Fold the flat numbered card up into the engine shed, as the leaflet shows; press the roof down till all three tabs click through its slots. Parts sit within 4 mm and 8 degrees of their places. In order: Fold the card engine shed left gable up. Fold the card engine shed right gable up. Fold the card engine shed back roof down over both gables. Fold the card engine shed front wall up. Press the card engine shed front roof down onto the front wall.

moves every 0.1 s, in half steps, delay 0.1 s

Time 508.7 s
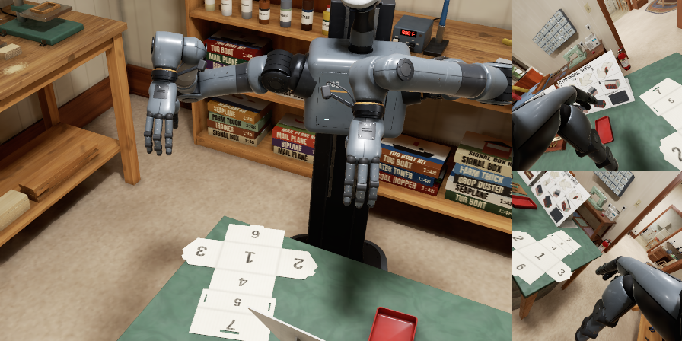C536 R449703566501600500488500401096t517487622i529606624m506607625r482607621e453714656 L553685498501600500512500599096t517513622i529394623m506393625r482393621e638657553

hold
R500496500 L500494500
R500484500e500484500 L500482500e500484500
R500466500e500466500 L500468500e500466500
R502452501e500456500 L501454503e500456500
R502446501e497452497 L501446503e499452502
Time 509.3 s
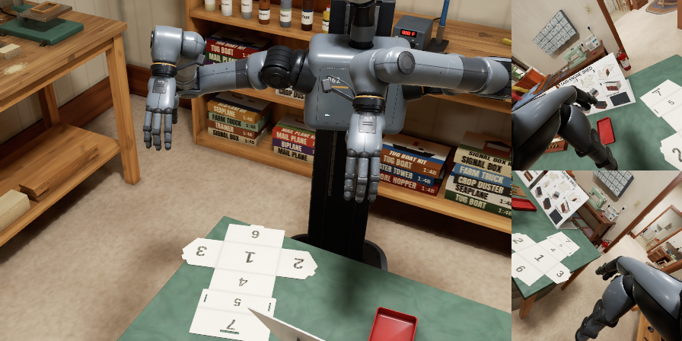C536 R449698566501600500488500401096t517487622i529606624m506607625r482607621e452710656 L553680498501600500512500599096t517513622i529394623m506393625r482393621e638653553

R500450500e499454497 L500450500e499454502
R500456500e500456500 L500456500e500458500
R500458500e500458500 L500458500e500458500
R500458500e500458500 L500460500e500458500
R500458500e500458500 L502458501e500458500
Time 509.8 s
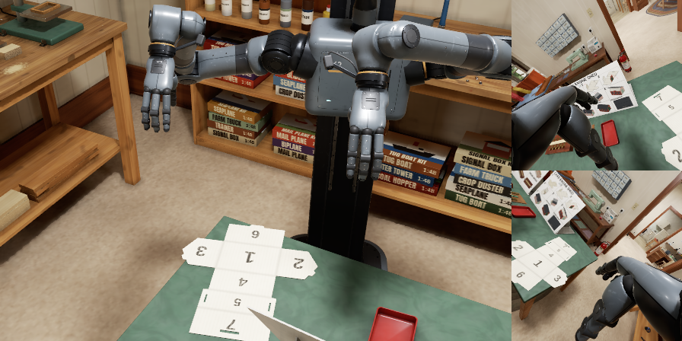C536 R449685566501600500488500401096t517487622i529606624m506607625r482607621e452698656 L553667498501600500512500599096t517513622i529394623m506393625r482393621e638641553

R502460501e501460503 L502460501e500460500
R502470501e503466503 L500468500e503464499
R500484500e504480506 Le503476499
hold
hold
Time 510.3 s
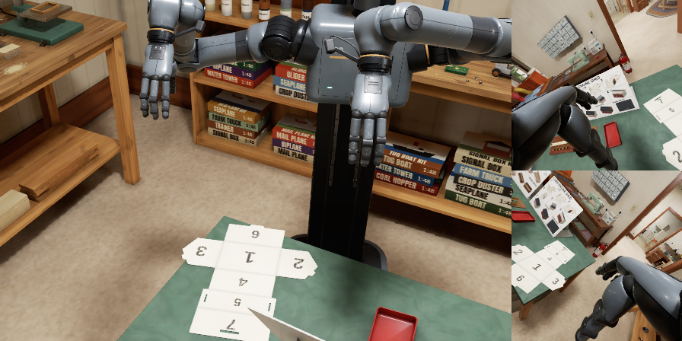C536 R449677566501600499488500401096t517487622i529606624m506607625r482607621e452689656 L553660498501600500512500599096t517513622i529394623m506393625r482393621e638632553

R500500500
L500496500
hold
B502500494
B507500480
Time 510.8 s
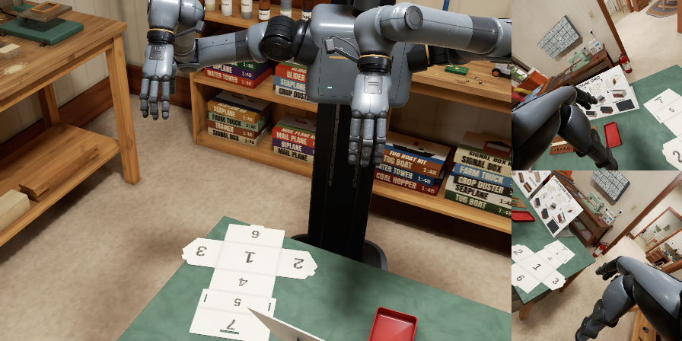C536 R449677566501600500488500401096t517487622i529606623m506607625r482607621e452689657 L553660498501600500512500599096t517513622i529394623m506393625r482393621e638632553

R498500499 B513500462
L494502498 B519499447
R494504500 L493502497 B523499437
R495502502 B525498431
L497500501 B525498430
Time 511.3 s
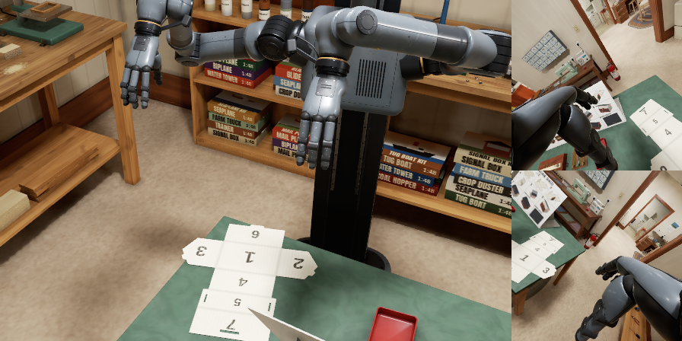C536 R435678580501600500472500404096t517487622i529606623m506607625r482607621e454689667 L526660495501600500528500596096t517513622i529394623m506393625r482393621e622632538

B525498431
B523499439
B520499448
B515499461
R525490486 L528500485 B509500477
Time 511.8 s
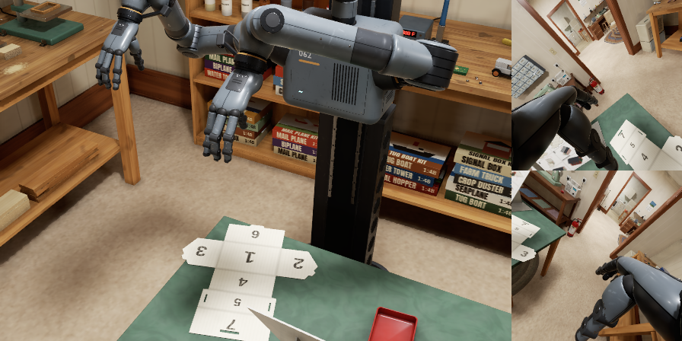C536 R418678604502600499450500413096t517487622i529606623m506607625r482607621e459688683 L487660501502600499550500587096t517513622i529394623m506393625r482393621e594632517

R516494492
L506500502
hold
hold
hold
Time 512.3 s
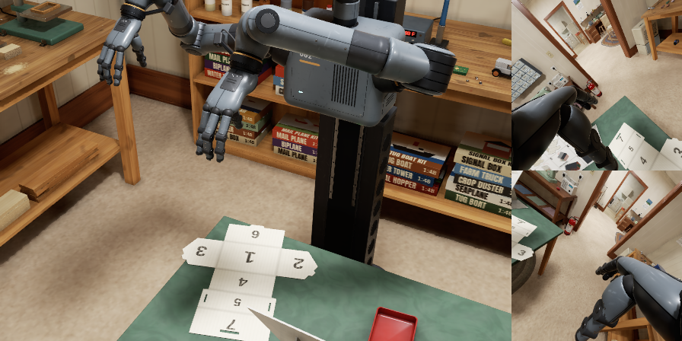C536 R419677605501600499449500414096t517487622i529606623m506607625r482607621e460688686 L486659501501600499552500586096t517513622i529394623m506393625r482393621e590632514

hold
hold
hold
hold
hold
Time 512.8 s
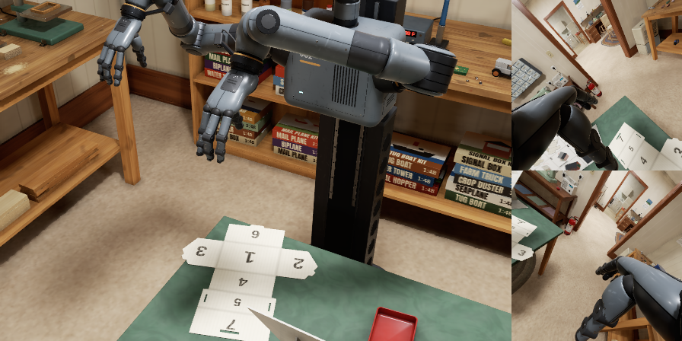C536 R420677605500600499449500414096t517487622i529606623m506607625r482607621e460688686 L486660500501600499552500586096t517513622i529394623m506393625r482393621e590632514

hold
Lm500513500r500505501
Lm500539491r502527499
Li500501500m500556469r505559478
R503502499 Lm500545455r504558453
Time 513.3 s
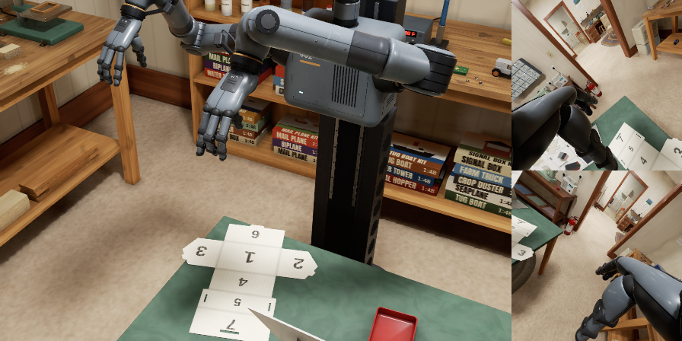C536 R420677605500600499448500414096t517487622i529606623m506607625r482607621e460688686 L486660500501600499552500586088t517513622i529394624m506423620r484413621e590632514

Lm500522462r502533450
hold
Lr500500490
Lr500500497
hold
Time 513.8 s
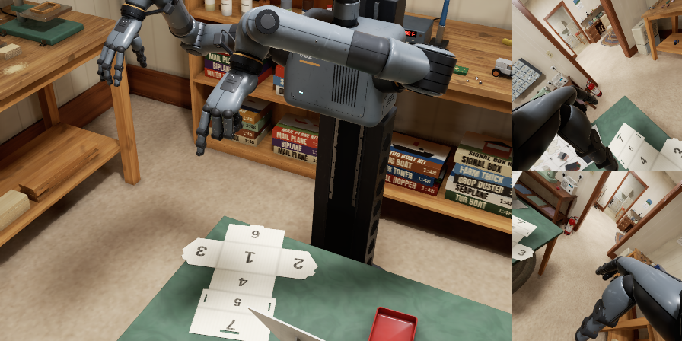C536 R420677605500600499448500414096t517487622i529606623m506607625r482607621e460688686 L486660500501600499552500586071t517513622i529395624m506456575r487460568e590632514

Rm500487500r500495501
Rm500461491r502473499
Ri500499500m500444469r505441478
Rm500455455r504443453
Rm500478462r502467449
hold
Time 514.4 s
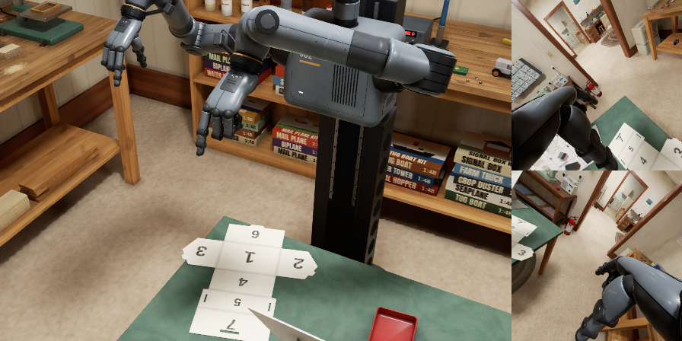C536 R420677605501600499448500414073t517487622i529605624m506549595r487548598e460688686 L486660500501600499552500586071t517513622i529395624m506456575r487460567e590632514

Rr500499490
Rr500500497
hold
L501506503503500503500
L495510511510502506500
L489516521517502511500
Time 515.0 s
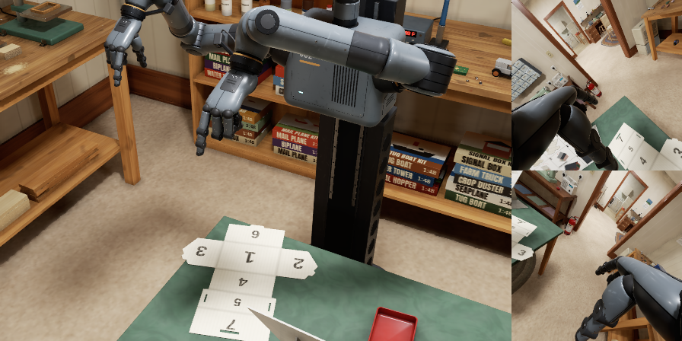C536 R420677605501600499448500414071t517487622i529605624m506544575r487540567e460688686 L486660501500600500552500586071t517513622i529395624m506456575r487460567e590632514

L481518531526502517500
L475520541535502525500e487522495
L473516551544502529500e490524494
L471508560554500533500e491536490
L472496564564496539500e494546487
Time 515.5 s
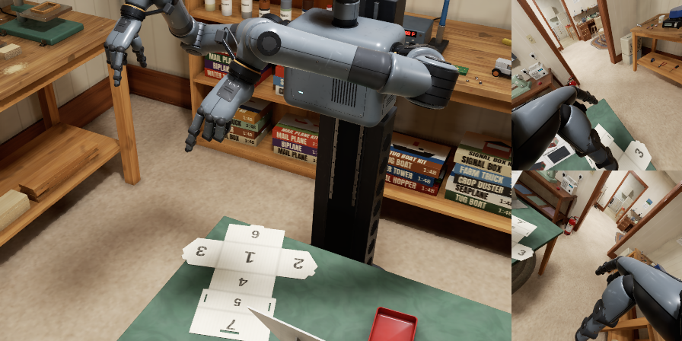C536 R420677605501600499448500414071t517487622i529605624m506544575r487540567e460688686 L479664512483595526555487583071t517513622i529395624m506456575r487460567e592638511

L473480562576492542500e499552487
L478460554586488543500e501556487
L485440537595482543500e509560489
L495424513606476543500e513568490
L505412483615472542500e518572492
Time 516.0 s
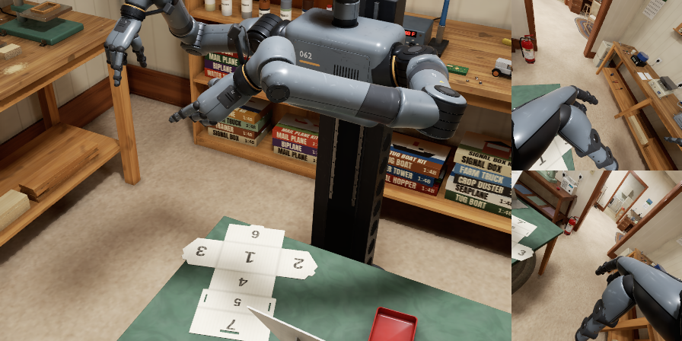C536 R420678605501600499449500414071t517487622i529605624m506544575r487540567e460688686 L470654529449545574559455567070t517513622i529395624m506456575r487460567e597653507

L514406450622470539500e519568497
L516408429626472536500e506564500
L510416427623476533500e492554503
L497432438619480527500e479536504
L479454455614482518500e464520505
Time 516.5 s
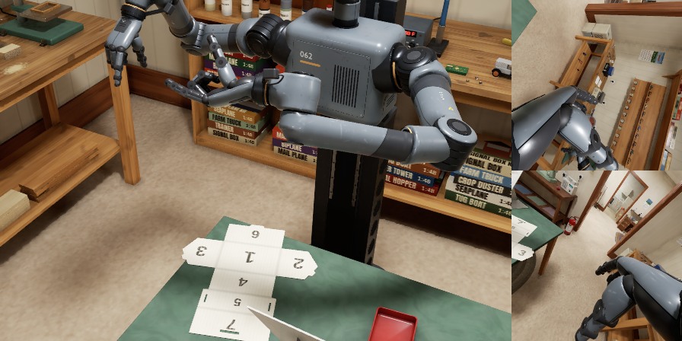C536 R420677605500600499449500414071t517487622i529605624m506544575r487540567e460688686 L471626517433446551569429516070t517513622i529395624m506456575r487460567e605671506

L463488468612484506500e446514506
L453524477607486496500e439510508
L447562487606484485500e436502509
L448606500603484469500e435502510
L461640512603484460500e445512512
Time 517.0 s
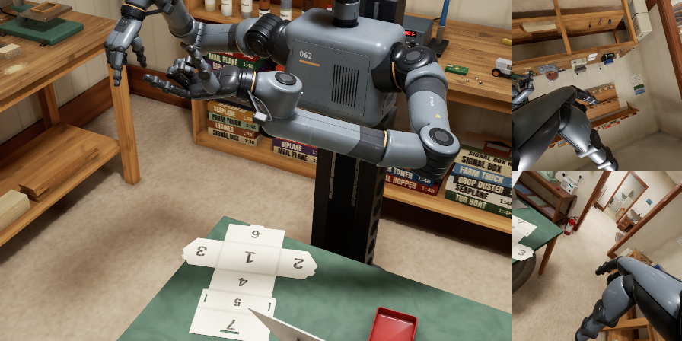C536 R420677605501600499448500414071t517487622i529605624m506544575r487540566e460688686 L461624506433432472573445460071t517513622i529395624m506456575r487460567e597676507

L490672509608480451500e461520512
L537696483619470451500
L586698453626456461500
L617680440619446473500
L627662448608442479500e555562518
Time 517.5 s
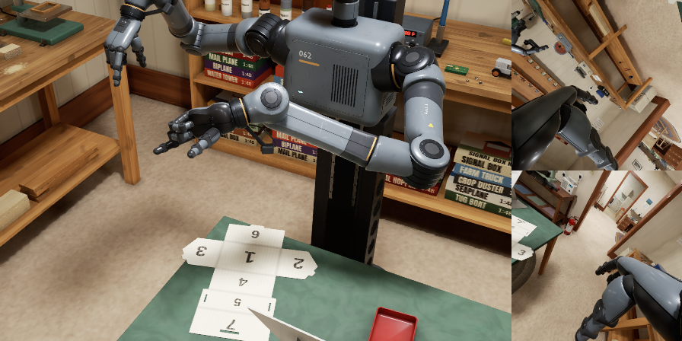C536 R419678605501600499448500414071t517487622i529605624m506544575r487540566e460688686 L464672501437519425572479434071t517513622i529395624m506456575r487460567e597686510

L628646466597442479500
L625630484588442480500
L618614496577444480500
L613600505569446478500
L605586512560450479500
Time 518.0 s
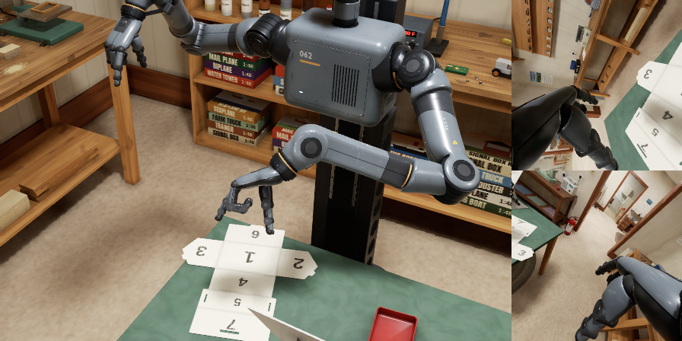C536 R420677605501600499449500414071t517487622i529605624m506544575r487540566e460688686 L498712495481586453597508476071t517513622i529395624m506456575r487460567e617701517

L595572517551454480500
L583558519544458483500
L572546519535464484500
L560538516528470485500
L547530512522478487500
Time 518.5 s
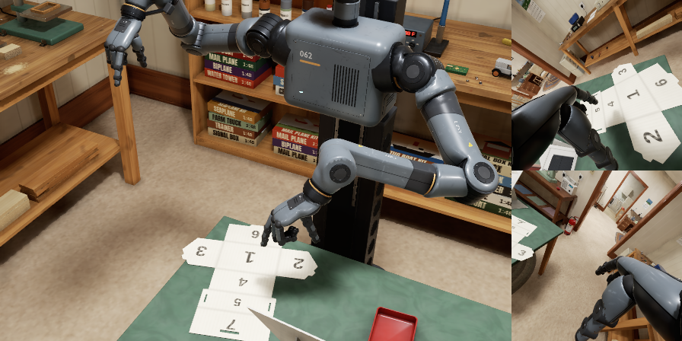C536 R420677605501600499449500414071t517487622i529605624m506544575r487540567e460688686 L522730502507600495598494517071t517513622i529395624m506456575r487460567e631707524

L533522509516484492500
L522512505509490493500
L511506500
hold
hold
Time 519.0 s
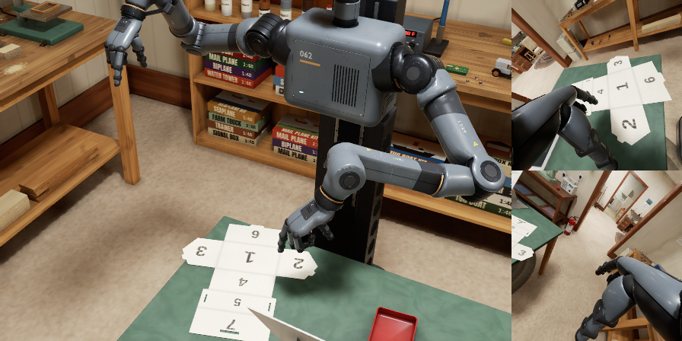C536 R420677605501600499448500414071t517487622i529605624m506544575r487540567e460688686 L530735506514599509595484528071t517513622i529395624m506456575r487460567e635707527

hold
hold
L503504497
L505504498
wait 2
R524520477503490499500t500501500i500497501 L501512498t500499500i500503501
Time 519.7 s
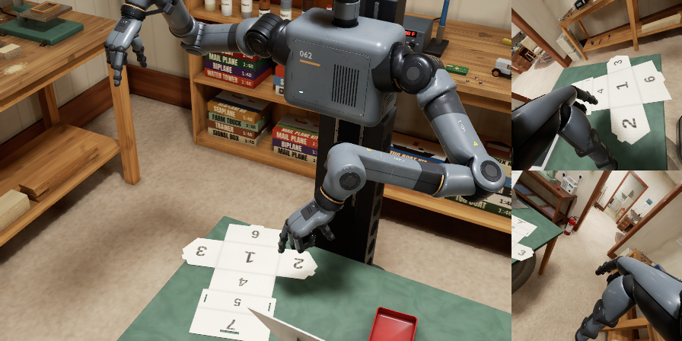C536 R420677605501600499448500414071t517487622i529605624m506544575r487540567e460688686 L531735505514599509595484528071t517513622i529395624m506456575r487460567e635707527

R547542454503480497500t500506502i499491502 L501522498t500494502i499509502
R566562434504470495500i499491501 L503530497502500501500i499509501
R574574418506464496500t500507501 L503534497t500493501
R572576408506460496500 L503530499
R563576403506460496500t500502500i500499500 L503524499t500498500i500501500
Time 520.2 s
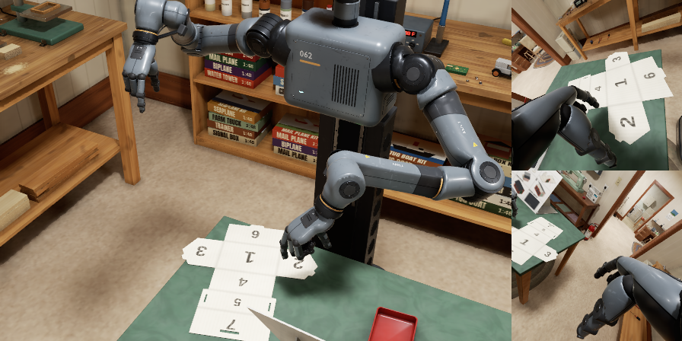C536 R435691590503600504471505405058t517495624i528595625m506544575r487540566e459689684 L531741505514599510595484528058t517505624i528405625m506456575r487460567e635709528

R566580402506462496500t500501500i500501500 L501522498t500499500i500499500
R574584403505464498500t500501500 L501520498
R584586409503464497500 L503518499
R590588418503464497500 L504518500
R591592425503466499500i500499500e472518435 L503520499i500501500
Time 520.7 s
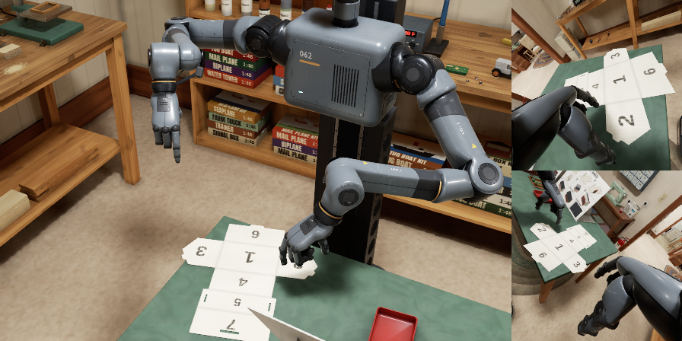C536 R455713567503599512505512401057t517497624i528596625m506544575r487540566e449679674 L530746505514599510595484528057t517504624i528404625m506456575r487460567e635710529

R588596428503468499500e481558430 L501518498
R577608432503472499500e496580431 L501518498
R559616440503476499500 L503518497
R537606461501484498500 L503520499
R515590484 L503520499
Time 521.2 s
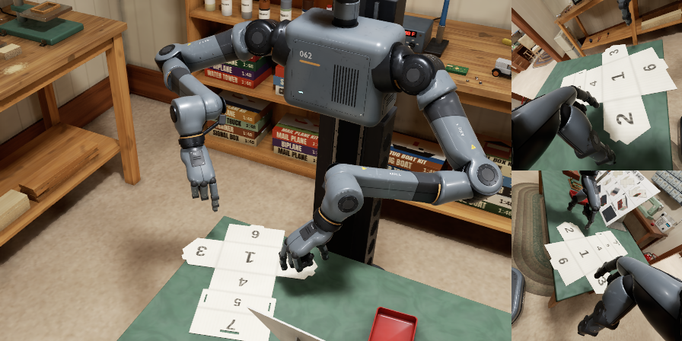C536 R474740551500598517531516406056t517497624i528595625m506544575r487540566e445692652 L530750505514599510595484528056t517504624i528405625m506456575r487460567e636711530

R503568497 L502514501
R500550500 L502510501
R501528498499500502500 L503508499
R503514497
L503504497
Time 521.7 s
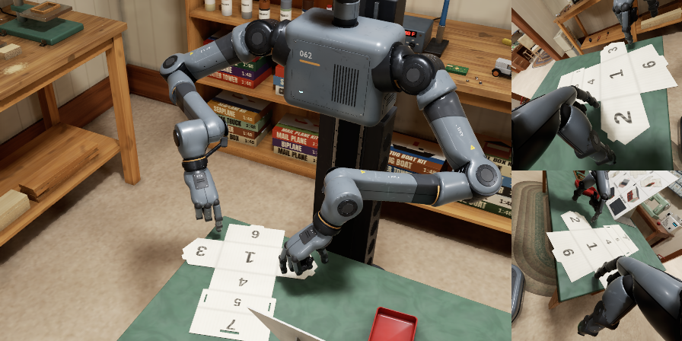C536 R475753551500599517532516407056t517497624i528595625m506544575r487540566e448700651 L530753505514599510595484528056t517504624i528405625m506456575r487460567e636712531

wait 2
R501502498
hold
R502504496
R504504495
hold
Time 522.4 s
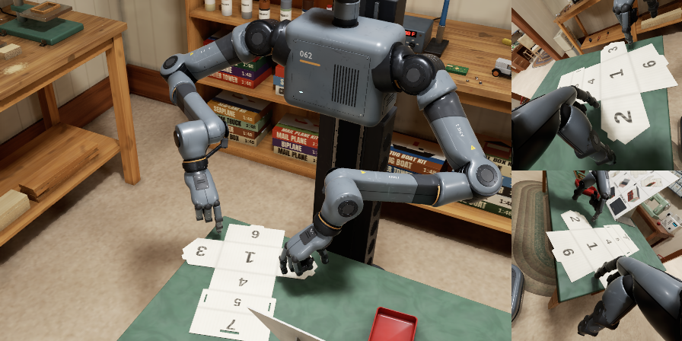C536 R475753550500599516532516407056t517497624i528595625m506544575r487540566e448700651 L530753505514599510595484528056t517504624i528405625m506456575r487460567e636712531

hold
hold
R507498494 L494498500500498500500
R512496492500502500500 L489496500
R511510494 L492510499
R506526496 L498526499
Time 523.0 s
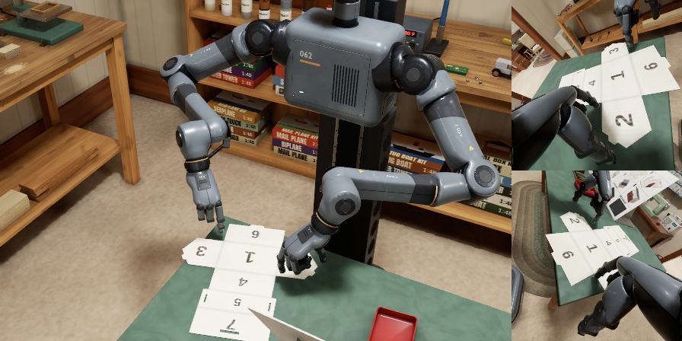C536 R477753549500599516531516406056t517497624i528595625m506544575r487540566e448701650 L529752505514599510594484529056t517504624i528405625m506456575r487460567e634712531

R503530499 L503532499
R502526501 L501526498
R507516505500496500500 L496516494499498502500
R513510512502494501500i500501500 L489510491500496500500
R521510517502492501500 L479510487501492498500i500497500
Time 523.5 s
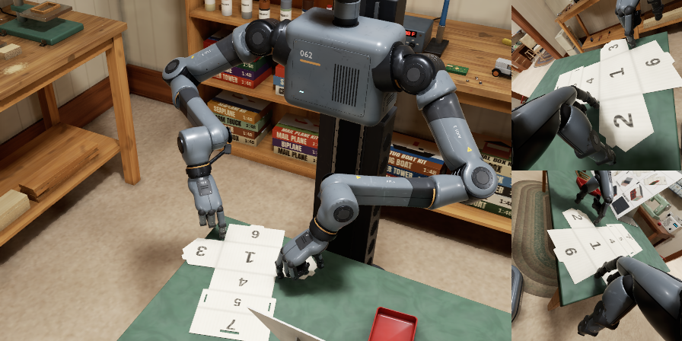C536 R477757550500599515533515407057t517497624i528596625m506544575r487540566e450703650 L528757505512599509594486530055t517504624i528407625m506456575r487460567e634714532

R527510519503490499500 L470510484501490498500
R527510519503488499500 L471510486501492498500i501495500
R522508515504490500500 L478510491501494498500i501493499
R516508509i500498501 L485510494501494498500
R511508505 L491510496i501493499
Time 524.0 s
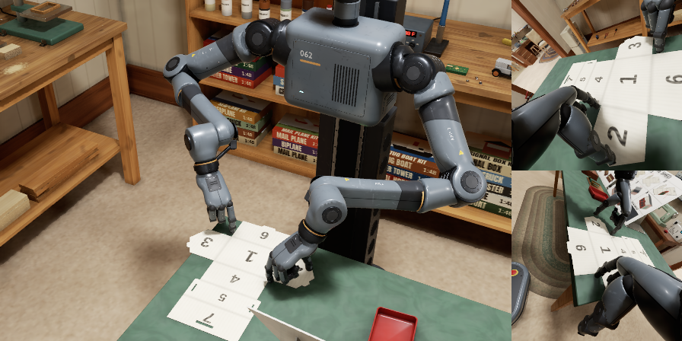C536 R483757555499599515540514409057t517497624i528597625m506544575r487540566e450702653 L521756502512599510592486536055t517504624i528407626m506456575r487460567e627715530

R507500503504498502500 L497502497
R504490502i500498500 L501490498i501494499
R502476496 L501476498i500498499
R503470497i500500499 L501470498i500502500
R503478497i500501500 L503480497i500504501
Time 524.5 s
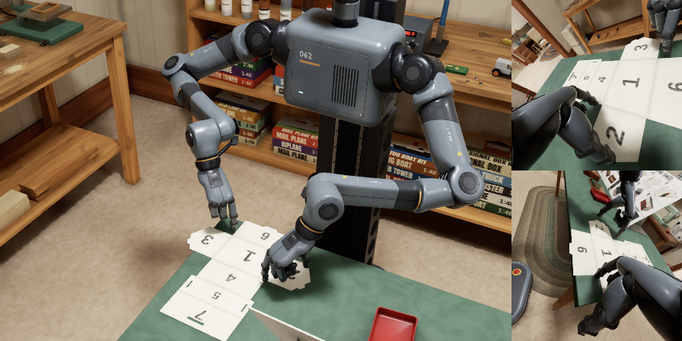C536 R483754555498599516540516410056t517497624i528594625m506544575r487540566e449701653 L520753502512599511592485537058t517504624i528401624m506456575r487460567e626715529

hold
Li500502500
hold
L500502500
R503502499
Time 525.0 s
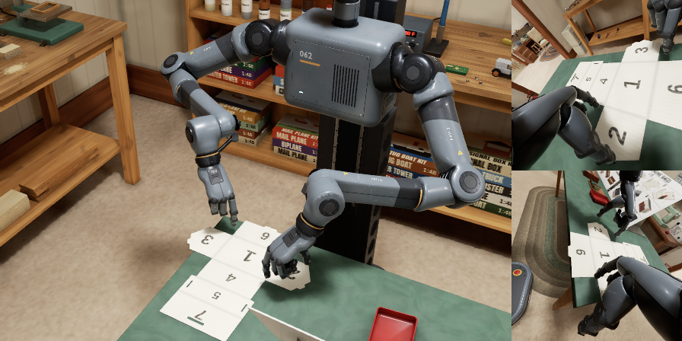C536 R483752555498599517540516410056t517497624i528595625m506544575r487540566e448700653 L520751502512599511592485537056t517503624i528405625m506456575r487460567e625714528

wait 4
R503502499
hold
hold
hold
R503504488498504499500 L509504495499490502500t499495500i499506499
R502504479496510498500 L516504493498478504500t500491497i499512492
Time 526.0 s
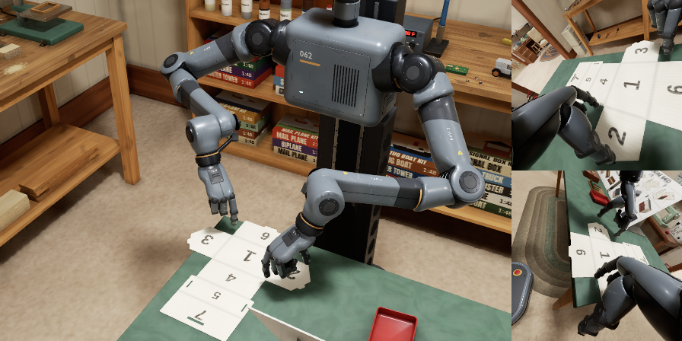C536 R483751555498599516540516410056t517497624i528595625m506544575r487540566e448700653 L520751502512599511591485538056t517503624i528405625m506456575r487460567e625714528

R502502468494514500500 L523506490496468505500t500489491i499513487
R501502461493516501500 L526506489493460506500t500489486i499511486
R499502459493518501500 L528506490491458505500t500489487i499510492
R501502460491520501500 L527506492491458505500t500490492i500504497
R501504461491520501500 L527508492492458503500t500496497i500503500
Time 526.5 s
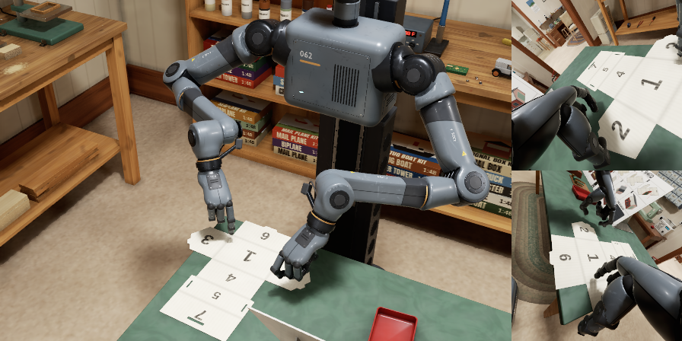C536 R483751546500599511527510404056t517497624i528595625m506544575r487540566e450705649 L526752500504600508575491566027t517485609i527425609m506456575r487460567e631718534

R501506461491518501500 L527508492492458503500t500497499i500502500
R501504460493518501500 L529510492490458503500i500503499m500500499r500500499
R502504458492518503500 L528510494491458501500t501493499i500506498m500500497r500500497
R502504458492518503500 L528512494491458501500t500499500i500501500m500499500r500500499
R502506462492518503500 L526514495491458501500i500498501m500500501r500500501
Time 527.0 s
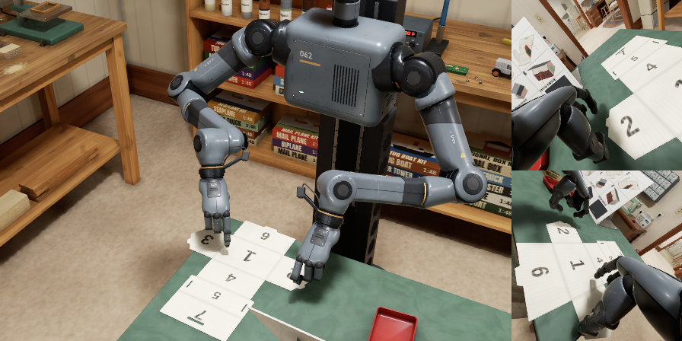C536 R483752535501600504510503401056t517497624i528595625m506544575r487540566e454711643 L533753498499600502543499590018t518478607i526430608m506456573r487460565e633723542

R501510472495512502500 L523520496492468499500i500497501
R500516483497506501500 L516524498494480498500
R501514492 L510520497498490499500
L503514497500496500500
R503504499
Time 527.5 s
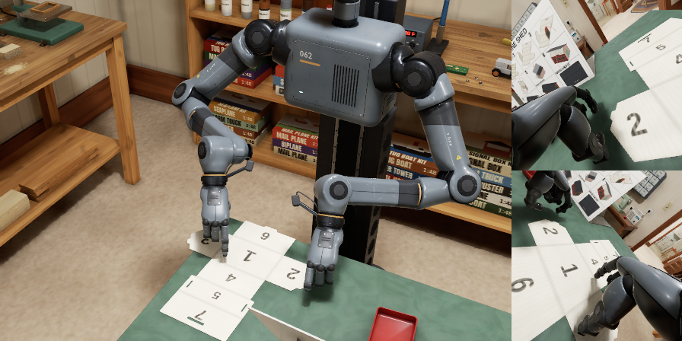C536 R483754530500600501502501400056t517497624i528595625m506544575r487540566e457715639 L537757497499600497523503597021t517480608i526428609m506456575r487460567e632727547

hold
hold
hold
R503516497500502500500 L499516497
R503530497 L497528497
R501532498 L496532498
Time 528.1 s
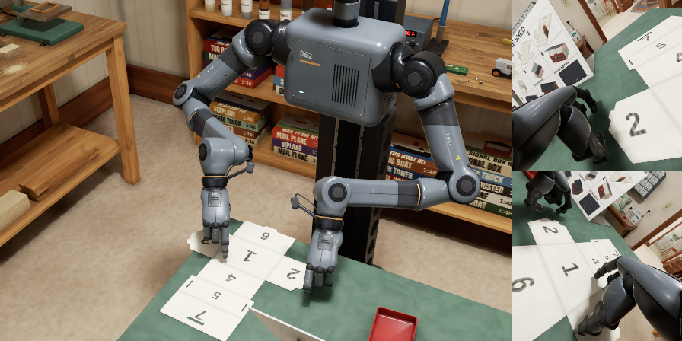C536 R484756530500600500501500400056t517497624i528595625m506544575r487540566e458716639 L536759497499600497523503597021t517480608i526428609m506456575r487460567e632727547

R501526498 L496524500
R502522501 L495516502
R502524501 L490510503
R501522498i500501500 L488510504
L488508504503500499500
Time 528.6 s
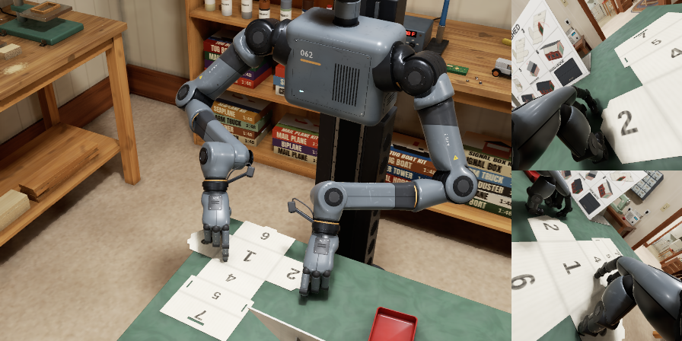C536 R484758530500600498501498400056t517496624i528595625m506544575r487540566e459717640 L534762498499600496523504597021t517479607i526428609m506456575r487460567e630728548

Rt500501500 L491502501508500497500
L492498499517500496500
Ri500502499 L493494495524502495500t503500500
L494494493531504493500t504500500e460496471
L491496494533508492500
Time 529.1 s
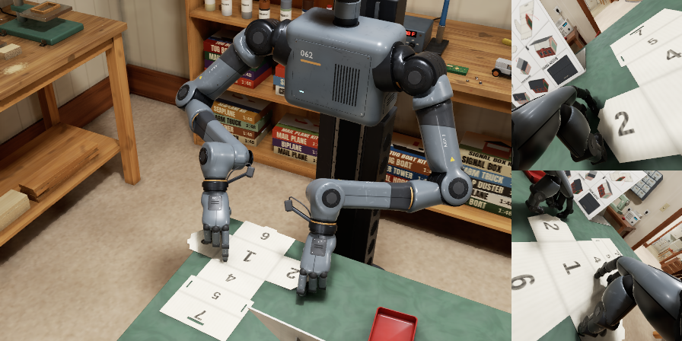C536 R484758530500600498501498400057t517496623i528595625m506544575r487540566e459717640 L533761499502600509524490597021t515480608i526428609m506456575r487460567e626728546

L491496496532512491500t505500500
Rt499502501 L488494497530518490500
L486494497530522490500
L486496498525528491500t505499500
Rt499502500 L485498500520532493500t505499500
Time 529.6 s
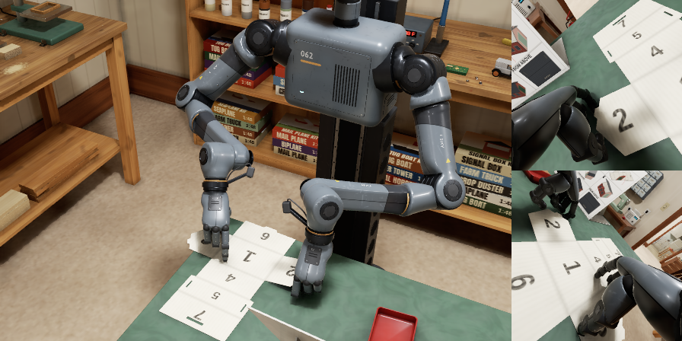C536 R484758530500600498500498400057t517496624i528595624m506544575r487540566e459718640 L532759499514593534536463586022t516480608i526428609m506456575r487460567e619726539

Rt499503500i500502501 L484498502516534493500
L484500502511536494500
L487502499507538499500t505498499
L491504496506536502500
Rt500505501i500499500m500500499 L494504493504536506500
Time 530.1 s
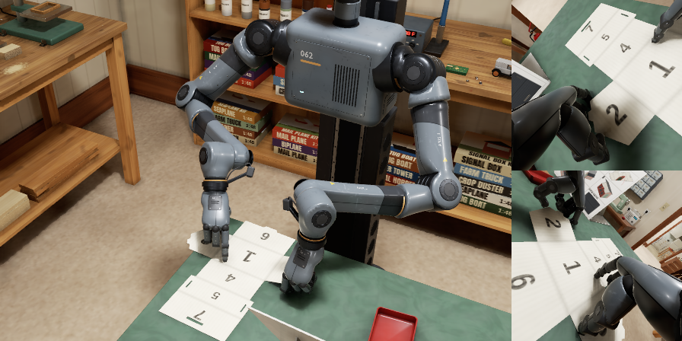C536 R484758530500600498500498400056t517497624i528595626m506544575r487540566e459718640 L530758500530588536559453566023t518481608i526428609m506456575r487460567e615722533

Rt500510501i499492501m500500497r500501498 L497502490505534509500t503497499
Rt500516501i499486501r500500497 L497498490506532513500t501496499
Rt500517501i499485501m500500497r500500497 L499494491506528513500t499497499
Rt501515501i499487501m500500497r500500497 L500496494504518510500t498497499i500501500
Rt501508501i499491500m500500497r500500497 Lt498499499
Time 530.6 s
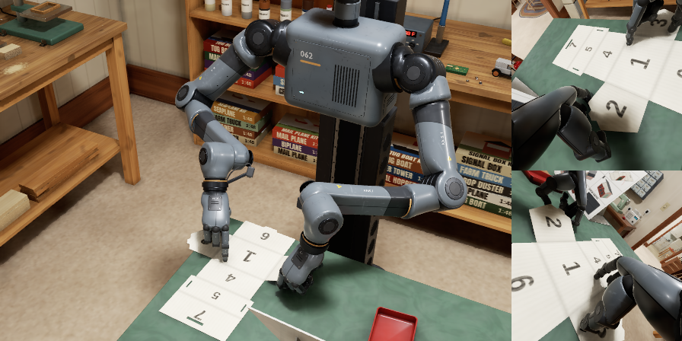C536 R484758529501600498501498400049t516503624i528592626m506544572r487540563e459718639 L530757498532590530579457545020t521479607i526427609m506456575r487460567e617720531

Rt501504500i500494500m500500497r500500497 L499504497t498501500
Rt501501500i500497500m500500497r500500497 Lt498502501
Rt501499500i500498500m500500497r500501498 Li500501499
Rt501498500i500499500 Li500501499
Rt501497500i500501500m500500501r500501501
Rm500500503r500500503 L499506497i500501500
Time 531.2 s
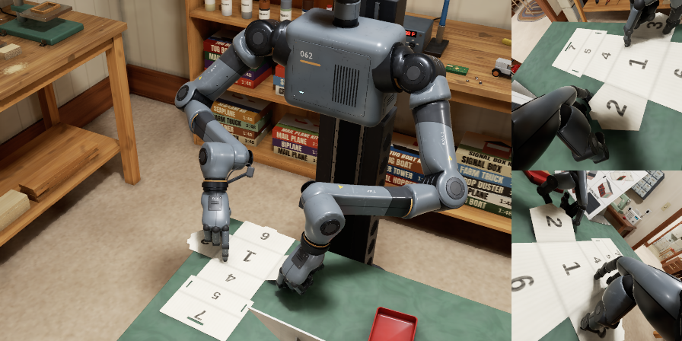C536 R484758529501600499501499400048t516503624i528592625m506544566r487541559e459717639 L530757498531590530580458544021t518480608i526428608m506456575r487460567e617720531

Rt501496500m500500503
Ri500502500m500500503r500499503
hold
Rm500500502r500500502
Rm500500502 L501500498503498503500
Rt500495499r500500502 L498492499507494509500i500500501
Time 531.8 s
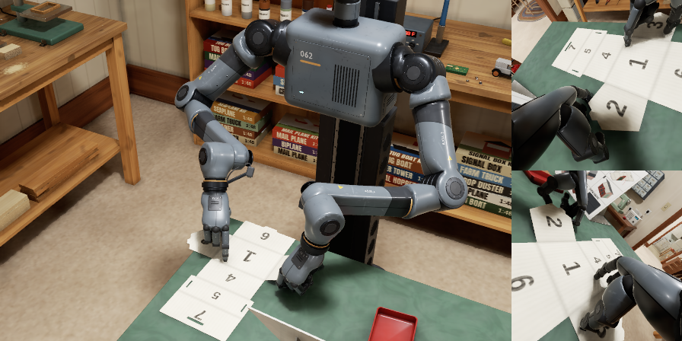C536 R484758529500600499501499400049t516503625i528592626m506544571r487541563e459717639 L530757498531590530580458544021t518480608i526428609m506456575r487460567e617720531

L497486503511488515500
Rm500500501 L493484506513482520500
R501524503504500502500i500502500 L490484509515478521500
Rt501498500 L487488510513474520500i500500499
L483488515512472518500
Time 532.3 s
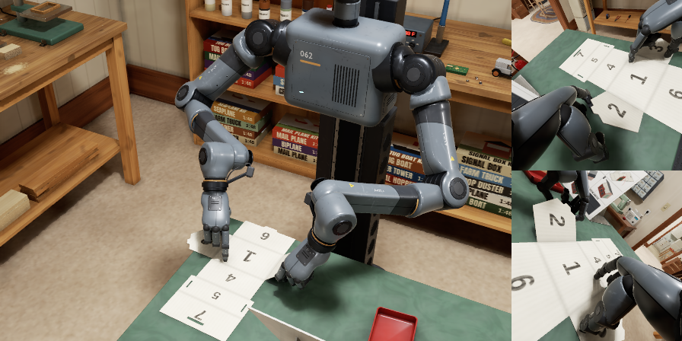C536 R484758530500600498501498400052t516500624i528592626m506544573r487541565e459717639 L528753501513590541579465550021t518480608i526428610m506456575r487460567e620723535

L480488518512470518500
L474490522508470518500
L467492528502472516500
L461494532497474512500
L459498533494480509500
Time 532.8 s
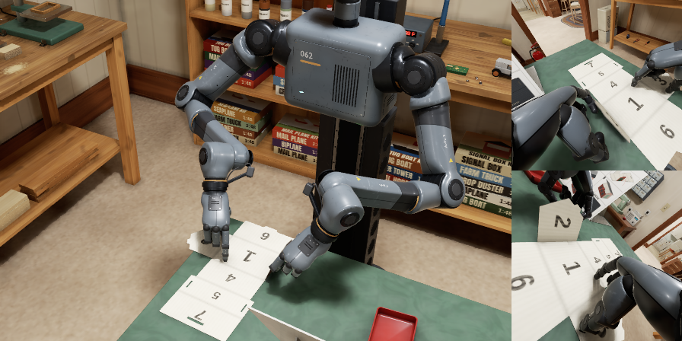C536 R484758530500600498501498400052t516500624i528592626m506544573r487541565e459717639 L521748507486587548568473568021t518480608i526428609m506456575r487460567e621729545

L456506534494486504500
L458516535494490498500
L460526535491494494500
L466536531490498494500
L472542525490502494500
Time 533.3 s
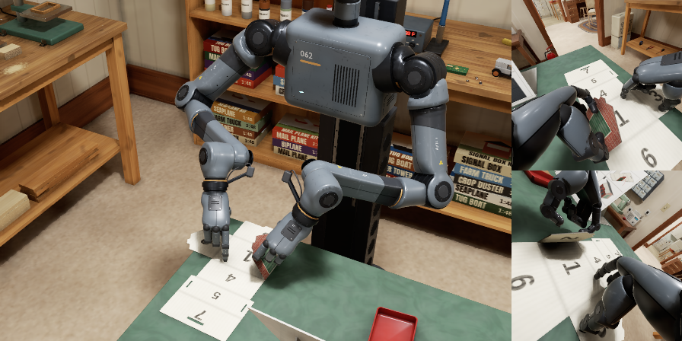C536 R484758530500600498501498400051t516500624i528593626m506544573r487541565e459717639 L509750517479589540559479578021t518480608i526428609m506456575r487460567e616733550

L480546518488504493500
L487544512490502494500
L496540505493502495500i500500501
L500530500
hold
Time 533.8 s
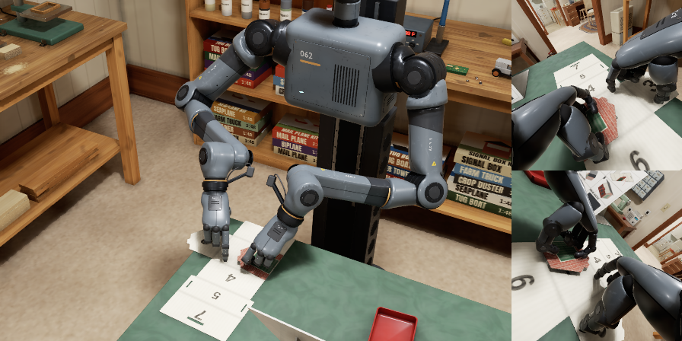C536 R484758530500600498501498400051t516500624i528593626m506544573r487541565e459717639 L504759521484593532560484579020t518480608i526429608m506456575r487460567e613734552

Li500498502
L503520499504500495500
Li500497503
hold
hold
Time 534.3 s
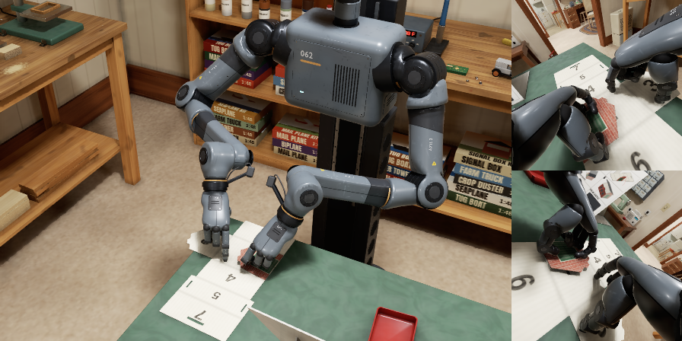C536 R484758530500600498501498400051t516500624i528593626m506544573r487541565e459717639 L504759521483594530560485579020t518480608i526429607m506456575r487460567e613734552

Li500496504
hold
Li500495504
hold
Li501494504
L505512498504504495500
L507494492504508495500
L510476485503514497500
L516456476501522498500i500497501
L524452473496526498500i500501499
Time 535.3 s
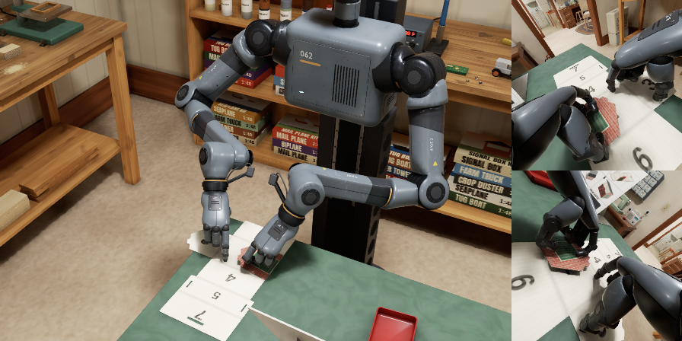C536 R484758530500600498501498400051t516500624i528593626m506544573r487541565e459717639 L505756521486594532564484575023t518480608i527424612m506456575r487460567e614733550

L532458470490528498500i500503498
L536470465487530499500i500504498
L539480462488530502500i500503498e524474467
R502518501 L536486459488532502500i500501499
R502510501 L527486455491532501500
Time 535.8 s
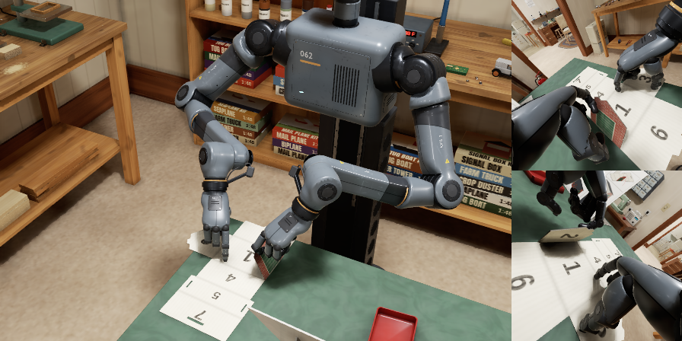C536 R484758530500600498501498400051t516500624i528593626m506544573r487541565e459717639 L514746513495597525581490557021t518480608i526427609m506456575r487460567e621727541

R502494501 L514486456493530501500
R501476498 L506486459496526500500
R502468496t500498500i500501500m500500502r500500502 L502490468497518501500
L502496484
R503498499r500500501 L502500496500502500500
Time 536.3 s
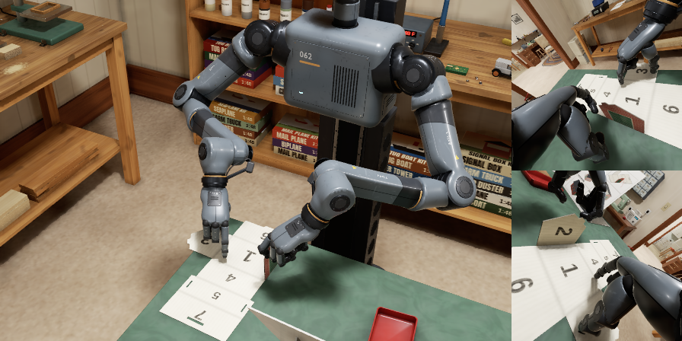C536 R483754530500600500501500400055t517498624i528595625m506544574r487540566e458716639 L518742503500598519593493536021t518480608i526428609m506456575r487460567e623721534

hold
hold
hold
hold
L504506500
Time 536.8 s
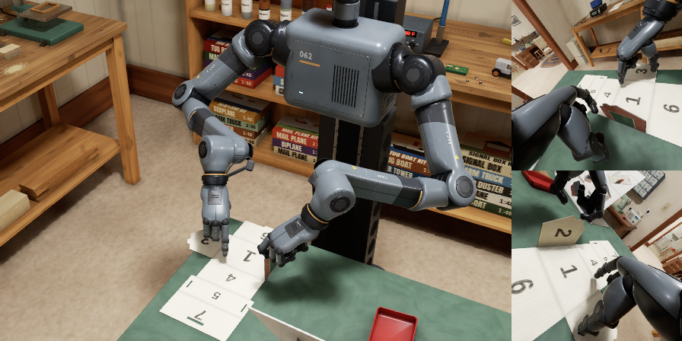C536 R484753530500600500501500400056t517497624i528595625m506544575r487540567e458716638 L518741502500598519593493535021t518480608i526428609m506456575r487460567e623721533

hold
hold
hold
R493502501504504500500t500504500i500496500 L491504490500506500500t500506500i501494500
R484500507506510500500t500508497i499490494 L480504481501512503500t500511508i501489508
R475500509509514499500t500510492i499490492 L467506474503518503500t499514513i501485515
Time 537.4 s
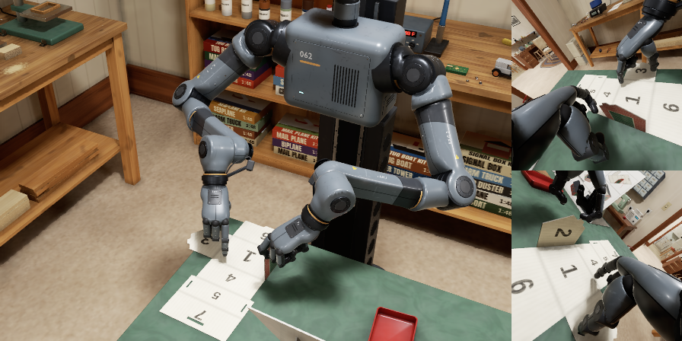C536 R483753530500600501500501400055t517498624i528594625m506544575r487540567e457716638 L518742502500598519594493534023t518481608i526426609m506456575r487460567e622720533

R469502511512516498500t500511487i499490486 L462508472501522503500t499517513i501484513
R467500512513518499500t500512487i499489489 L459510473501522503500
R469500513513518499500t500511491i499490493 L458512476503522503500t500507503i500495502
R469498513514518497500t500502500i500498500m500500499 L457512483502524505500
R467500512514518497500t501512496i499489495m500500497r500500498 L457512489502524505500
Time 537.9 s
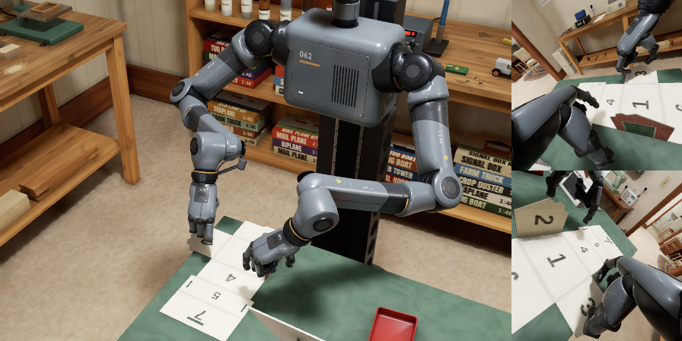C536 R475753534502599511485512402026t517517609i527575610m506544575r487540567e456714638 L507744495502598520599495515054t516502623i528405625m506456575r487460567e611716526

R467502512512518496500t501503498i500496498m500500499r500500499 L458514498503522503500t500501500
R465500512512518498500t501509496i500491496m500500499r500500498 L457514506504522502500
R465500512512518498500t499497501i500504502m500500502r500500501 L454516514506522502500
R464502514512518496500t499497501 L451516521506522502500
R460506518513518494500 L449522525506520502500
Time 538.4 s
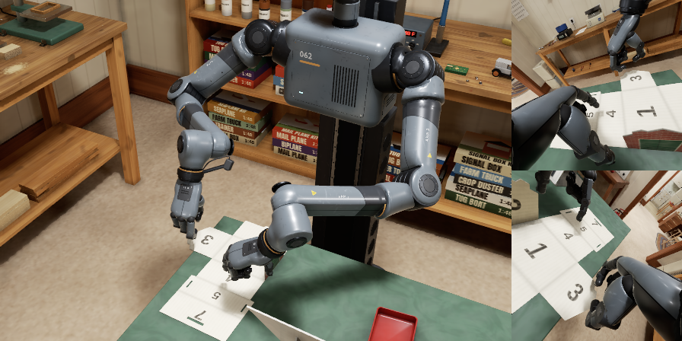C536 R465752538507597522470523408014t518525607i526567607m506544574r487540565e454712637 L495747496505597523600497493056t516503623i528405625m506456575r487460567e597712523

R458510519510516496500t500498500 L451526525506518502500
R465516516507510499500i500501500 L466532519
R478522513e494490526 L485532511
R489516506 L498524504499500502500
R499508502 L504512502
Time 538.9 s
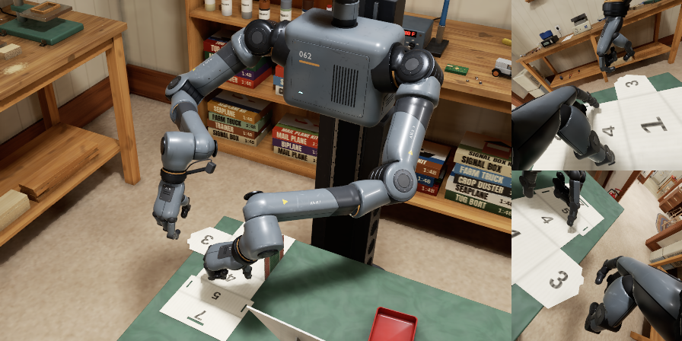C536 R455756542513595528461531414021t517521608i526572609m506544575r487541566e453710639 L484753501507597525598498481056t516503623i528405625m506456575r487460567e584709525

R503504499
hold
hold
hold
hold
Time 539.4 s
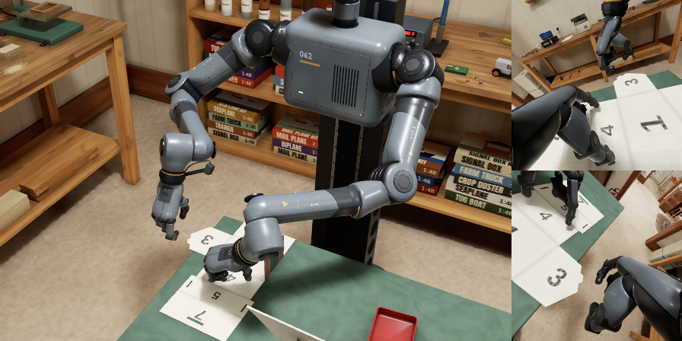C536 R455756543513595528461531414021t517521608i526572609m506544575r487541566e453710639 L484755501506597525598499481056t516503623i528405625m506456575r487460567e585710525

L503500499
hold
hold
hold
R503524497 L504514500
R505544498 L504526502
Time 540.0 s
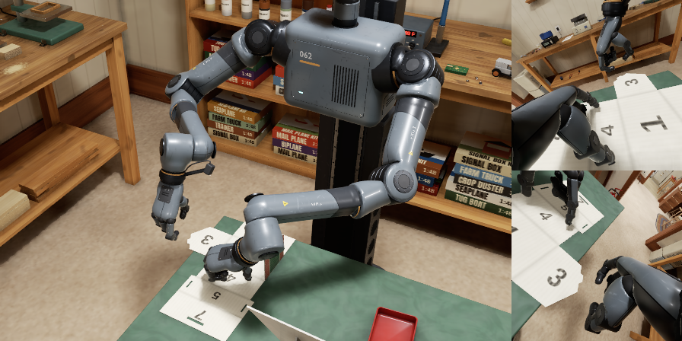C536 R455757543513595528461531413021t517521608i526572609m506544575r487541566e453710639 L484754501506597525598499481056t516503623i528405625m506456575r487460567e585710525

R505550498 L504530502
R507542499 L502524501
R518528499 L503518499
R530512495 L504520500
R531504493
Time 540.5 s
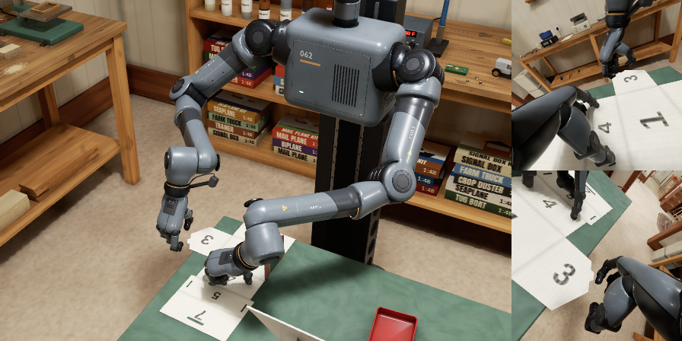C536 R458766543513595528461531413021t517521608i526572609m506544575r487541566e455713639 L484758502506597525598499481057t517504623i528405625m506456575r487460567e584711526

R529502492501498498500 Li500499499
R516490492505488493500 Lt500498500
R505480489512476487500
R500478485513470488500 Lt500498501i500499500
R500482483510470491500 L505520498
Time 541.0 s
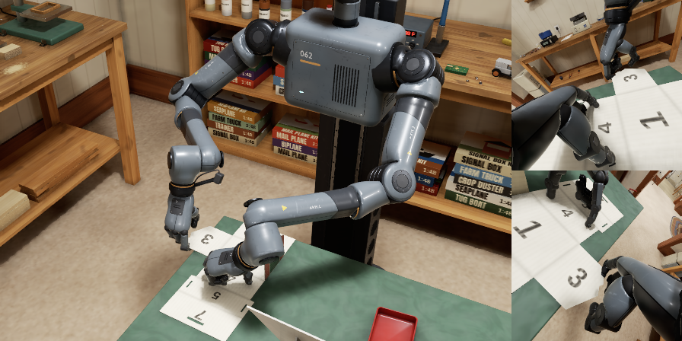C536 R462763542514593535473537411021t517521608i526572609m506544575r487541566e455713636 L484758502506597525598499480057t517504623i528405625m506456575r487460567e584711526

R503486482506470491500 Lt500497501i500498500
R506486481504470491500
R503488482503472493500 Lt500497500
R502492484502476494500 Lt500497500
R500498489502484496500
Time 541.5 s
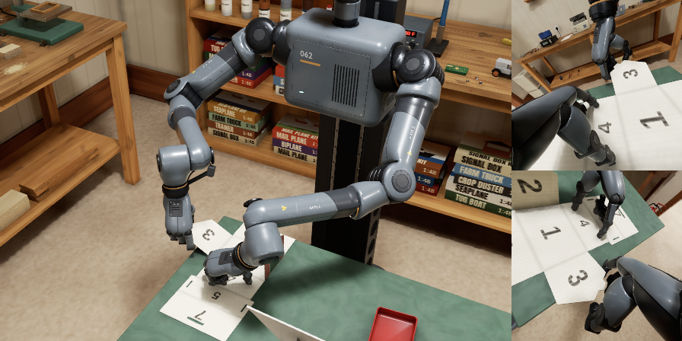C536 R463758538510590542500542409021t517521608i526572609m506544575r487541566e453709629 L484758502506597525598499480057t517504623i528405625m506456575r487460567e584710526

R500502494 Lt500496501i500498500
hold
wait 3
R500504496
R498504495
hold
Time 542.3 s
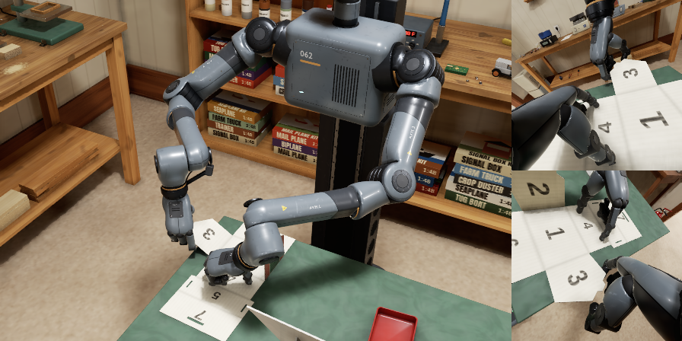C536 R463758537508590543504543410021t517521608i526572609m506544575r487541566e453708627 L485758502506597525598499480056t517503624i528404625m506456575r487460567e584710526

hold
Lt500496500
hold
R502500496497502497500
R504492495494506489500
R506484496492512482500
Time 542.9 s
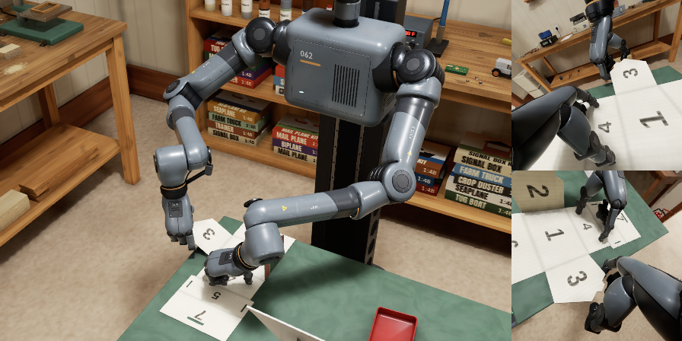C536 R463758537511590541504541409021t517521608i526572609m506544575r487541566e453708627 L485758502506597525598499480057t517504623i528404625m506456575r487460567e584710526

R511482494489518478500
R516484493488524476500 Li500499500
R520486493490526477500
R523488490489528480500 Lt499495501
R529488488488528482500
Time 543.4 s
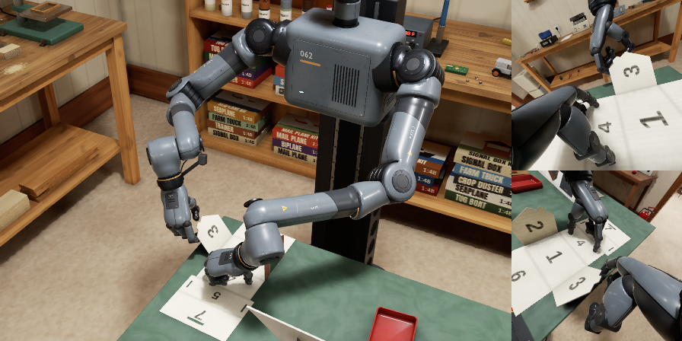C536 R468752536536589528493533406021t517521608i526573609m506544575r487541566e454711633 L485758502506597525598499480057t517504623i528404625m506456575r487460567e584710526

R534490486489530485500
R542492482489530491500
R549494479489526495500
R554500479489520500500 Lt499495501
R557508478494514504500
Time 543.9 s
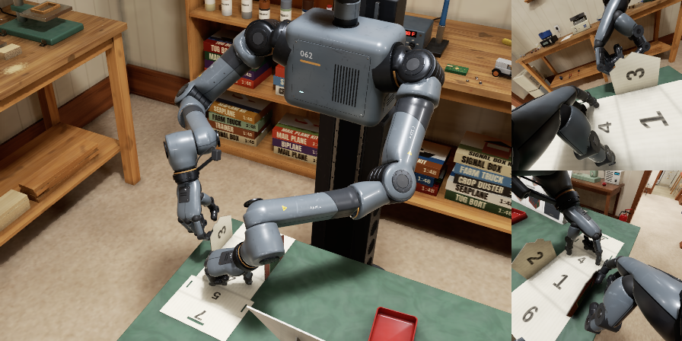C536 R479748532549587507472524407021t517521608i526572609m506544575r487541566e459717639 L485758502506597525598499480056t517503623i528404625m506456575r487460567e584711526

R557516478498510506500
R552526478501504509500
R548536483502500512500
R539544488501498513500
R530546490500498515500
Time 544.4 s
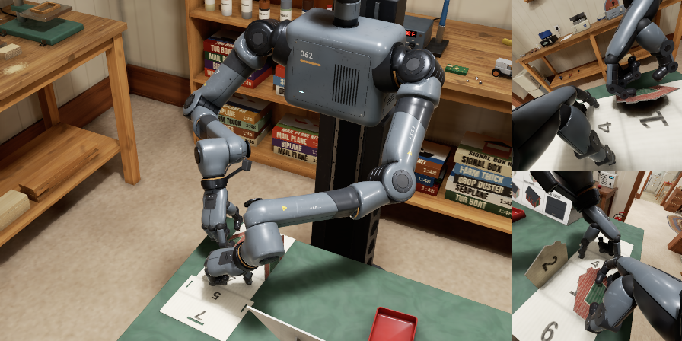C536 R493753528543590503465520409021t517521608i526572609m506544575r487541566e465723636 L485758502506597525598499480056t517503624i528404625m506456575r487460567e584710526

R517544494501498513500
R510540496501498507500
R503530497503498503500
R503522499
Lt500495501
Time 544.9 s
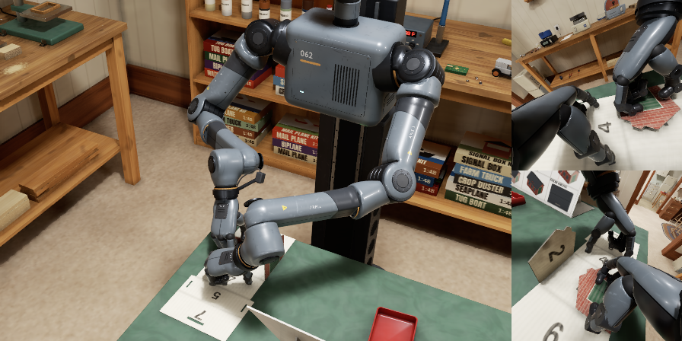C536 R496760527534594503464516408020t517521608i526571607m506544575r487541566e468725634 L485758502506597524598499481056t517503624i528404625m506456575r487460567e584710526

R502520501
Ri500503503
Ri500503504 Li500500499
Li500500499
Ri500504504 Li500500501
Ri500504504 Li500500501
Ri500505504
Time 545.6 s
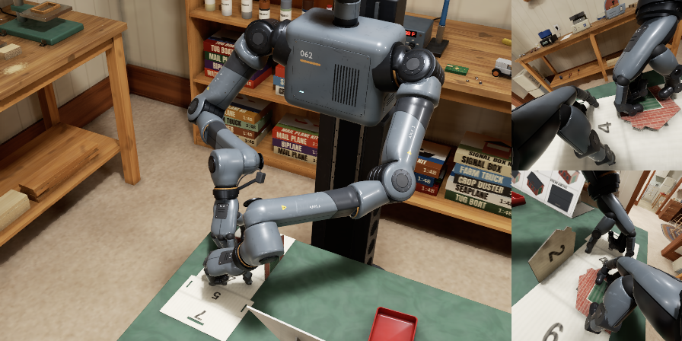C536 R496760527534594502464515408020t517521608i526570607m506544575r487541566e468725634 L485758502507597524598498480056t517503624i528404625m506456575r487460567e584710526

Ri500505505 Lt500497501
Ri500506505 Lt500493501i499507501m500500498r500500499
R500514500505498498500 Lt500487501i499513501m500500497r500500497
R496498500505492498500 Lt501481501i499518501m500500497
R487478499504486500500i501506503 Li499518501m500500497r500500497
R474458500504478502500 Lt500485501i499512501m500500497r500500497
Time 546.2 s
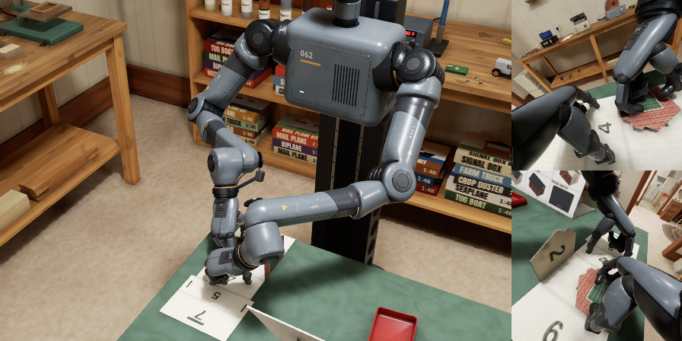C536 R496759528535594504466516407021t517521608i526573611m506544575r487541566e467725635 L484758502506597525598499481051t517501624i528409626m506456572r487460564e584711526

R465448505501472507500i500500499e452454513 Lt500492500i500505500m500500497r500500497
R458452513497468512500i500497497 Lt499497500i500501500m500500497r500500497
R455462521494464515500i500496497 Lt499499500i500498500m500500497r500500497
R457474526491462518500 Lt499501500i500497500m500500497r500499498
R468476526490462520500 Lt499502500i500496499m500500499
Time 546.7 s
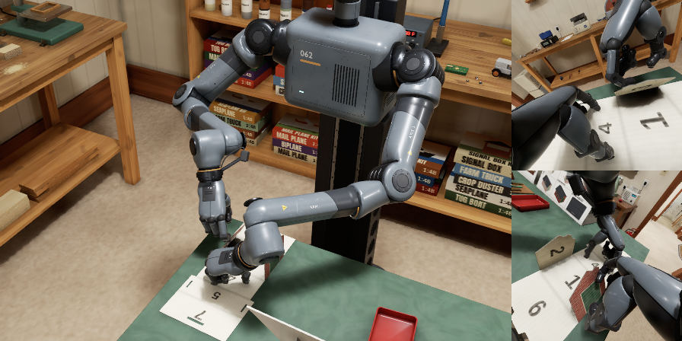C536 R486747532524597509490512401022t517520608i526574609m506544575r487541566e457715636 L484758502506597525598499481046t517497624i527413626m506456567r487460560e584710526

R485474531488462519500 Lt499503500i500495499m500500501r500499501
R501474530487460516500 Li501494499m500500503r500500503
R517482528486460514500 Lm500500504r500500503
R531494524485460509500 Lt499503499i500495500r500500503
R543506515485458505500 Lm500500503
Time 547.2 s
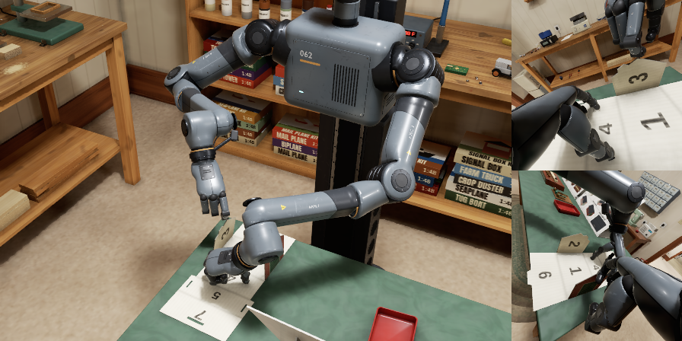C536 R482740540506600501525499403021t517520608i526573609m506544575r487541566e451706647 L484758502506597524598498480049t518498625i528409625m506456569r487459561e583710526

R550514503485458500500 Lt499503499r500501502
R552522495487458495500 Lm500500502
R549532490489458491500 Lr500500502
R547540485489458491500 Lr500500501
R538544481492462493500
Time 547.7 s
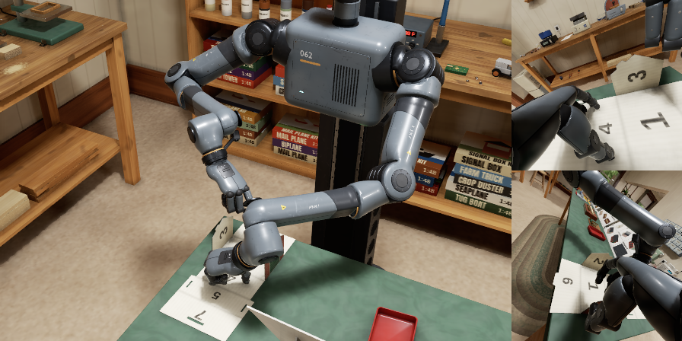C536 R495743542508599489560486421021t517520608i526573609m506544575r487541566e451706649 L484758502506597525598499480050t518498624i528408626m506456572r487460564e584710526

R522540479494470493500 Lt499504500i500497500m500500501
R510530480498482495500
R503518486499492497500 Lr500500501
Lt499502500i500501500
Lt499498500i500504500m500500499r500500499
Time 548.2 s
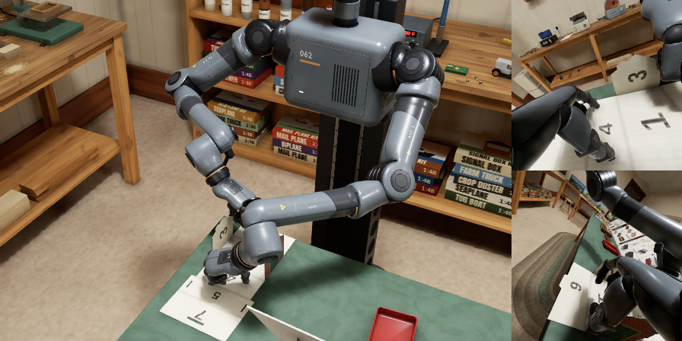C536 R500751539516598487576479438021t517520608i526573609m506544575r487541566e452709643 L484758502506597524598499480051t518499624i528406626m506456573r487460565e583710526

R502504496 Lt499494500i499509500m500500497r500500497
Lt499493500
Lt499495501i500507501m500500497r500500497
Lt499498500i500503500m500500497r500500497
R500504496 Lt499501500i501500500m500500497
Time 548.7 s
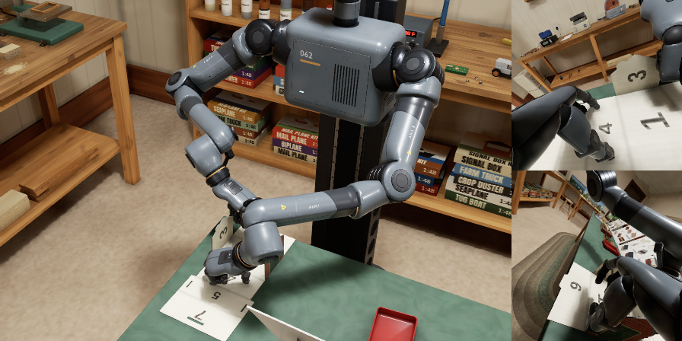C536 R501751539516598486576479438021t517520608i526573609m506544575r487541566e452709643 L484758502506597524598499481049t518498625i528409626m506456570r487460562e584710526

R496502490 Li500499500r500499499
R490498483 Lt499502500i500498500m500500501r500499501
R487484478 Lt499503500m500500502r500500502
R489470474 Lm500500503r500500502
R488460467 Lr500500502
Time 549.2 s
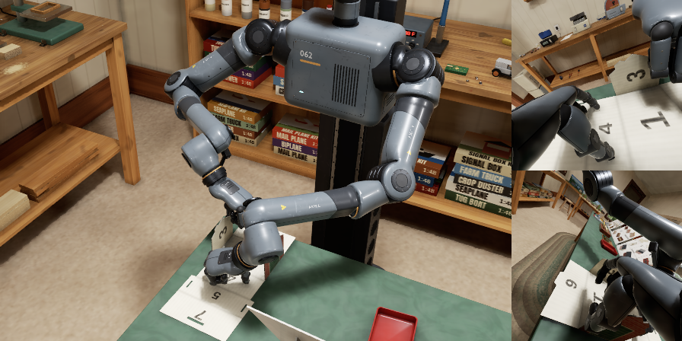C536 R498748536516598486576479438021t518520608i526573609m506544575r487541566e452708641 L484758502506597524598498480049t518498625i528409626m506456569r487459562e584710526

R482456458 Li500497500m500500502r500500502
R476456452 Lt499504499m500500502
R475462449t499500500 Lr500501502
R472470446
R473478444 Lt499502500i500500499
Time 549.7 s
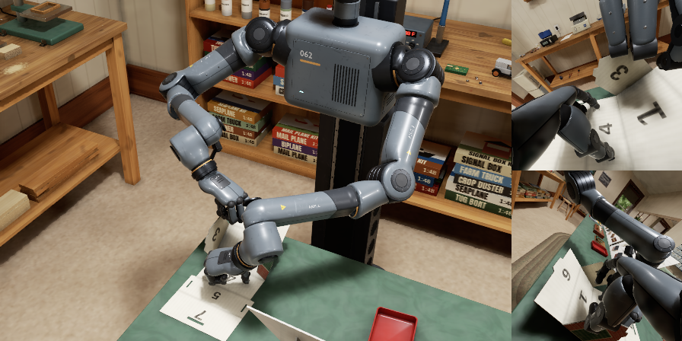C536 R493737525516598487576479438022t518520608i526573609m506544575r487541566e450705631 L484758502506597524598499480050t518499624i528407626m506456572r487460564e583710526

R474486448 Li500499500
R480494459t499500500 Lt499503500i500499500r500499499
R499504493 Lt499503499
R519514527 Lt499503499
R530528549t499500500 Lt499500500i500502500m500500499
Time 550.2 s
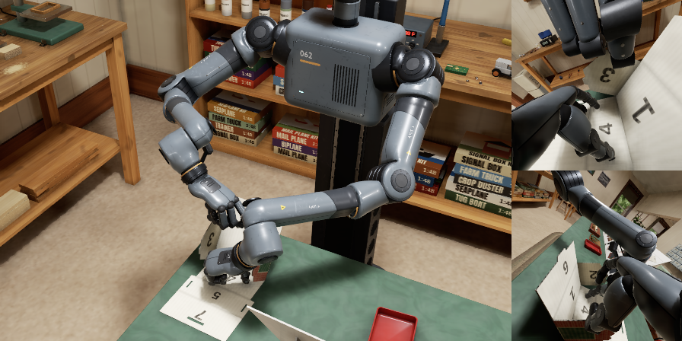C536 R489733518516598487576479438021t517520608i526573609m506544575r487541566e450703622 L484758502506597525598498480050t518499624i528407626m506456572r487459564e583710526

R534538555 Lt499501500i500501500r500500499
R535542553 L507516499t499502500
R529540546 L507506499i500499500
R517512533 L507486499
R505484519 L507468499t499503500r500500501
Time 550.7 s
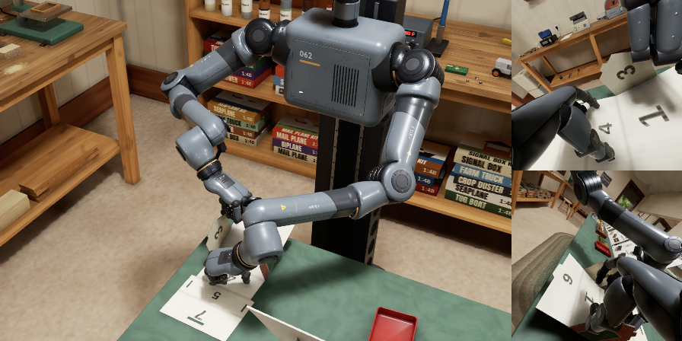C536 R496741532516598487576479438021t516520608i526573609m506544575r487541566e450706636 L484758502507597525598498481051t517500624i528406625m506456571r487459563e584710526

R501482509t501500500 L503472499t499503499i500498499m500500503r500501504
L503490499
Li500499500m500500503
Lt500501500
hold
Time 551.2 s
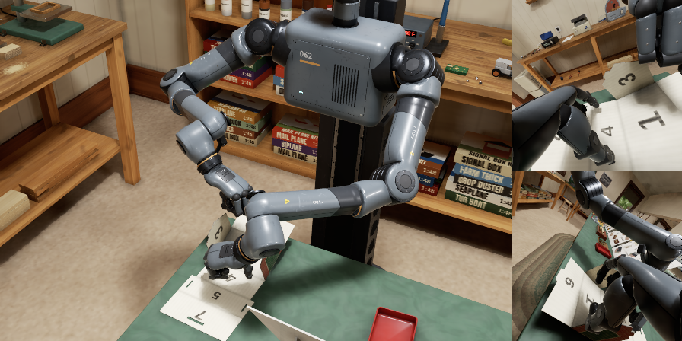C536 R496738534516598487576479438021t517520608i526573609m506544575r487541566e449705638 L485753502506597525598499481056t516503623i528404625m506456575r487460567e585710525

R503502499
R504500502
hold
hold
hold
R499500497502504501500 L504484495496498500500t500495500i499505500
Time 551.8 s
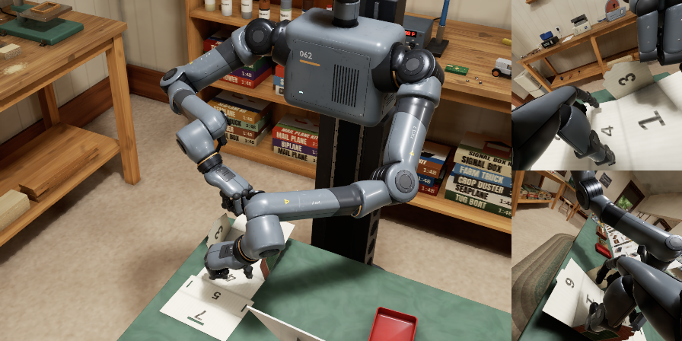C536 R496738535516598487576479438021t517520608i526573609m506544575r487541566e449705639 L485753502506597525598499481056t516503624i528405625m506456575r487460567e585710525

R493500497503510503500 L508464490491496501500t500491496i499510493
R489498495507514505500 L517448485487494501500t500489491i499511490
R485498494506518507500 L524442484483492500500t501488486i500511485
R481498492506520507500 L532444485484488496500t500489488i499511490
R481500492508518507500 L541452489487486488500t500490492i499506494
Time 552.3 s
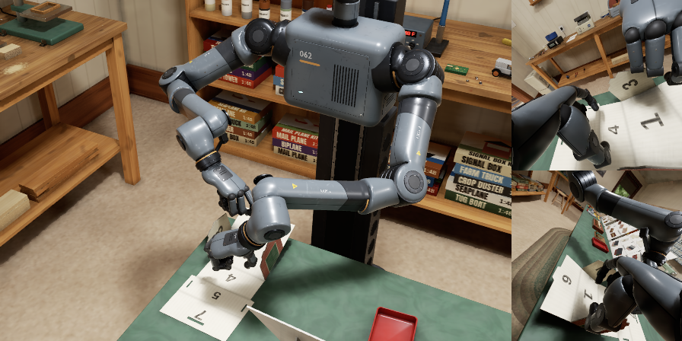C536 R493737534512599489570484430021t517520608i526573609m506544575r487541566e449704639 L488743499505599516599497485035t517490615i527419614m506456575r487460567e591709523

R482500491510518506500 L545460497490488483500t500496500i500504499m500500499r500500499
R481498488510518506500 L547468502493488480500t500497499i500502500m500499500
R480498485510516506500 L549480507495490481500t501494498i500506498m500500499
R478498480512514507500 L549494511497494486500t501486495i499512495m500500497r500500497
R474502474515512506500 L544512514500498496500t500500499i500501500m500501500r500500501
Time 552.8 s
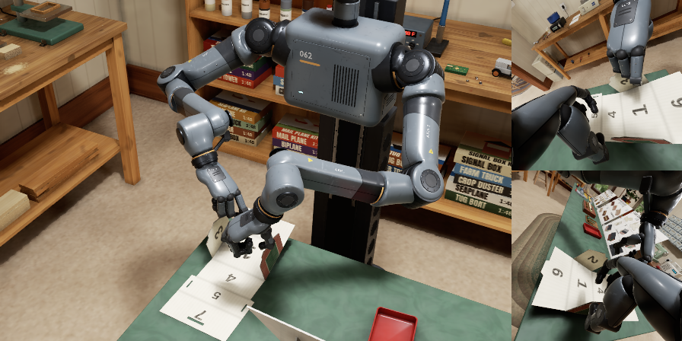C536 R487736532505600496558494419021t517520608i526573609m506544575r487541566e448702636 L500732499518598508598483498021t517479608i526428609m506456575r487460566e599707520

R472506467517508507500 L535526514500500504500i500495502m500500501
R472514463519504506500 L526536511502500505500m500500502
R475522462520502504500 L515538506502500505500t500503501
R479524468516500502500 L506532500
R486520475513500501500 L502522501500500500500
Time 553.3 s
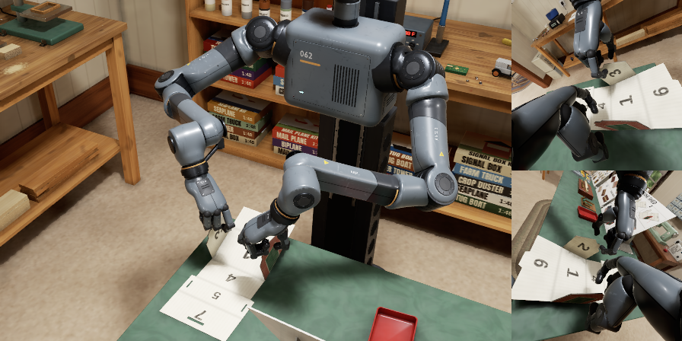C536 R480739524499599512553511416021t517520608i526573609m506544575r487541566e448700622 L508738502516598509599484499020t517479607i526428609m506456575r487460567e608712523

R493512486508502501500 L502512501
R499506493
R502504496 L503504499
hold
hold
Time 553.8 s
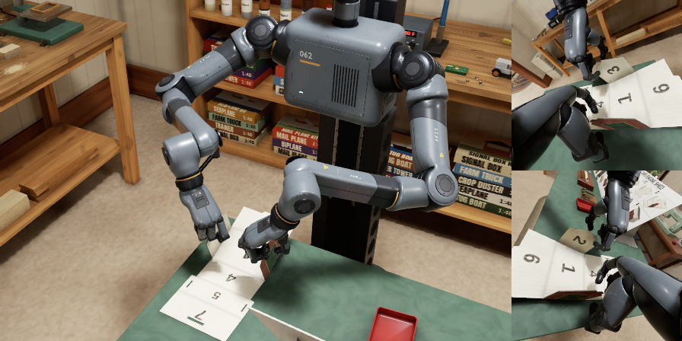C536 R478742521499598519552517416021t517520608i526573609m506544575r487541566e449699617 L508741502516598509599484499021t517479608i526428609m506456575r487460567e608713524

hold
hold
L509502495
L516504492
L517504490
L512504492
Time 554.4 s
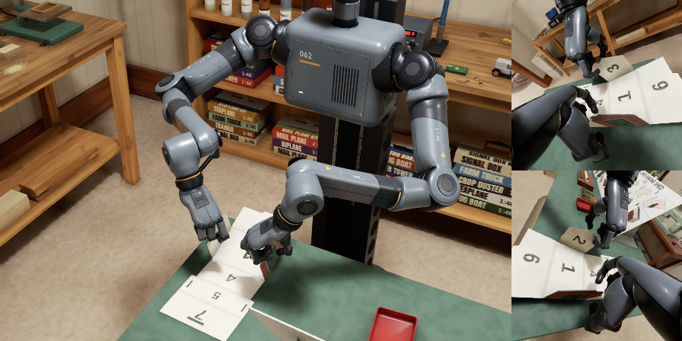C536 R478742521498598519552517416021t517520608i526573609m506544575r487541566e449699617 L510741501516598508599484499021t517479608i526428609m506456575r487460567e609713524

L507502494
L506502496
hold
hold
hold
hold
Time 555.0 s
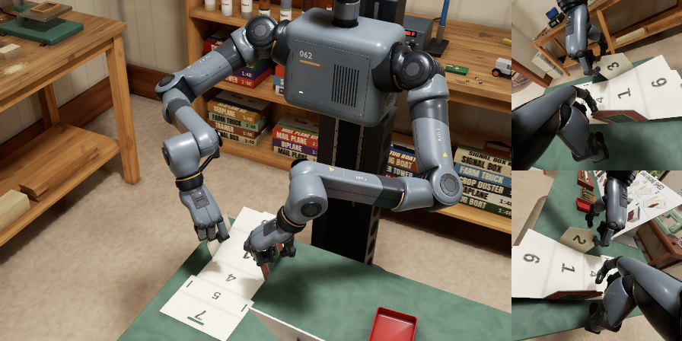C536 R478742521498598519552517416021t517520608i526573609m506544575r487541566e449699617 L511741500516598509599484499021t517479608i526428609m506456575r487460567e611713524

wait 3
R507478492 L503478510t500506500i501495500
R509456489501502498500 L502456522500496500500t500512507i501489507
R487462495506516496500 L498454549497482497500t500515513i501485515
R461484506511534494500 L493468575494464493500t499517514i501483514
R446498511513544490500 L489478586492450493500t500512508
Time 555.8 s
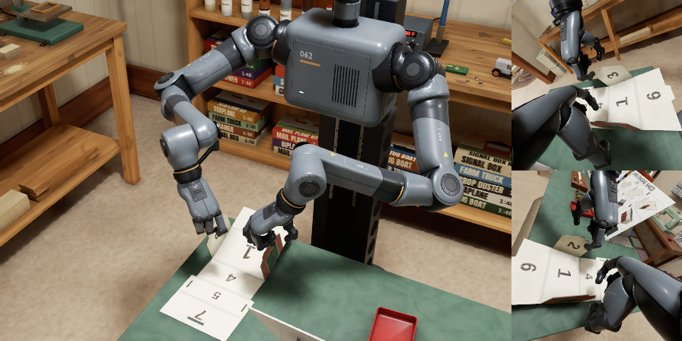C536 R476735520502598522545518413021t517520608i526573609m506544575r487541566e449697615 L510733508517598509598482508042t517493618i527413621m506456575r487460567e611712524

R445506512513548488500 L487486581493444491500t500506503i500495502
R451512508513550488500 L487494570496442490500t500502501
R461510499512550487500 L487502558499442487500
R470514490510548487500 L489534543507444483500t500501500
R477518482509548484500 L490566530510450485500
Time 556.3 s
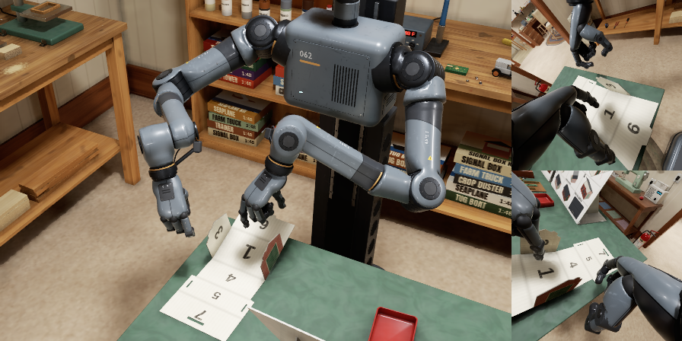C536 R464736521524593527506527404021t517520608i526573609m506544575r487541566e447696619 L506731528520597516579474556055t517502624i528405625m506456575r487460567e603717528

R480524475507548483500 L496578520506462491500
R482530469504548484500e504510502 L503574514498474499500
R483536467504548484500 L507566514490484509500
R483538463502550484500 L510558513483490515500
R485542464499550482500 L510546513478494517500
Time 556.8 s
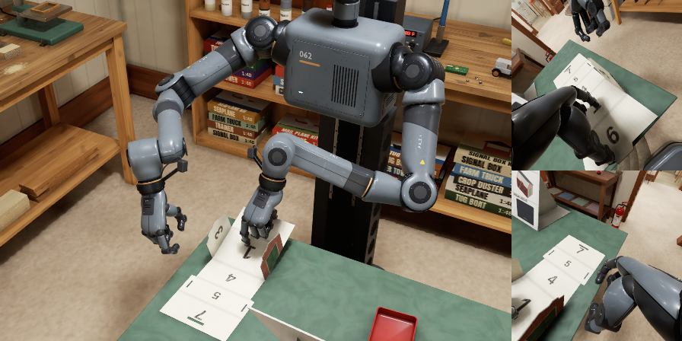C536 R459743514549585517469535412021t517520608i526573609m506544575r487541566e449699617 L505749533516596521560474576056t517503624i528405625m506456575r487460567e602724535

R486544464499548482500 L509538510477496519500
R495546464497548481500 L508532507477498519500
R504546463497546481500 L507530505478500517500
R510540470497536486500 L505526504487500512500
R513530479497524492500 L504524502
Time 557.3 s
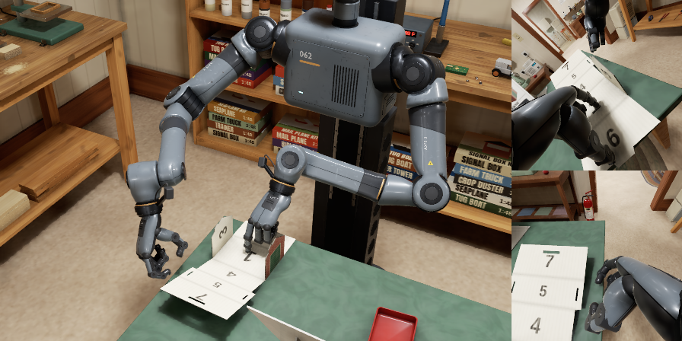C536 R458753503566575491441543431021t517520608i526573609m506544575r487541566e455707614 L506758535500600501560499580056t517503624i528405625m506456575r487460567e612727539

R509518489497512497500 L504522500
R505508493 L503520499
hold
hold
hold
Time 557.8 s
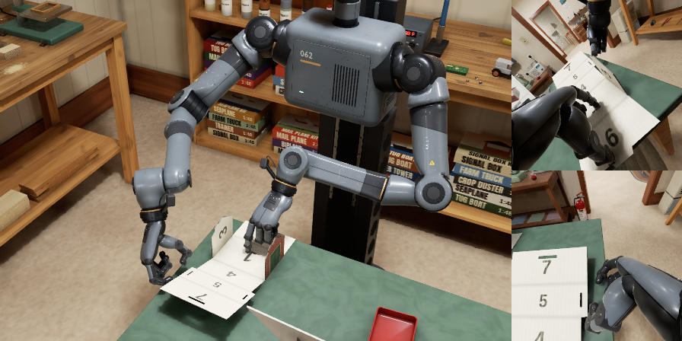C536 R460756501567573485437544435021t517520608i526573609m506544575r487541566e457710614 L506758535498600499560502580056t516503624i528404625m506456575r487460567e614727539

hold
R497504497
R497506497 Lt501500500
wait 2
R499504497
hold
R506504491
R517504485
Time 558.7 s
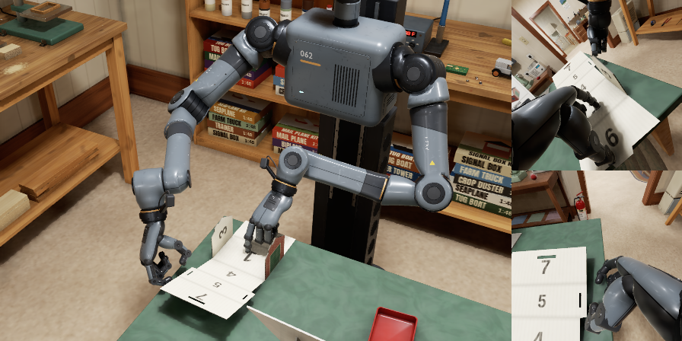C536 R459756501567573485437544435021t517520608i526573609m506544575r487541566e457710614 L506758535498600499560502580056t516503623i528404625m506456575r487460567e614727539

R530500480
R540494475
R537484483499498497500
R527468498497496497500
R518458514495494496500 Lt502500500
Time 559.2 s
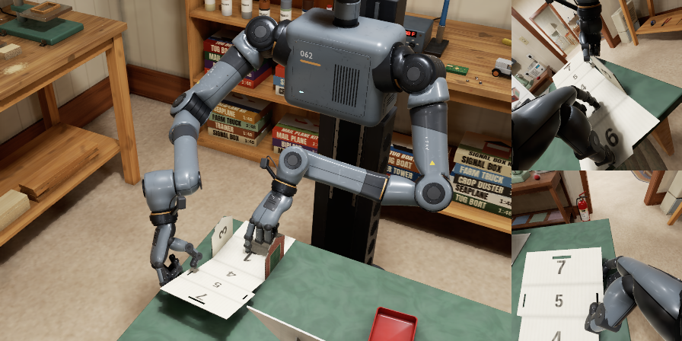C536 R467754497567572485438544435021t517520608i526573609m506544575r487541566e459710611 L506758535498600499560502580056t517503623i528404625m506456575r487460567e614727539

R514456523495488496500
R515462528493482495500
R515468532493474497500
R516472535492466499500
R515476532494462500500i500499500e480482528
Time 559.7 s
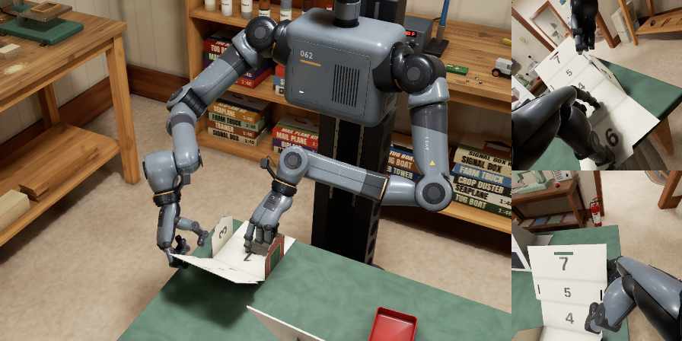C536 R472742504571570490449541425021t517520608i526573609m506544575r487541566e456709618 L506758535498600499560502580056t517503623i528404625m506456575r487460567e614727539

R516482530495462502500
R516486530495460502500 Li500501500
R515490532494460504500 Lt502499501
R515490532493462506500
R516494530494464509500i500499500
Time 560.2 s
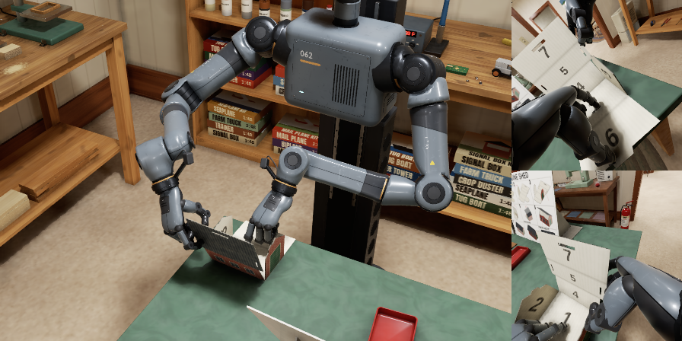C536 R475736515569572510477534409021t517520608i526573609m506544575r487541566e452706621 L506758535498600499560502580056t517503623i528405625m506456575r487460567e614727539

R514498529494464510500
R515500528494466509500i500499500
R515502528494468509500
R514502523493472508500
R512504518493478508500
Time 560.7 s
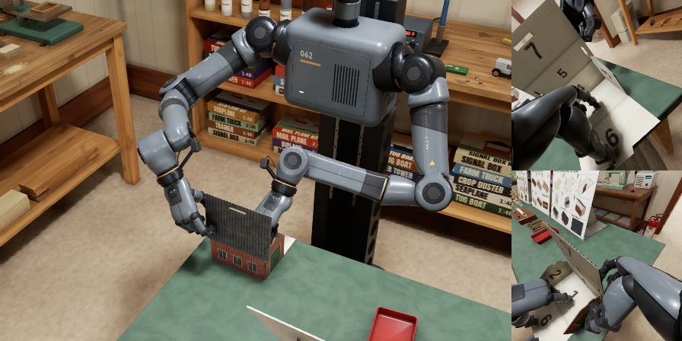C536 R479735524557578525505527404021t517520608i526572609m506544575r487541566e451704624 L506758535498600499560502580056t517503624i528405625m506456575r487460567e614727539

R511506515495478507500 Lt501499500
R509510515495478507500 Li500500501
R508510512494482504500i500498499
R507512509497490503500
R504512506 L503518499499500497500
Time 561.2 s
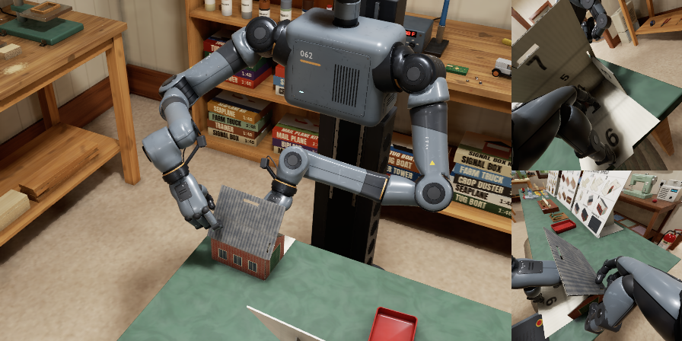C536 R481736529547584529522521405021t517520608i526573609m506544575r487541566e450704625 L506758535498600499560502580056t517503624i528405625m506456575r487460567e614727539

R503512503 L504516500493500501500t500493501i499506501m500500499r500500498e488500497
R501512503 L506512500488500508500t500486502i499513501m500500497r500500497
R503512503i500499501 L508508501482500512500t501479501i499518500r500500497
R505512504 L508506501480500513500i499513500m500500497r500500497
R506514502i500500501 L505508498480500513500t501502499i501487498m500500503r500500502
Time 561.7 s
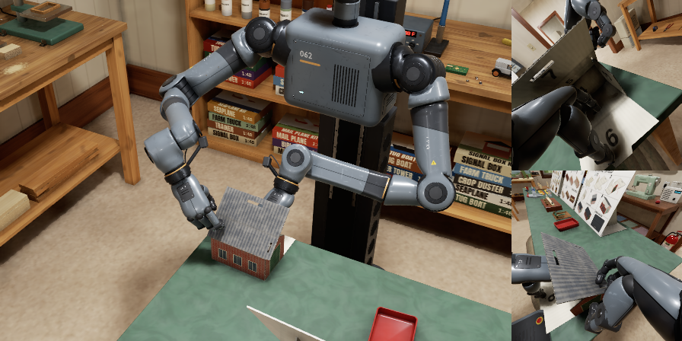C536 R481738531546584529523521405021t517520608i526571608m506544575r487541566e450705627 L506757536493599492560511579048t516501624i527418627m506456572r487460564e616726539

R506516502 L503510493485498509500t501507499
R505516504 L503512493491498505500t501510499m500500503
R506518507i500501501 Lt501509499
R506518507i500502502
R505518504 Lt501507498
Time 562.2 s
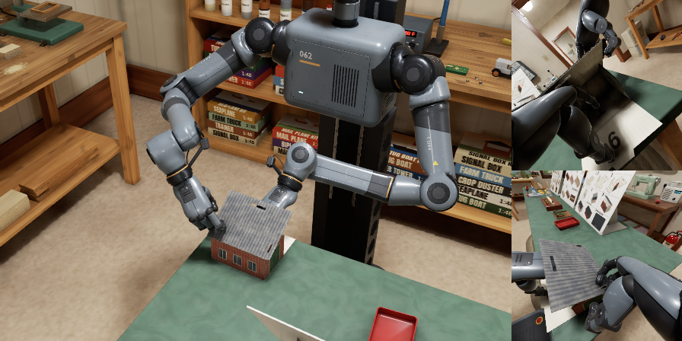C536 R482740532546584529523520405020t517520608i526571607m506544575r487541566e451706629 L506755535486597483558522578053t517501624i528405625m506456575r487460566e618726540

R504520502i500503503 Lt501507498
Lt501508498
Ri500504504
Ri500505505 Lt500508499
Ri501506505
Ri501507506 Lt500509499
R503510503t500496500i501511506 L504514502t500498500i500505500
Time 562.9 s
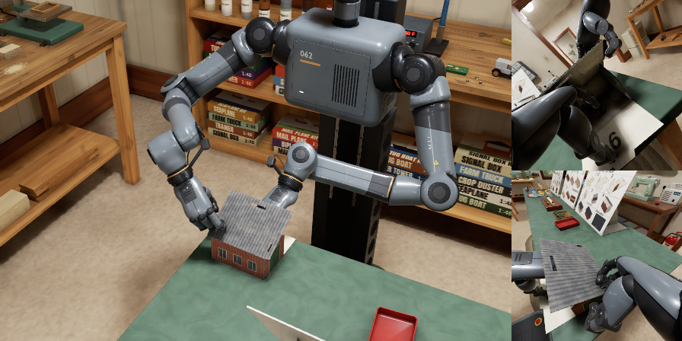C536 R482740532546584528523519405020t517520608i526570607m506544575r487541566e451706629 L507755535486597482558523578055t517502624i528405625m506456575r487460566e618726540

R500484504t500491505i502520510 L510502508t500492496i499511493
R500462506504500502500t499486511i502529514 L518492520t500489491i499514488
R500462504502500512500t500485515i502523512 L526482532t500488486i499512486
R500472506502500522500t500486510i501507506 L539484537501498503500t500489488i499510491e502506512
R501484507500500526500i499497503 L549496522507492505500t500490492i500503496
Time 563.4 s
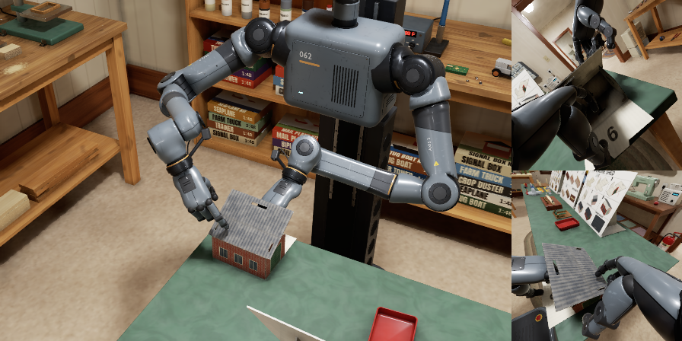C536 R481734534541586529522522405052t517504622i529601623m506544575r487541566e449703630 L510752541486597482558523578032t517488613i527423611m506456575r487460566e620727541

R502490505500500526500t500496501 L553508502511484509500t500497497i500503499
R502492505502500527500t500498500 L552512489514476514500t500497499i500502500
R502494505502500527500i500499500 L549514481515474517500t501498499i500503499m500500499
R504494506500500526500 L543516479515472517500t501500500i500501500m500499500
R505494504500500526500 L539516479512470518500t500499500i500502500m500500499e525504528
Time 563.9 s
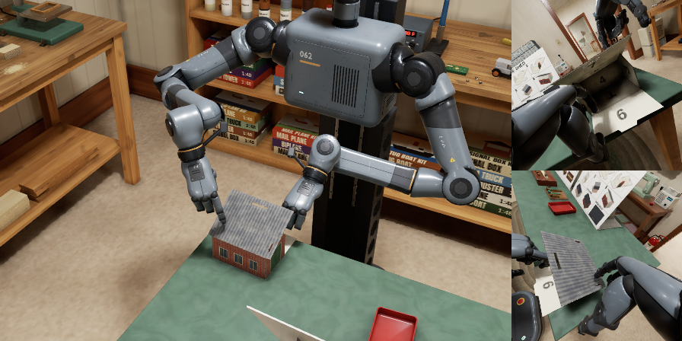C536 R480731536519594529516526405056t517497623i528596625m506544575r487541566e447699629 L523754541477597490541519589022t518480607i526428609m506456575r487460566e634726547

R505496504502498527500 L535516478510470519500t500494499i500507498m500500498r500500498e520504525
R503496503504498528500 L529516477509470521500t499499500i500499500m500500501r500500501
R505496504505500526500 L526516474507470520500i500497501m500500501r500500501
R506498502502500522500 L520516472505470519500
R504506502501498513500 L516516470503470520500i500499500
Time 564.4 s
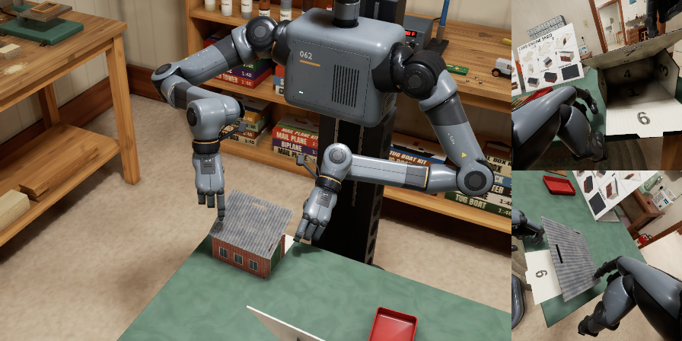C536 R480729538496595530509530405056t517497623i528596625m506544575r487541566e445695626 L530757535462592490511515598020t517479607i526428609m506456575r487460567e643725555

R503512499 L512514470501472520500
R501512498 L508512475500476515500
R501510498 L506510481500482511500e481516510
R503508499 L505506489500490506500
hold
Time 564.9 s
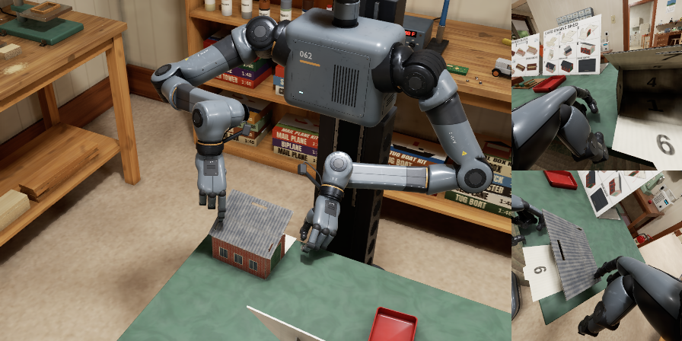C536 R480731538492595530509531405056t517497623i528596625m506544575r487541566e446696625 L532759529452586482488514598021t517480607i526428609m506456575r487460567e645727560

hold
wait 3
R503502497
hold
hold
R504510500 L503502497
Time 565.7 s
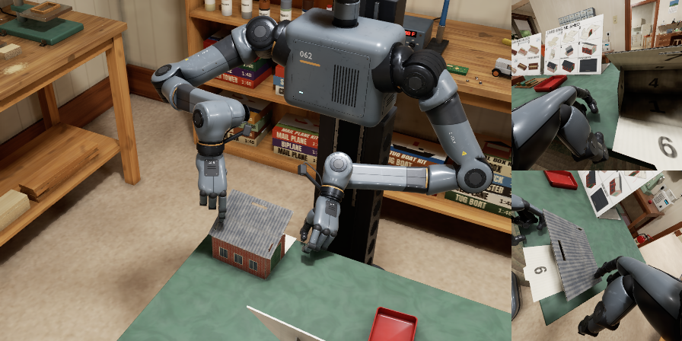C536 R481731538492595530509531405056t517497623i528596625m506544575r487541566e446696625 L532759529452586482488514598021t517480607i526428609m506456575r487460567e645727560

R508516501 L505500498
R506518500
R502514501501502498500
R493516506497500492500
R484518513493500484500
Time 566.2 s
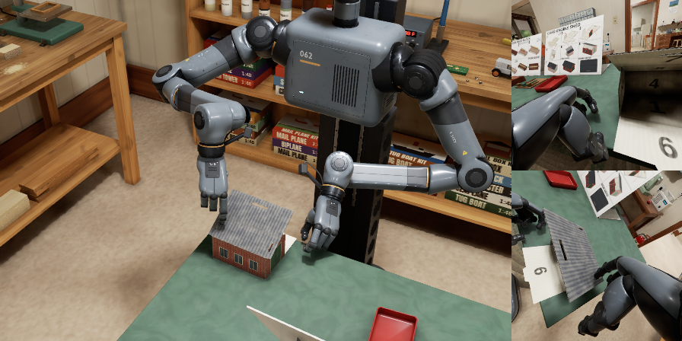C536 R481733538493596529508529405056t517497623i528595625m506544575r487541566e446697626 L533758529452586482488514598021t517480607i526428609m506456575r487460567e645726560

R476520516491500479500
R474520517489500478500i500498500 L498504499
R476520516491500479500i500497500 L492504503
R482518512493500484500i500496501 L484504507
R491516507497500490500i500495501 L473504513
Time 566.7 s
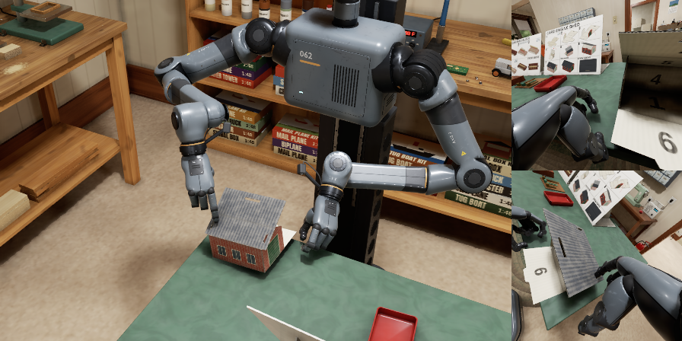C536 R476735541512598518513516402057t517497623i528598624m506544575r487541566e446698640 L531759530452586482488514598021t517480607i526428609m506456575r487460567e644727560

R498512504i499495501 L465504518
Ri499494501 L468506515502500501500
R504510502506498502500 L477504510
R508506497509498506500 L490504504
R515502495511500511500i499494501
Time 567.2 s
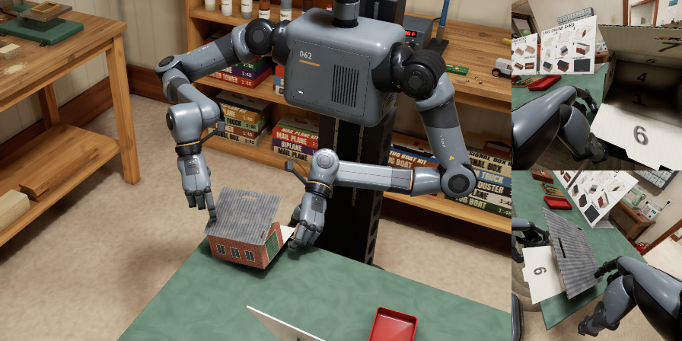C536 R475736542514598516513514402057t517497623i528597625m506544575r487541566e446698643 L523759534452586482488513598021t517480607i526428609m506456575r487460567e636732562

R518500492512500513500
R519494490513500516500
R515482489511500515500
R514470486510498513500
R516470472515490510500i500503500
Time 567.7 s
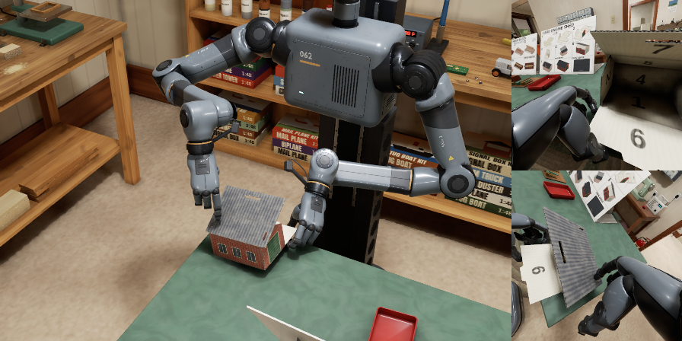C536 R478732540502597524511524404054t517497623i528591625m506544575r487541566e445697635 L523759533452586482488513598021t517480607i526428609m506456575r487460567e636732562

R521476454521482506500
R528478442524478505500i500503499
R536482437523478507500
R550492440517484505500i500501500
R560502449509490504500
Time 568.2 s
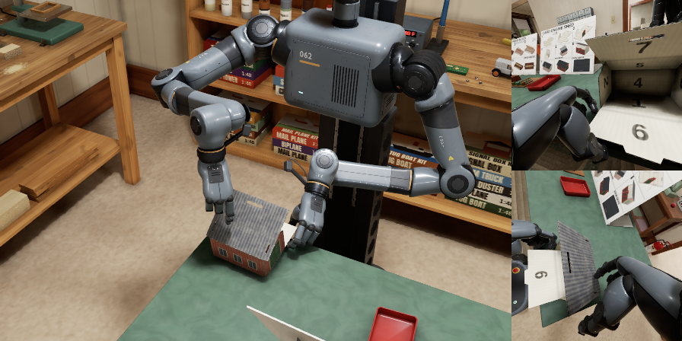C536 R485726528489590541524543413056t517497623i528595625m506544575r487541566e448692611 L523759533452586482488513598021t517480607i526428609m506456575r487460567e636732562

R557516461
R547526474e510506487
R529528488 Le483506495
R513524501496500498500
R507520509
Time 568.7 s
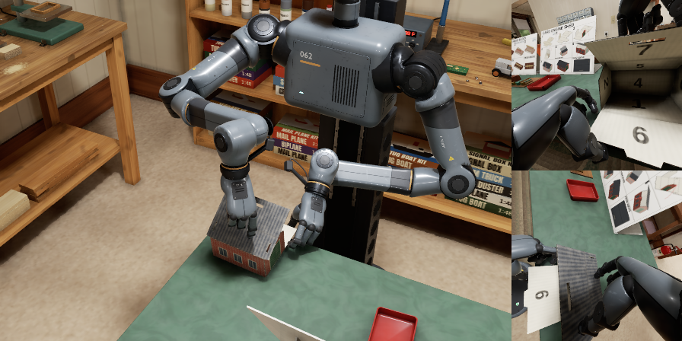C536 R497730522486589543526545415056t517497623i528595625m506544575r487541566e455692597 L523759533452586482488514598021t517480607i526428609m506456575r487460567e636732562

R509516515494500498500
R509516515494500498500
R509518515496500498500 Lt501500500
R507516509
Ri500502499
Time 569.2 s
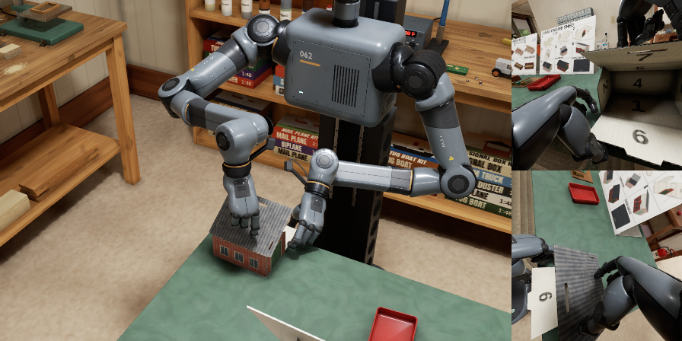C536 R498732525489592538527540412055t517497623i528594625m506544575r487541566e454695602 L523759534452586482488514598021t517480608i526428609m506456575r487460567e636732561

hold
Ri500503499
hold
Ri500504500
hold
Lt501499499
Ri500504499
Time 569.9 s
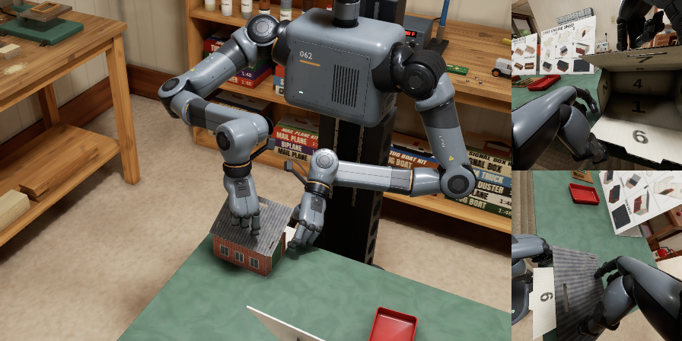C536 R498733525489592538527539412055t517497623i528594625m506544575r487541566e453695603 L523759534452586482488514598021t517480608i526428609m506456575r487460567e636732561

L504498500502496501500
R502512501 L506494500504492502500
L502488494506494500500
L497482486
Ri500503500 L495482481501500503500
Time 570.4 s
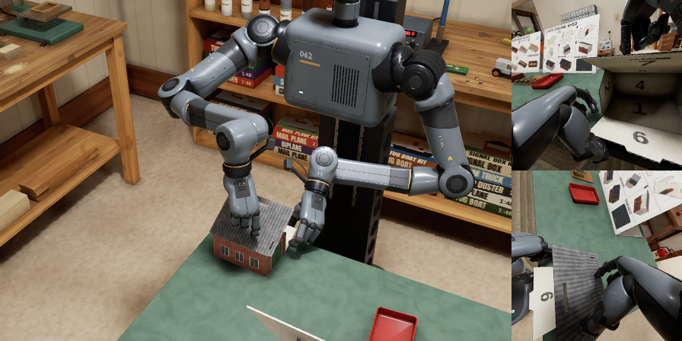C536 R498733525489592538527539412056t517497623i528596625m506544575r487541566e453695603 L524758534452586482484511598021t517480607i526428609m506456575r487460567e635733563

R502510501502500501500 L494484478498500504500
R501512503496500500500 L492486477495500507500
R500514504490498498500 L490490477491502511500
R500518506483498495500i500501500 L491494475488504519500t501500500
R499520508477500493500 L490498477487506523500e506492485
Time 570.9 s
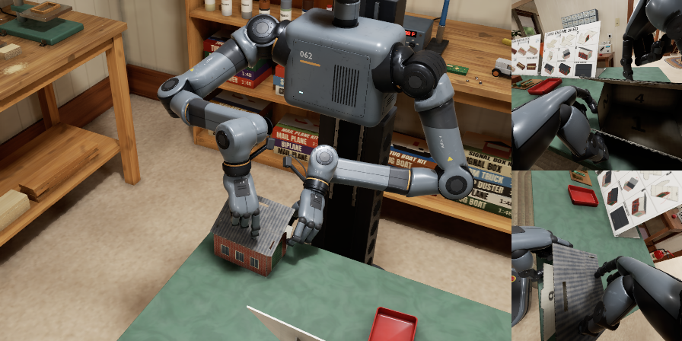C536 R498734526490594533527535410057t517497623i528597625m506544575r487541566e452696606 L521753529448583480484514598021t517480607i526428609m506456575r487460567e634732561

R499520508474500494500 L493502480487506521500
R500520506476498495500i500499500 L495504485491504516500
R500518504483498495500 L497506490496502509500
R498514504486500497500
R499512502 L502504496t500500501
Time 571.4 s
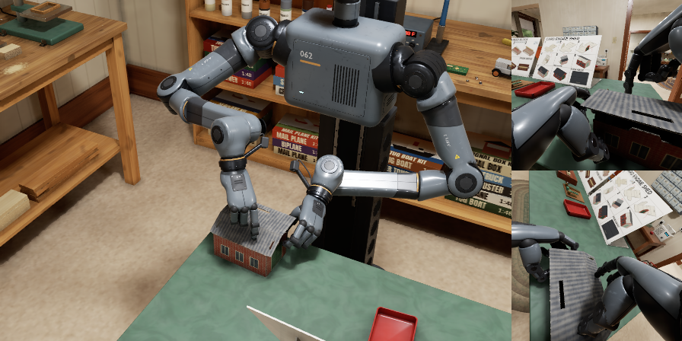C536 R498736527496599512529513405058t517496623i528598625m506544575r487541566e450701619 L519751525435572475486520597021t518480607i526428609m506456575r487460567e639729558

Rt499501501i500498501
Ri500497501
Lt499499500
Rt499501500
Rt500510501i499490501m500500498r500500499
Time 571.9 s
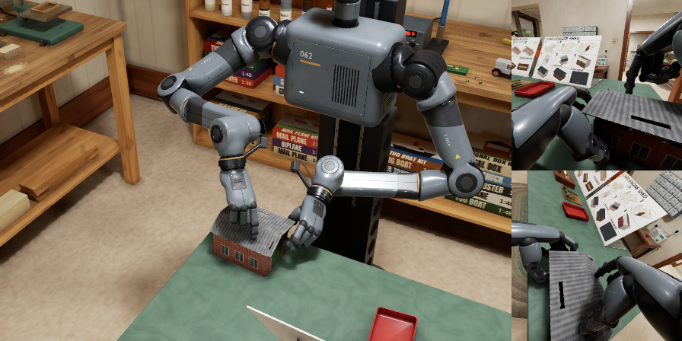C536 R498737527497600509528509405057t517497624i528597625m506544575r487541566e450702621 L519751525435571475486520597022t518480608i526428609m506456575r487460567e639729558

Rt500519501i498481501m500500497r500500497
Rt500524501i498475501m500500497
Rt501519500i499480500m500500497r500500497
R502514501503498499500i499483500m500500497r500500497
Rt500503500i499492500m500500497r500500497
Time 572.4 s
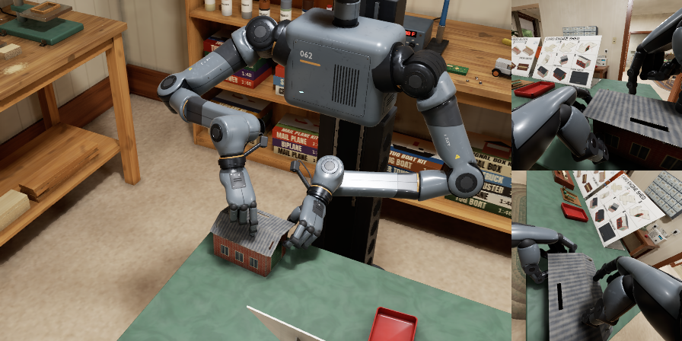C536 R498736526497600508528508404038t517511625i527587626m506544571r487541563e450702621 L519751525435571475486520597022t517480608i526428609m506456575r487460567e639729558

R501518503t500497500i500498500m500500497r500500497
Rt500493500i501503500m500500497r500500497 Lt501498499
R501518503502498501500t500491499i501505499m500500497 L500504496
R501518503500498500500t500491499i501506499m500501498r500501499 L499504493
R501520503498498499500t500493499i501506499m500500501r500501501 Lt501498500
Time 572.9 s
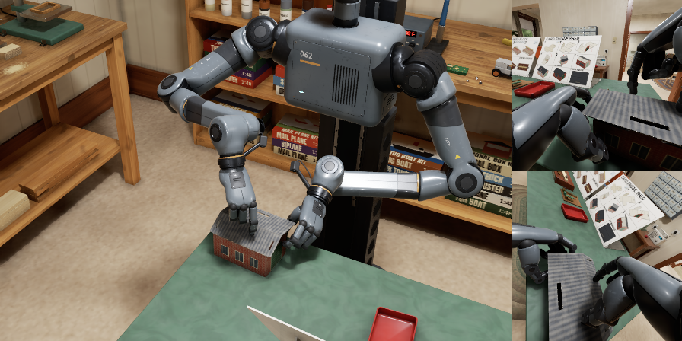C536 R498736526498600507528508404041t517507625i527586626m506544567r487541559e450702622 L519752525435571475486520597021t517480607i526428609m506456575r487460567e639729558

R501518503496498498500t500495500m500500503r500500502
R501518503494500498500i500503500m500500503r500500503
R501518503493500497500t499497500m500500503r500499503
R501518503491498496500i500502500m500500503r500500503
R501520503490498498500
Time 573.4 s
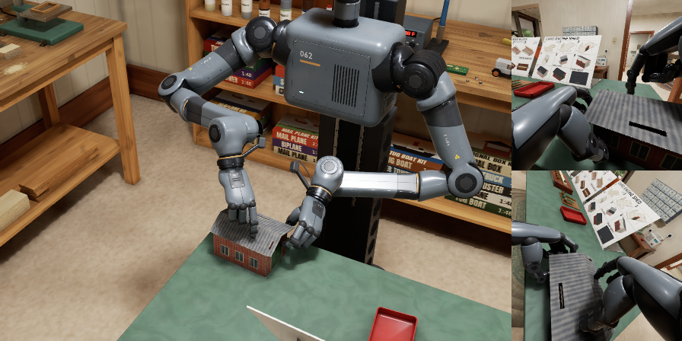C536 R498737527500600501529501404052t517500624i528593625m506544569r487541561e450704626 L519752524435571475486520597021t517480608i526428609m506456575r487460567e638729558

R501522503490498498500m500500502r500500502
R501524503490500498500
R502528501491500496500m500500501 Lt500499500
R500528500493498497500t500502500m500500501r500500501 L500504496
R498528499494498498500 Lt500501500
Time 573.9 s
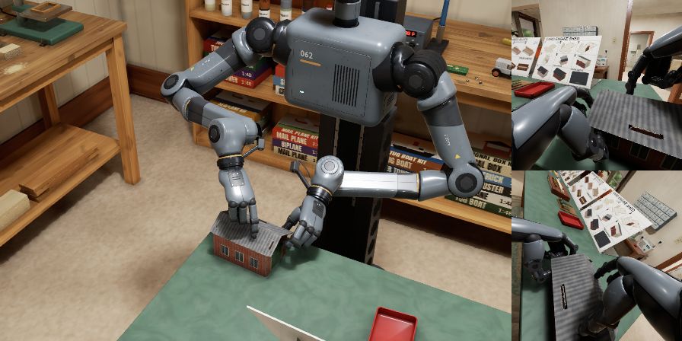C536 R498738527502600492528491405058t516494623i528594625m506544572r487541564e451706632 L519751524434571475486521597020t518479608i526428609m506456575r487460567e638729558

R496528498
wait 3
Rm500500501
L498506495
L497506492
hold
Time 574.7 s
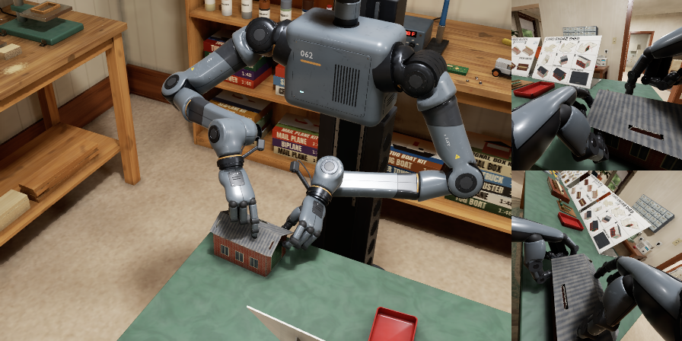C536 R498738527502599490529490405061t517492623i528595625m506544574r487541565e451707633 L519752524434571475486521597021t518480607i526428609m506456575r487460567e638729558

hold
R497512497501498498500t500505501i500499500 L520506497t500504500i500497500
R497494497504498500500t500503501i500502501r500500501 L543502500t500511505i501491505
R497470497t499498500i500504500m500500501 L559484498t500514511i501486512e544476503
R496446500500500500500t500494500i501506500r500500502 L566462492t500514514i501485514e545468495
R487434510t500495499 L553450487507500492500t500513510i501487509e527476487
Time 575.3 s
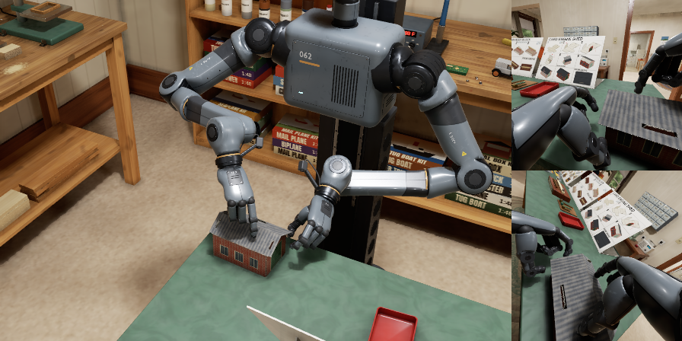C536 R497736527502600493529493405060t517495623i528598625m506544574r487541566e450705631 L526750524435572475486520597036t517490613i527418615m506456575r487460567e646725559

R478430517 L533452483516502483500t500508505i501492504e497492480
R469434528 L514458482520504478500e473504470
R467442538 L506466485520506478500t500502500
R473454541 L504474491518504482500t500501500
R480466533 L502480494514504486500
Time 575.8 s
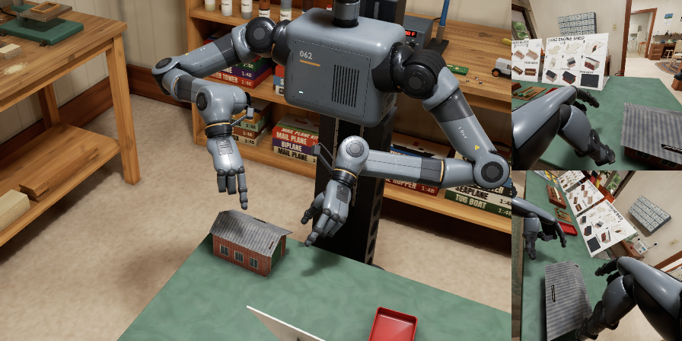C536 R490718534502600492529492405067t517490622i529603625m506544575r487541567e444694637 L534738521444582487491509599056t517502624i528404625m506456575r487460567e650719553

R487480521 L502490494507502492500
R494490510 L502498494
R497498503 L502502494501500498500
hold
hold
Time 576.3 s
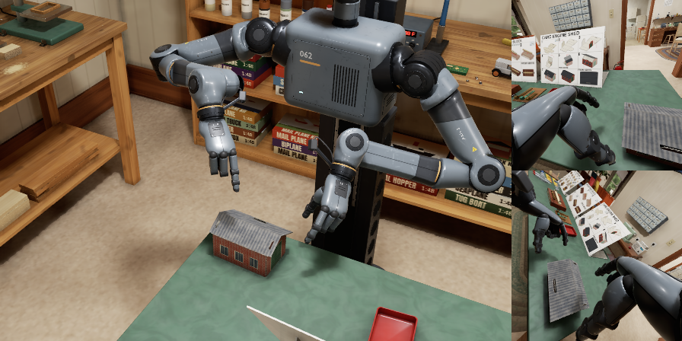C536 R486712540502600492529492405067t517490622i529603625m506544575r487541567e442689644 L534735521450586494493503600056t517503624i528404625m506456575r487460567e647720550

hold
hold
hold
L507504499
hold
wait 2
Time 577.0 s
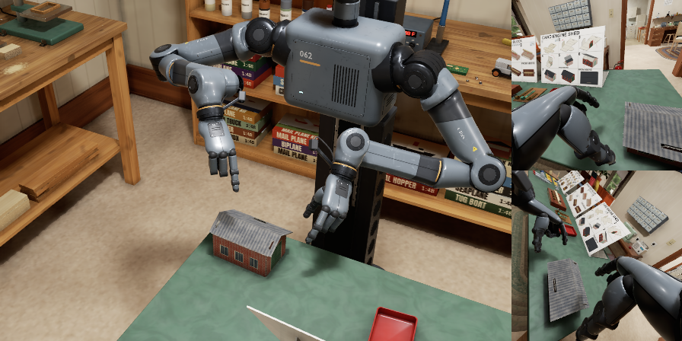C536 R486712540502600493529492405067t517490622i529603625m506544575r487541567e442689644 L535735521450587494493503600056t517503624i528404625m506456575r487460567e647720550

hold
hold
hold
hold
hold
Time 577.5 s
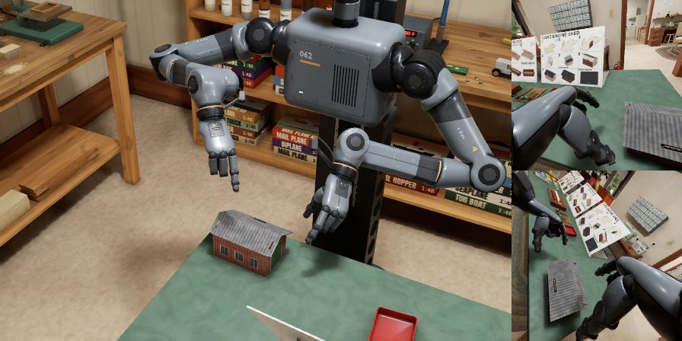C536 R486712540502600493529492405067t517490622i529603625m506544575r487541567e442689644 L535735521450587494493503600056t517503624i528404625m506456575r487460567e647720550

hold
hold
hold
hold
hold
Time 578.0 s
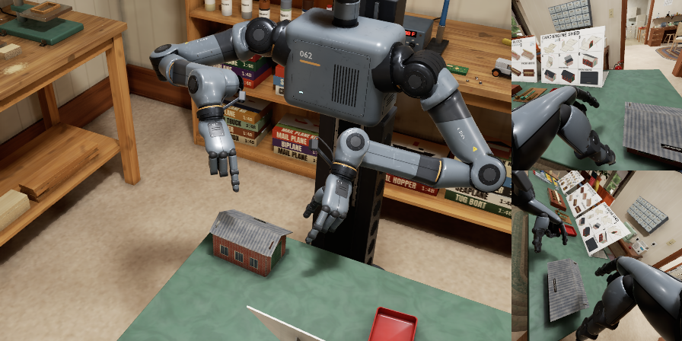C536 R486712540502600493529492405067t517490622i529603625m506544575r487541567e442689644 L535735521450587494493503600056t517503624i528404625m506456575r487460567e647720550

done
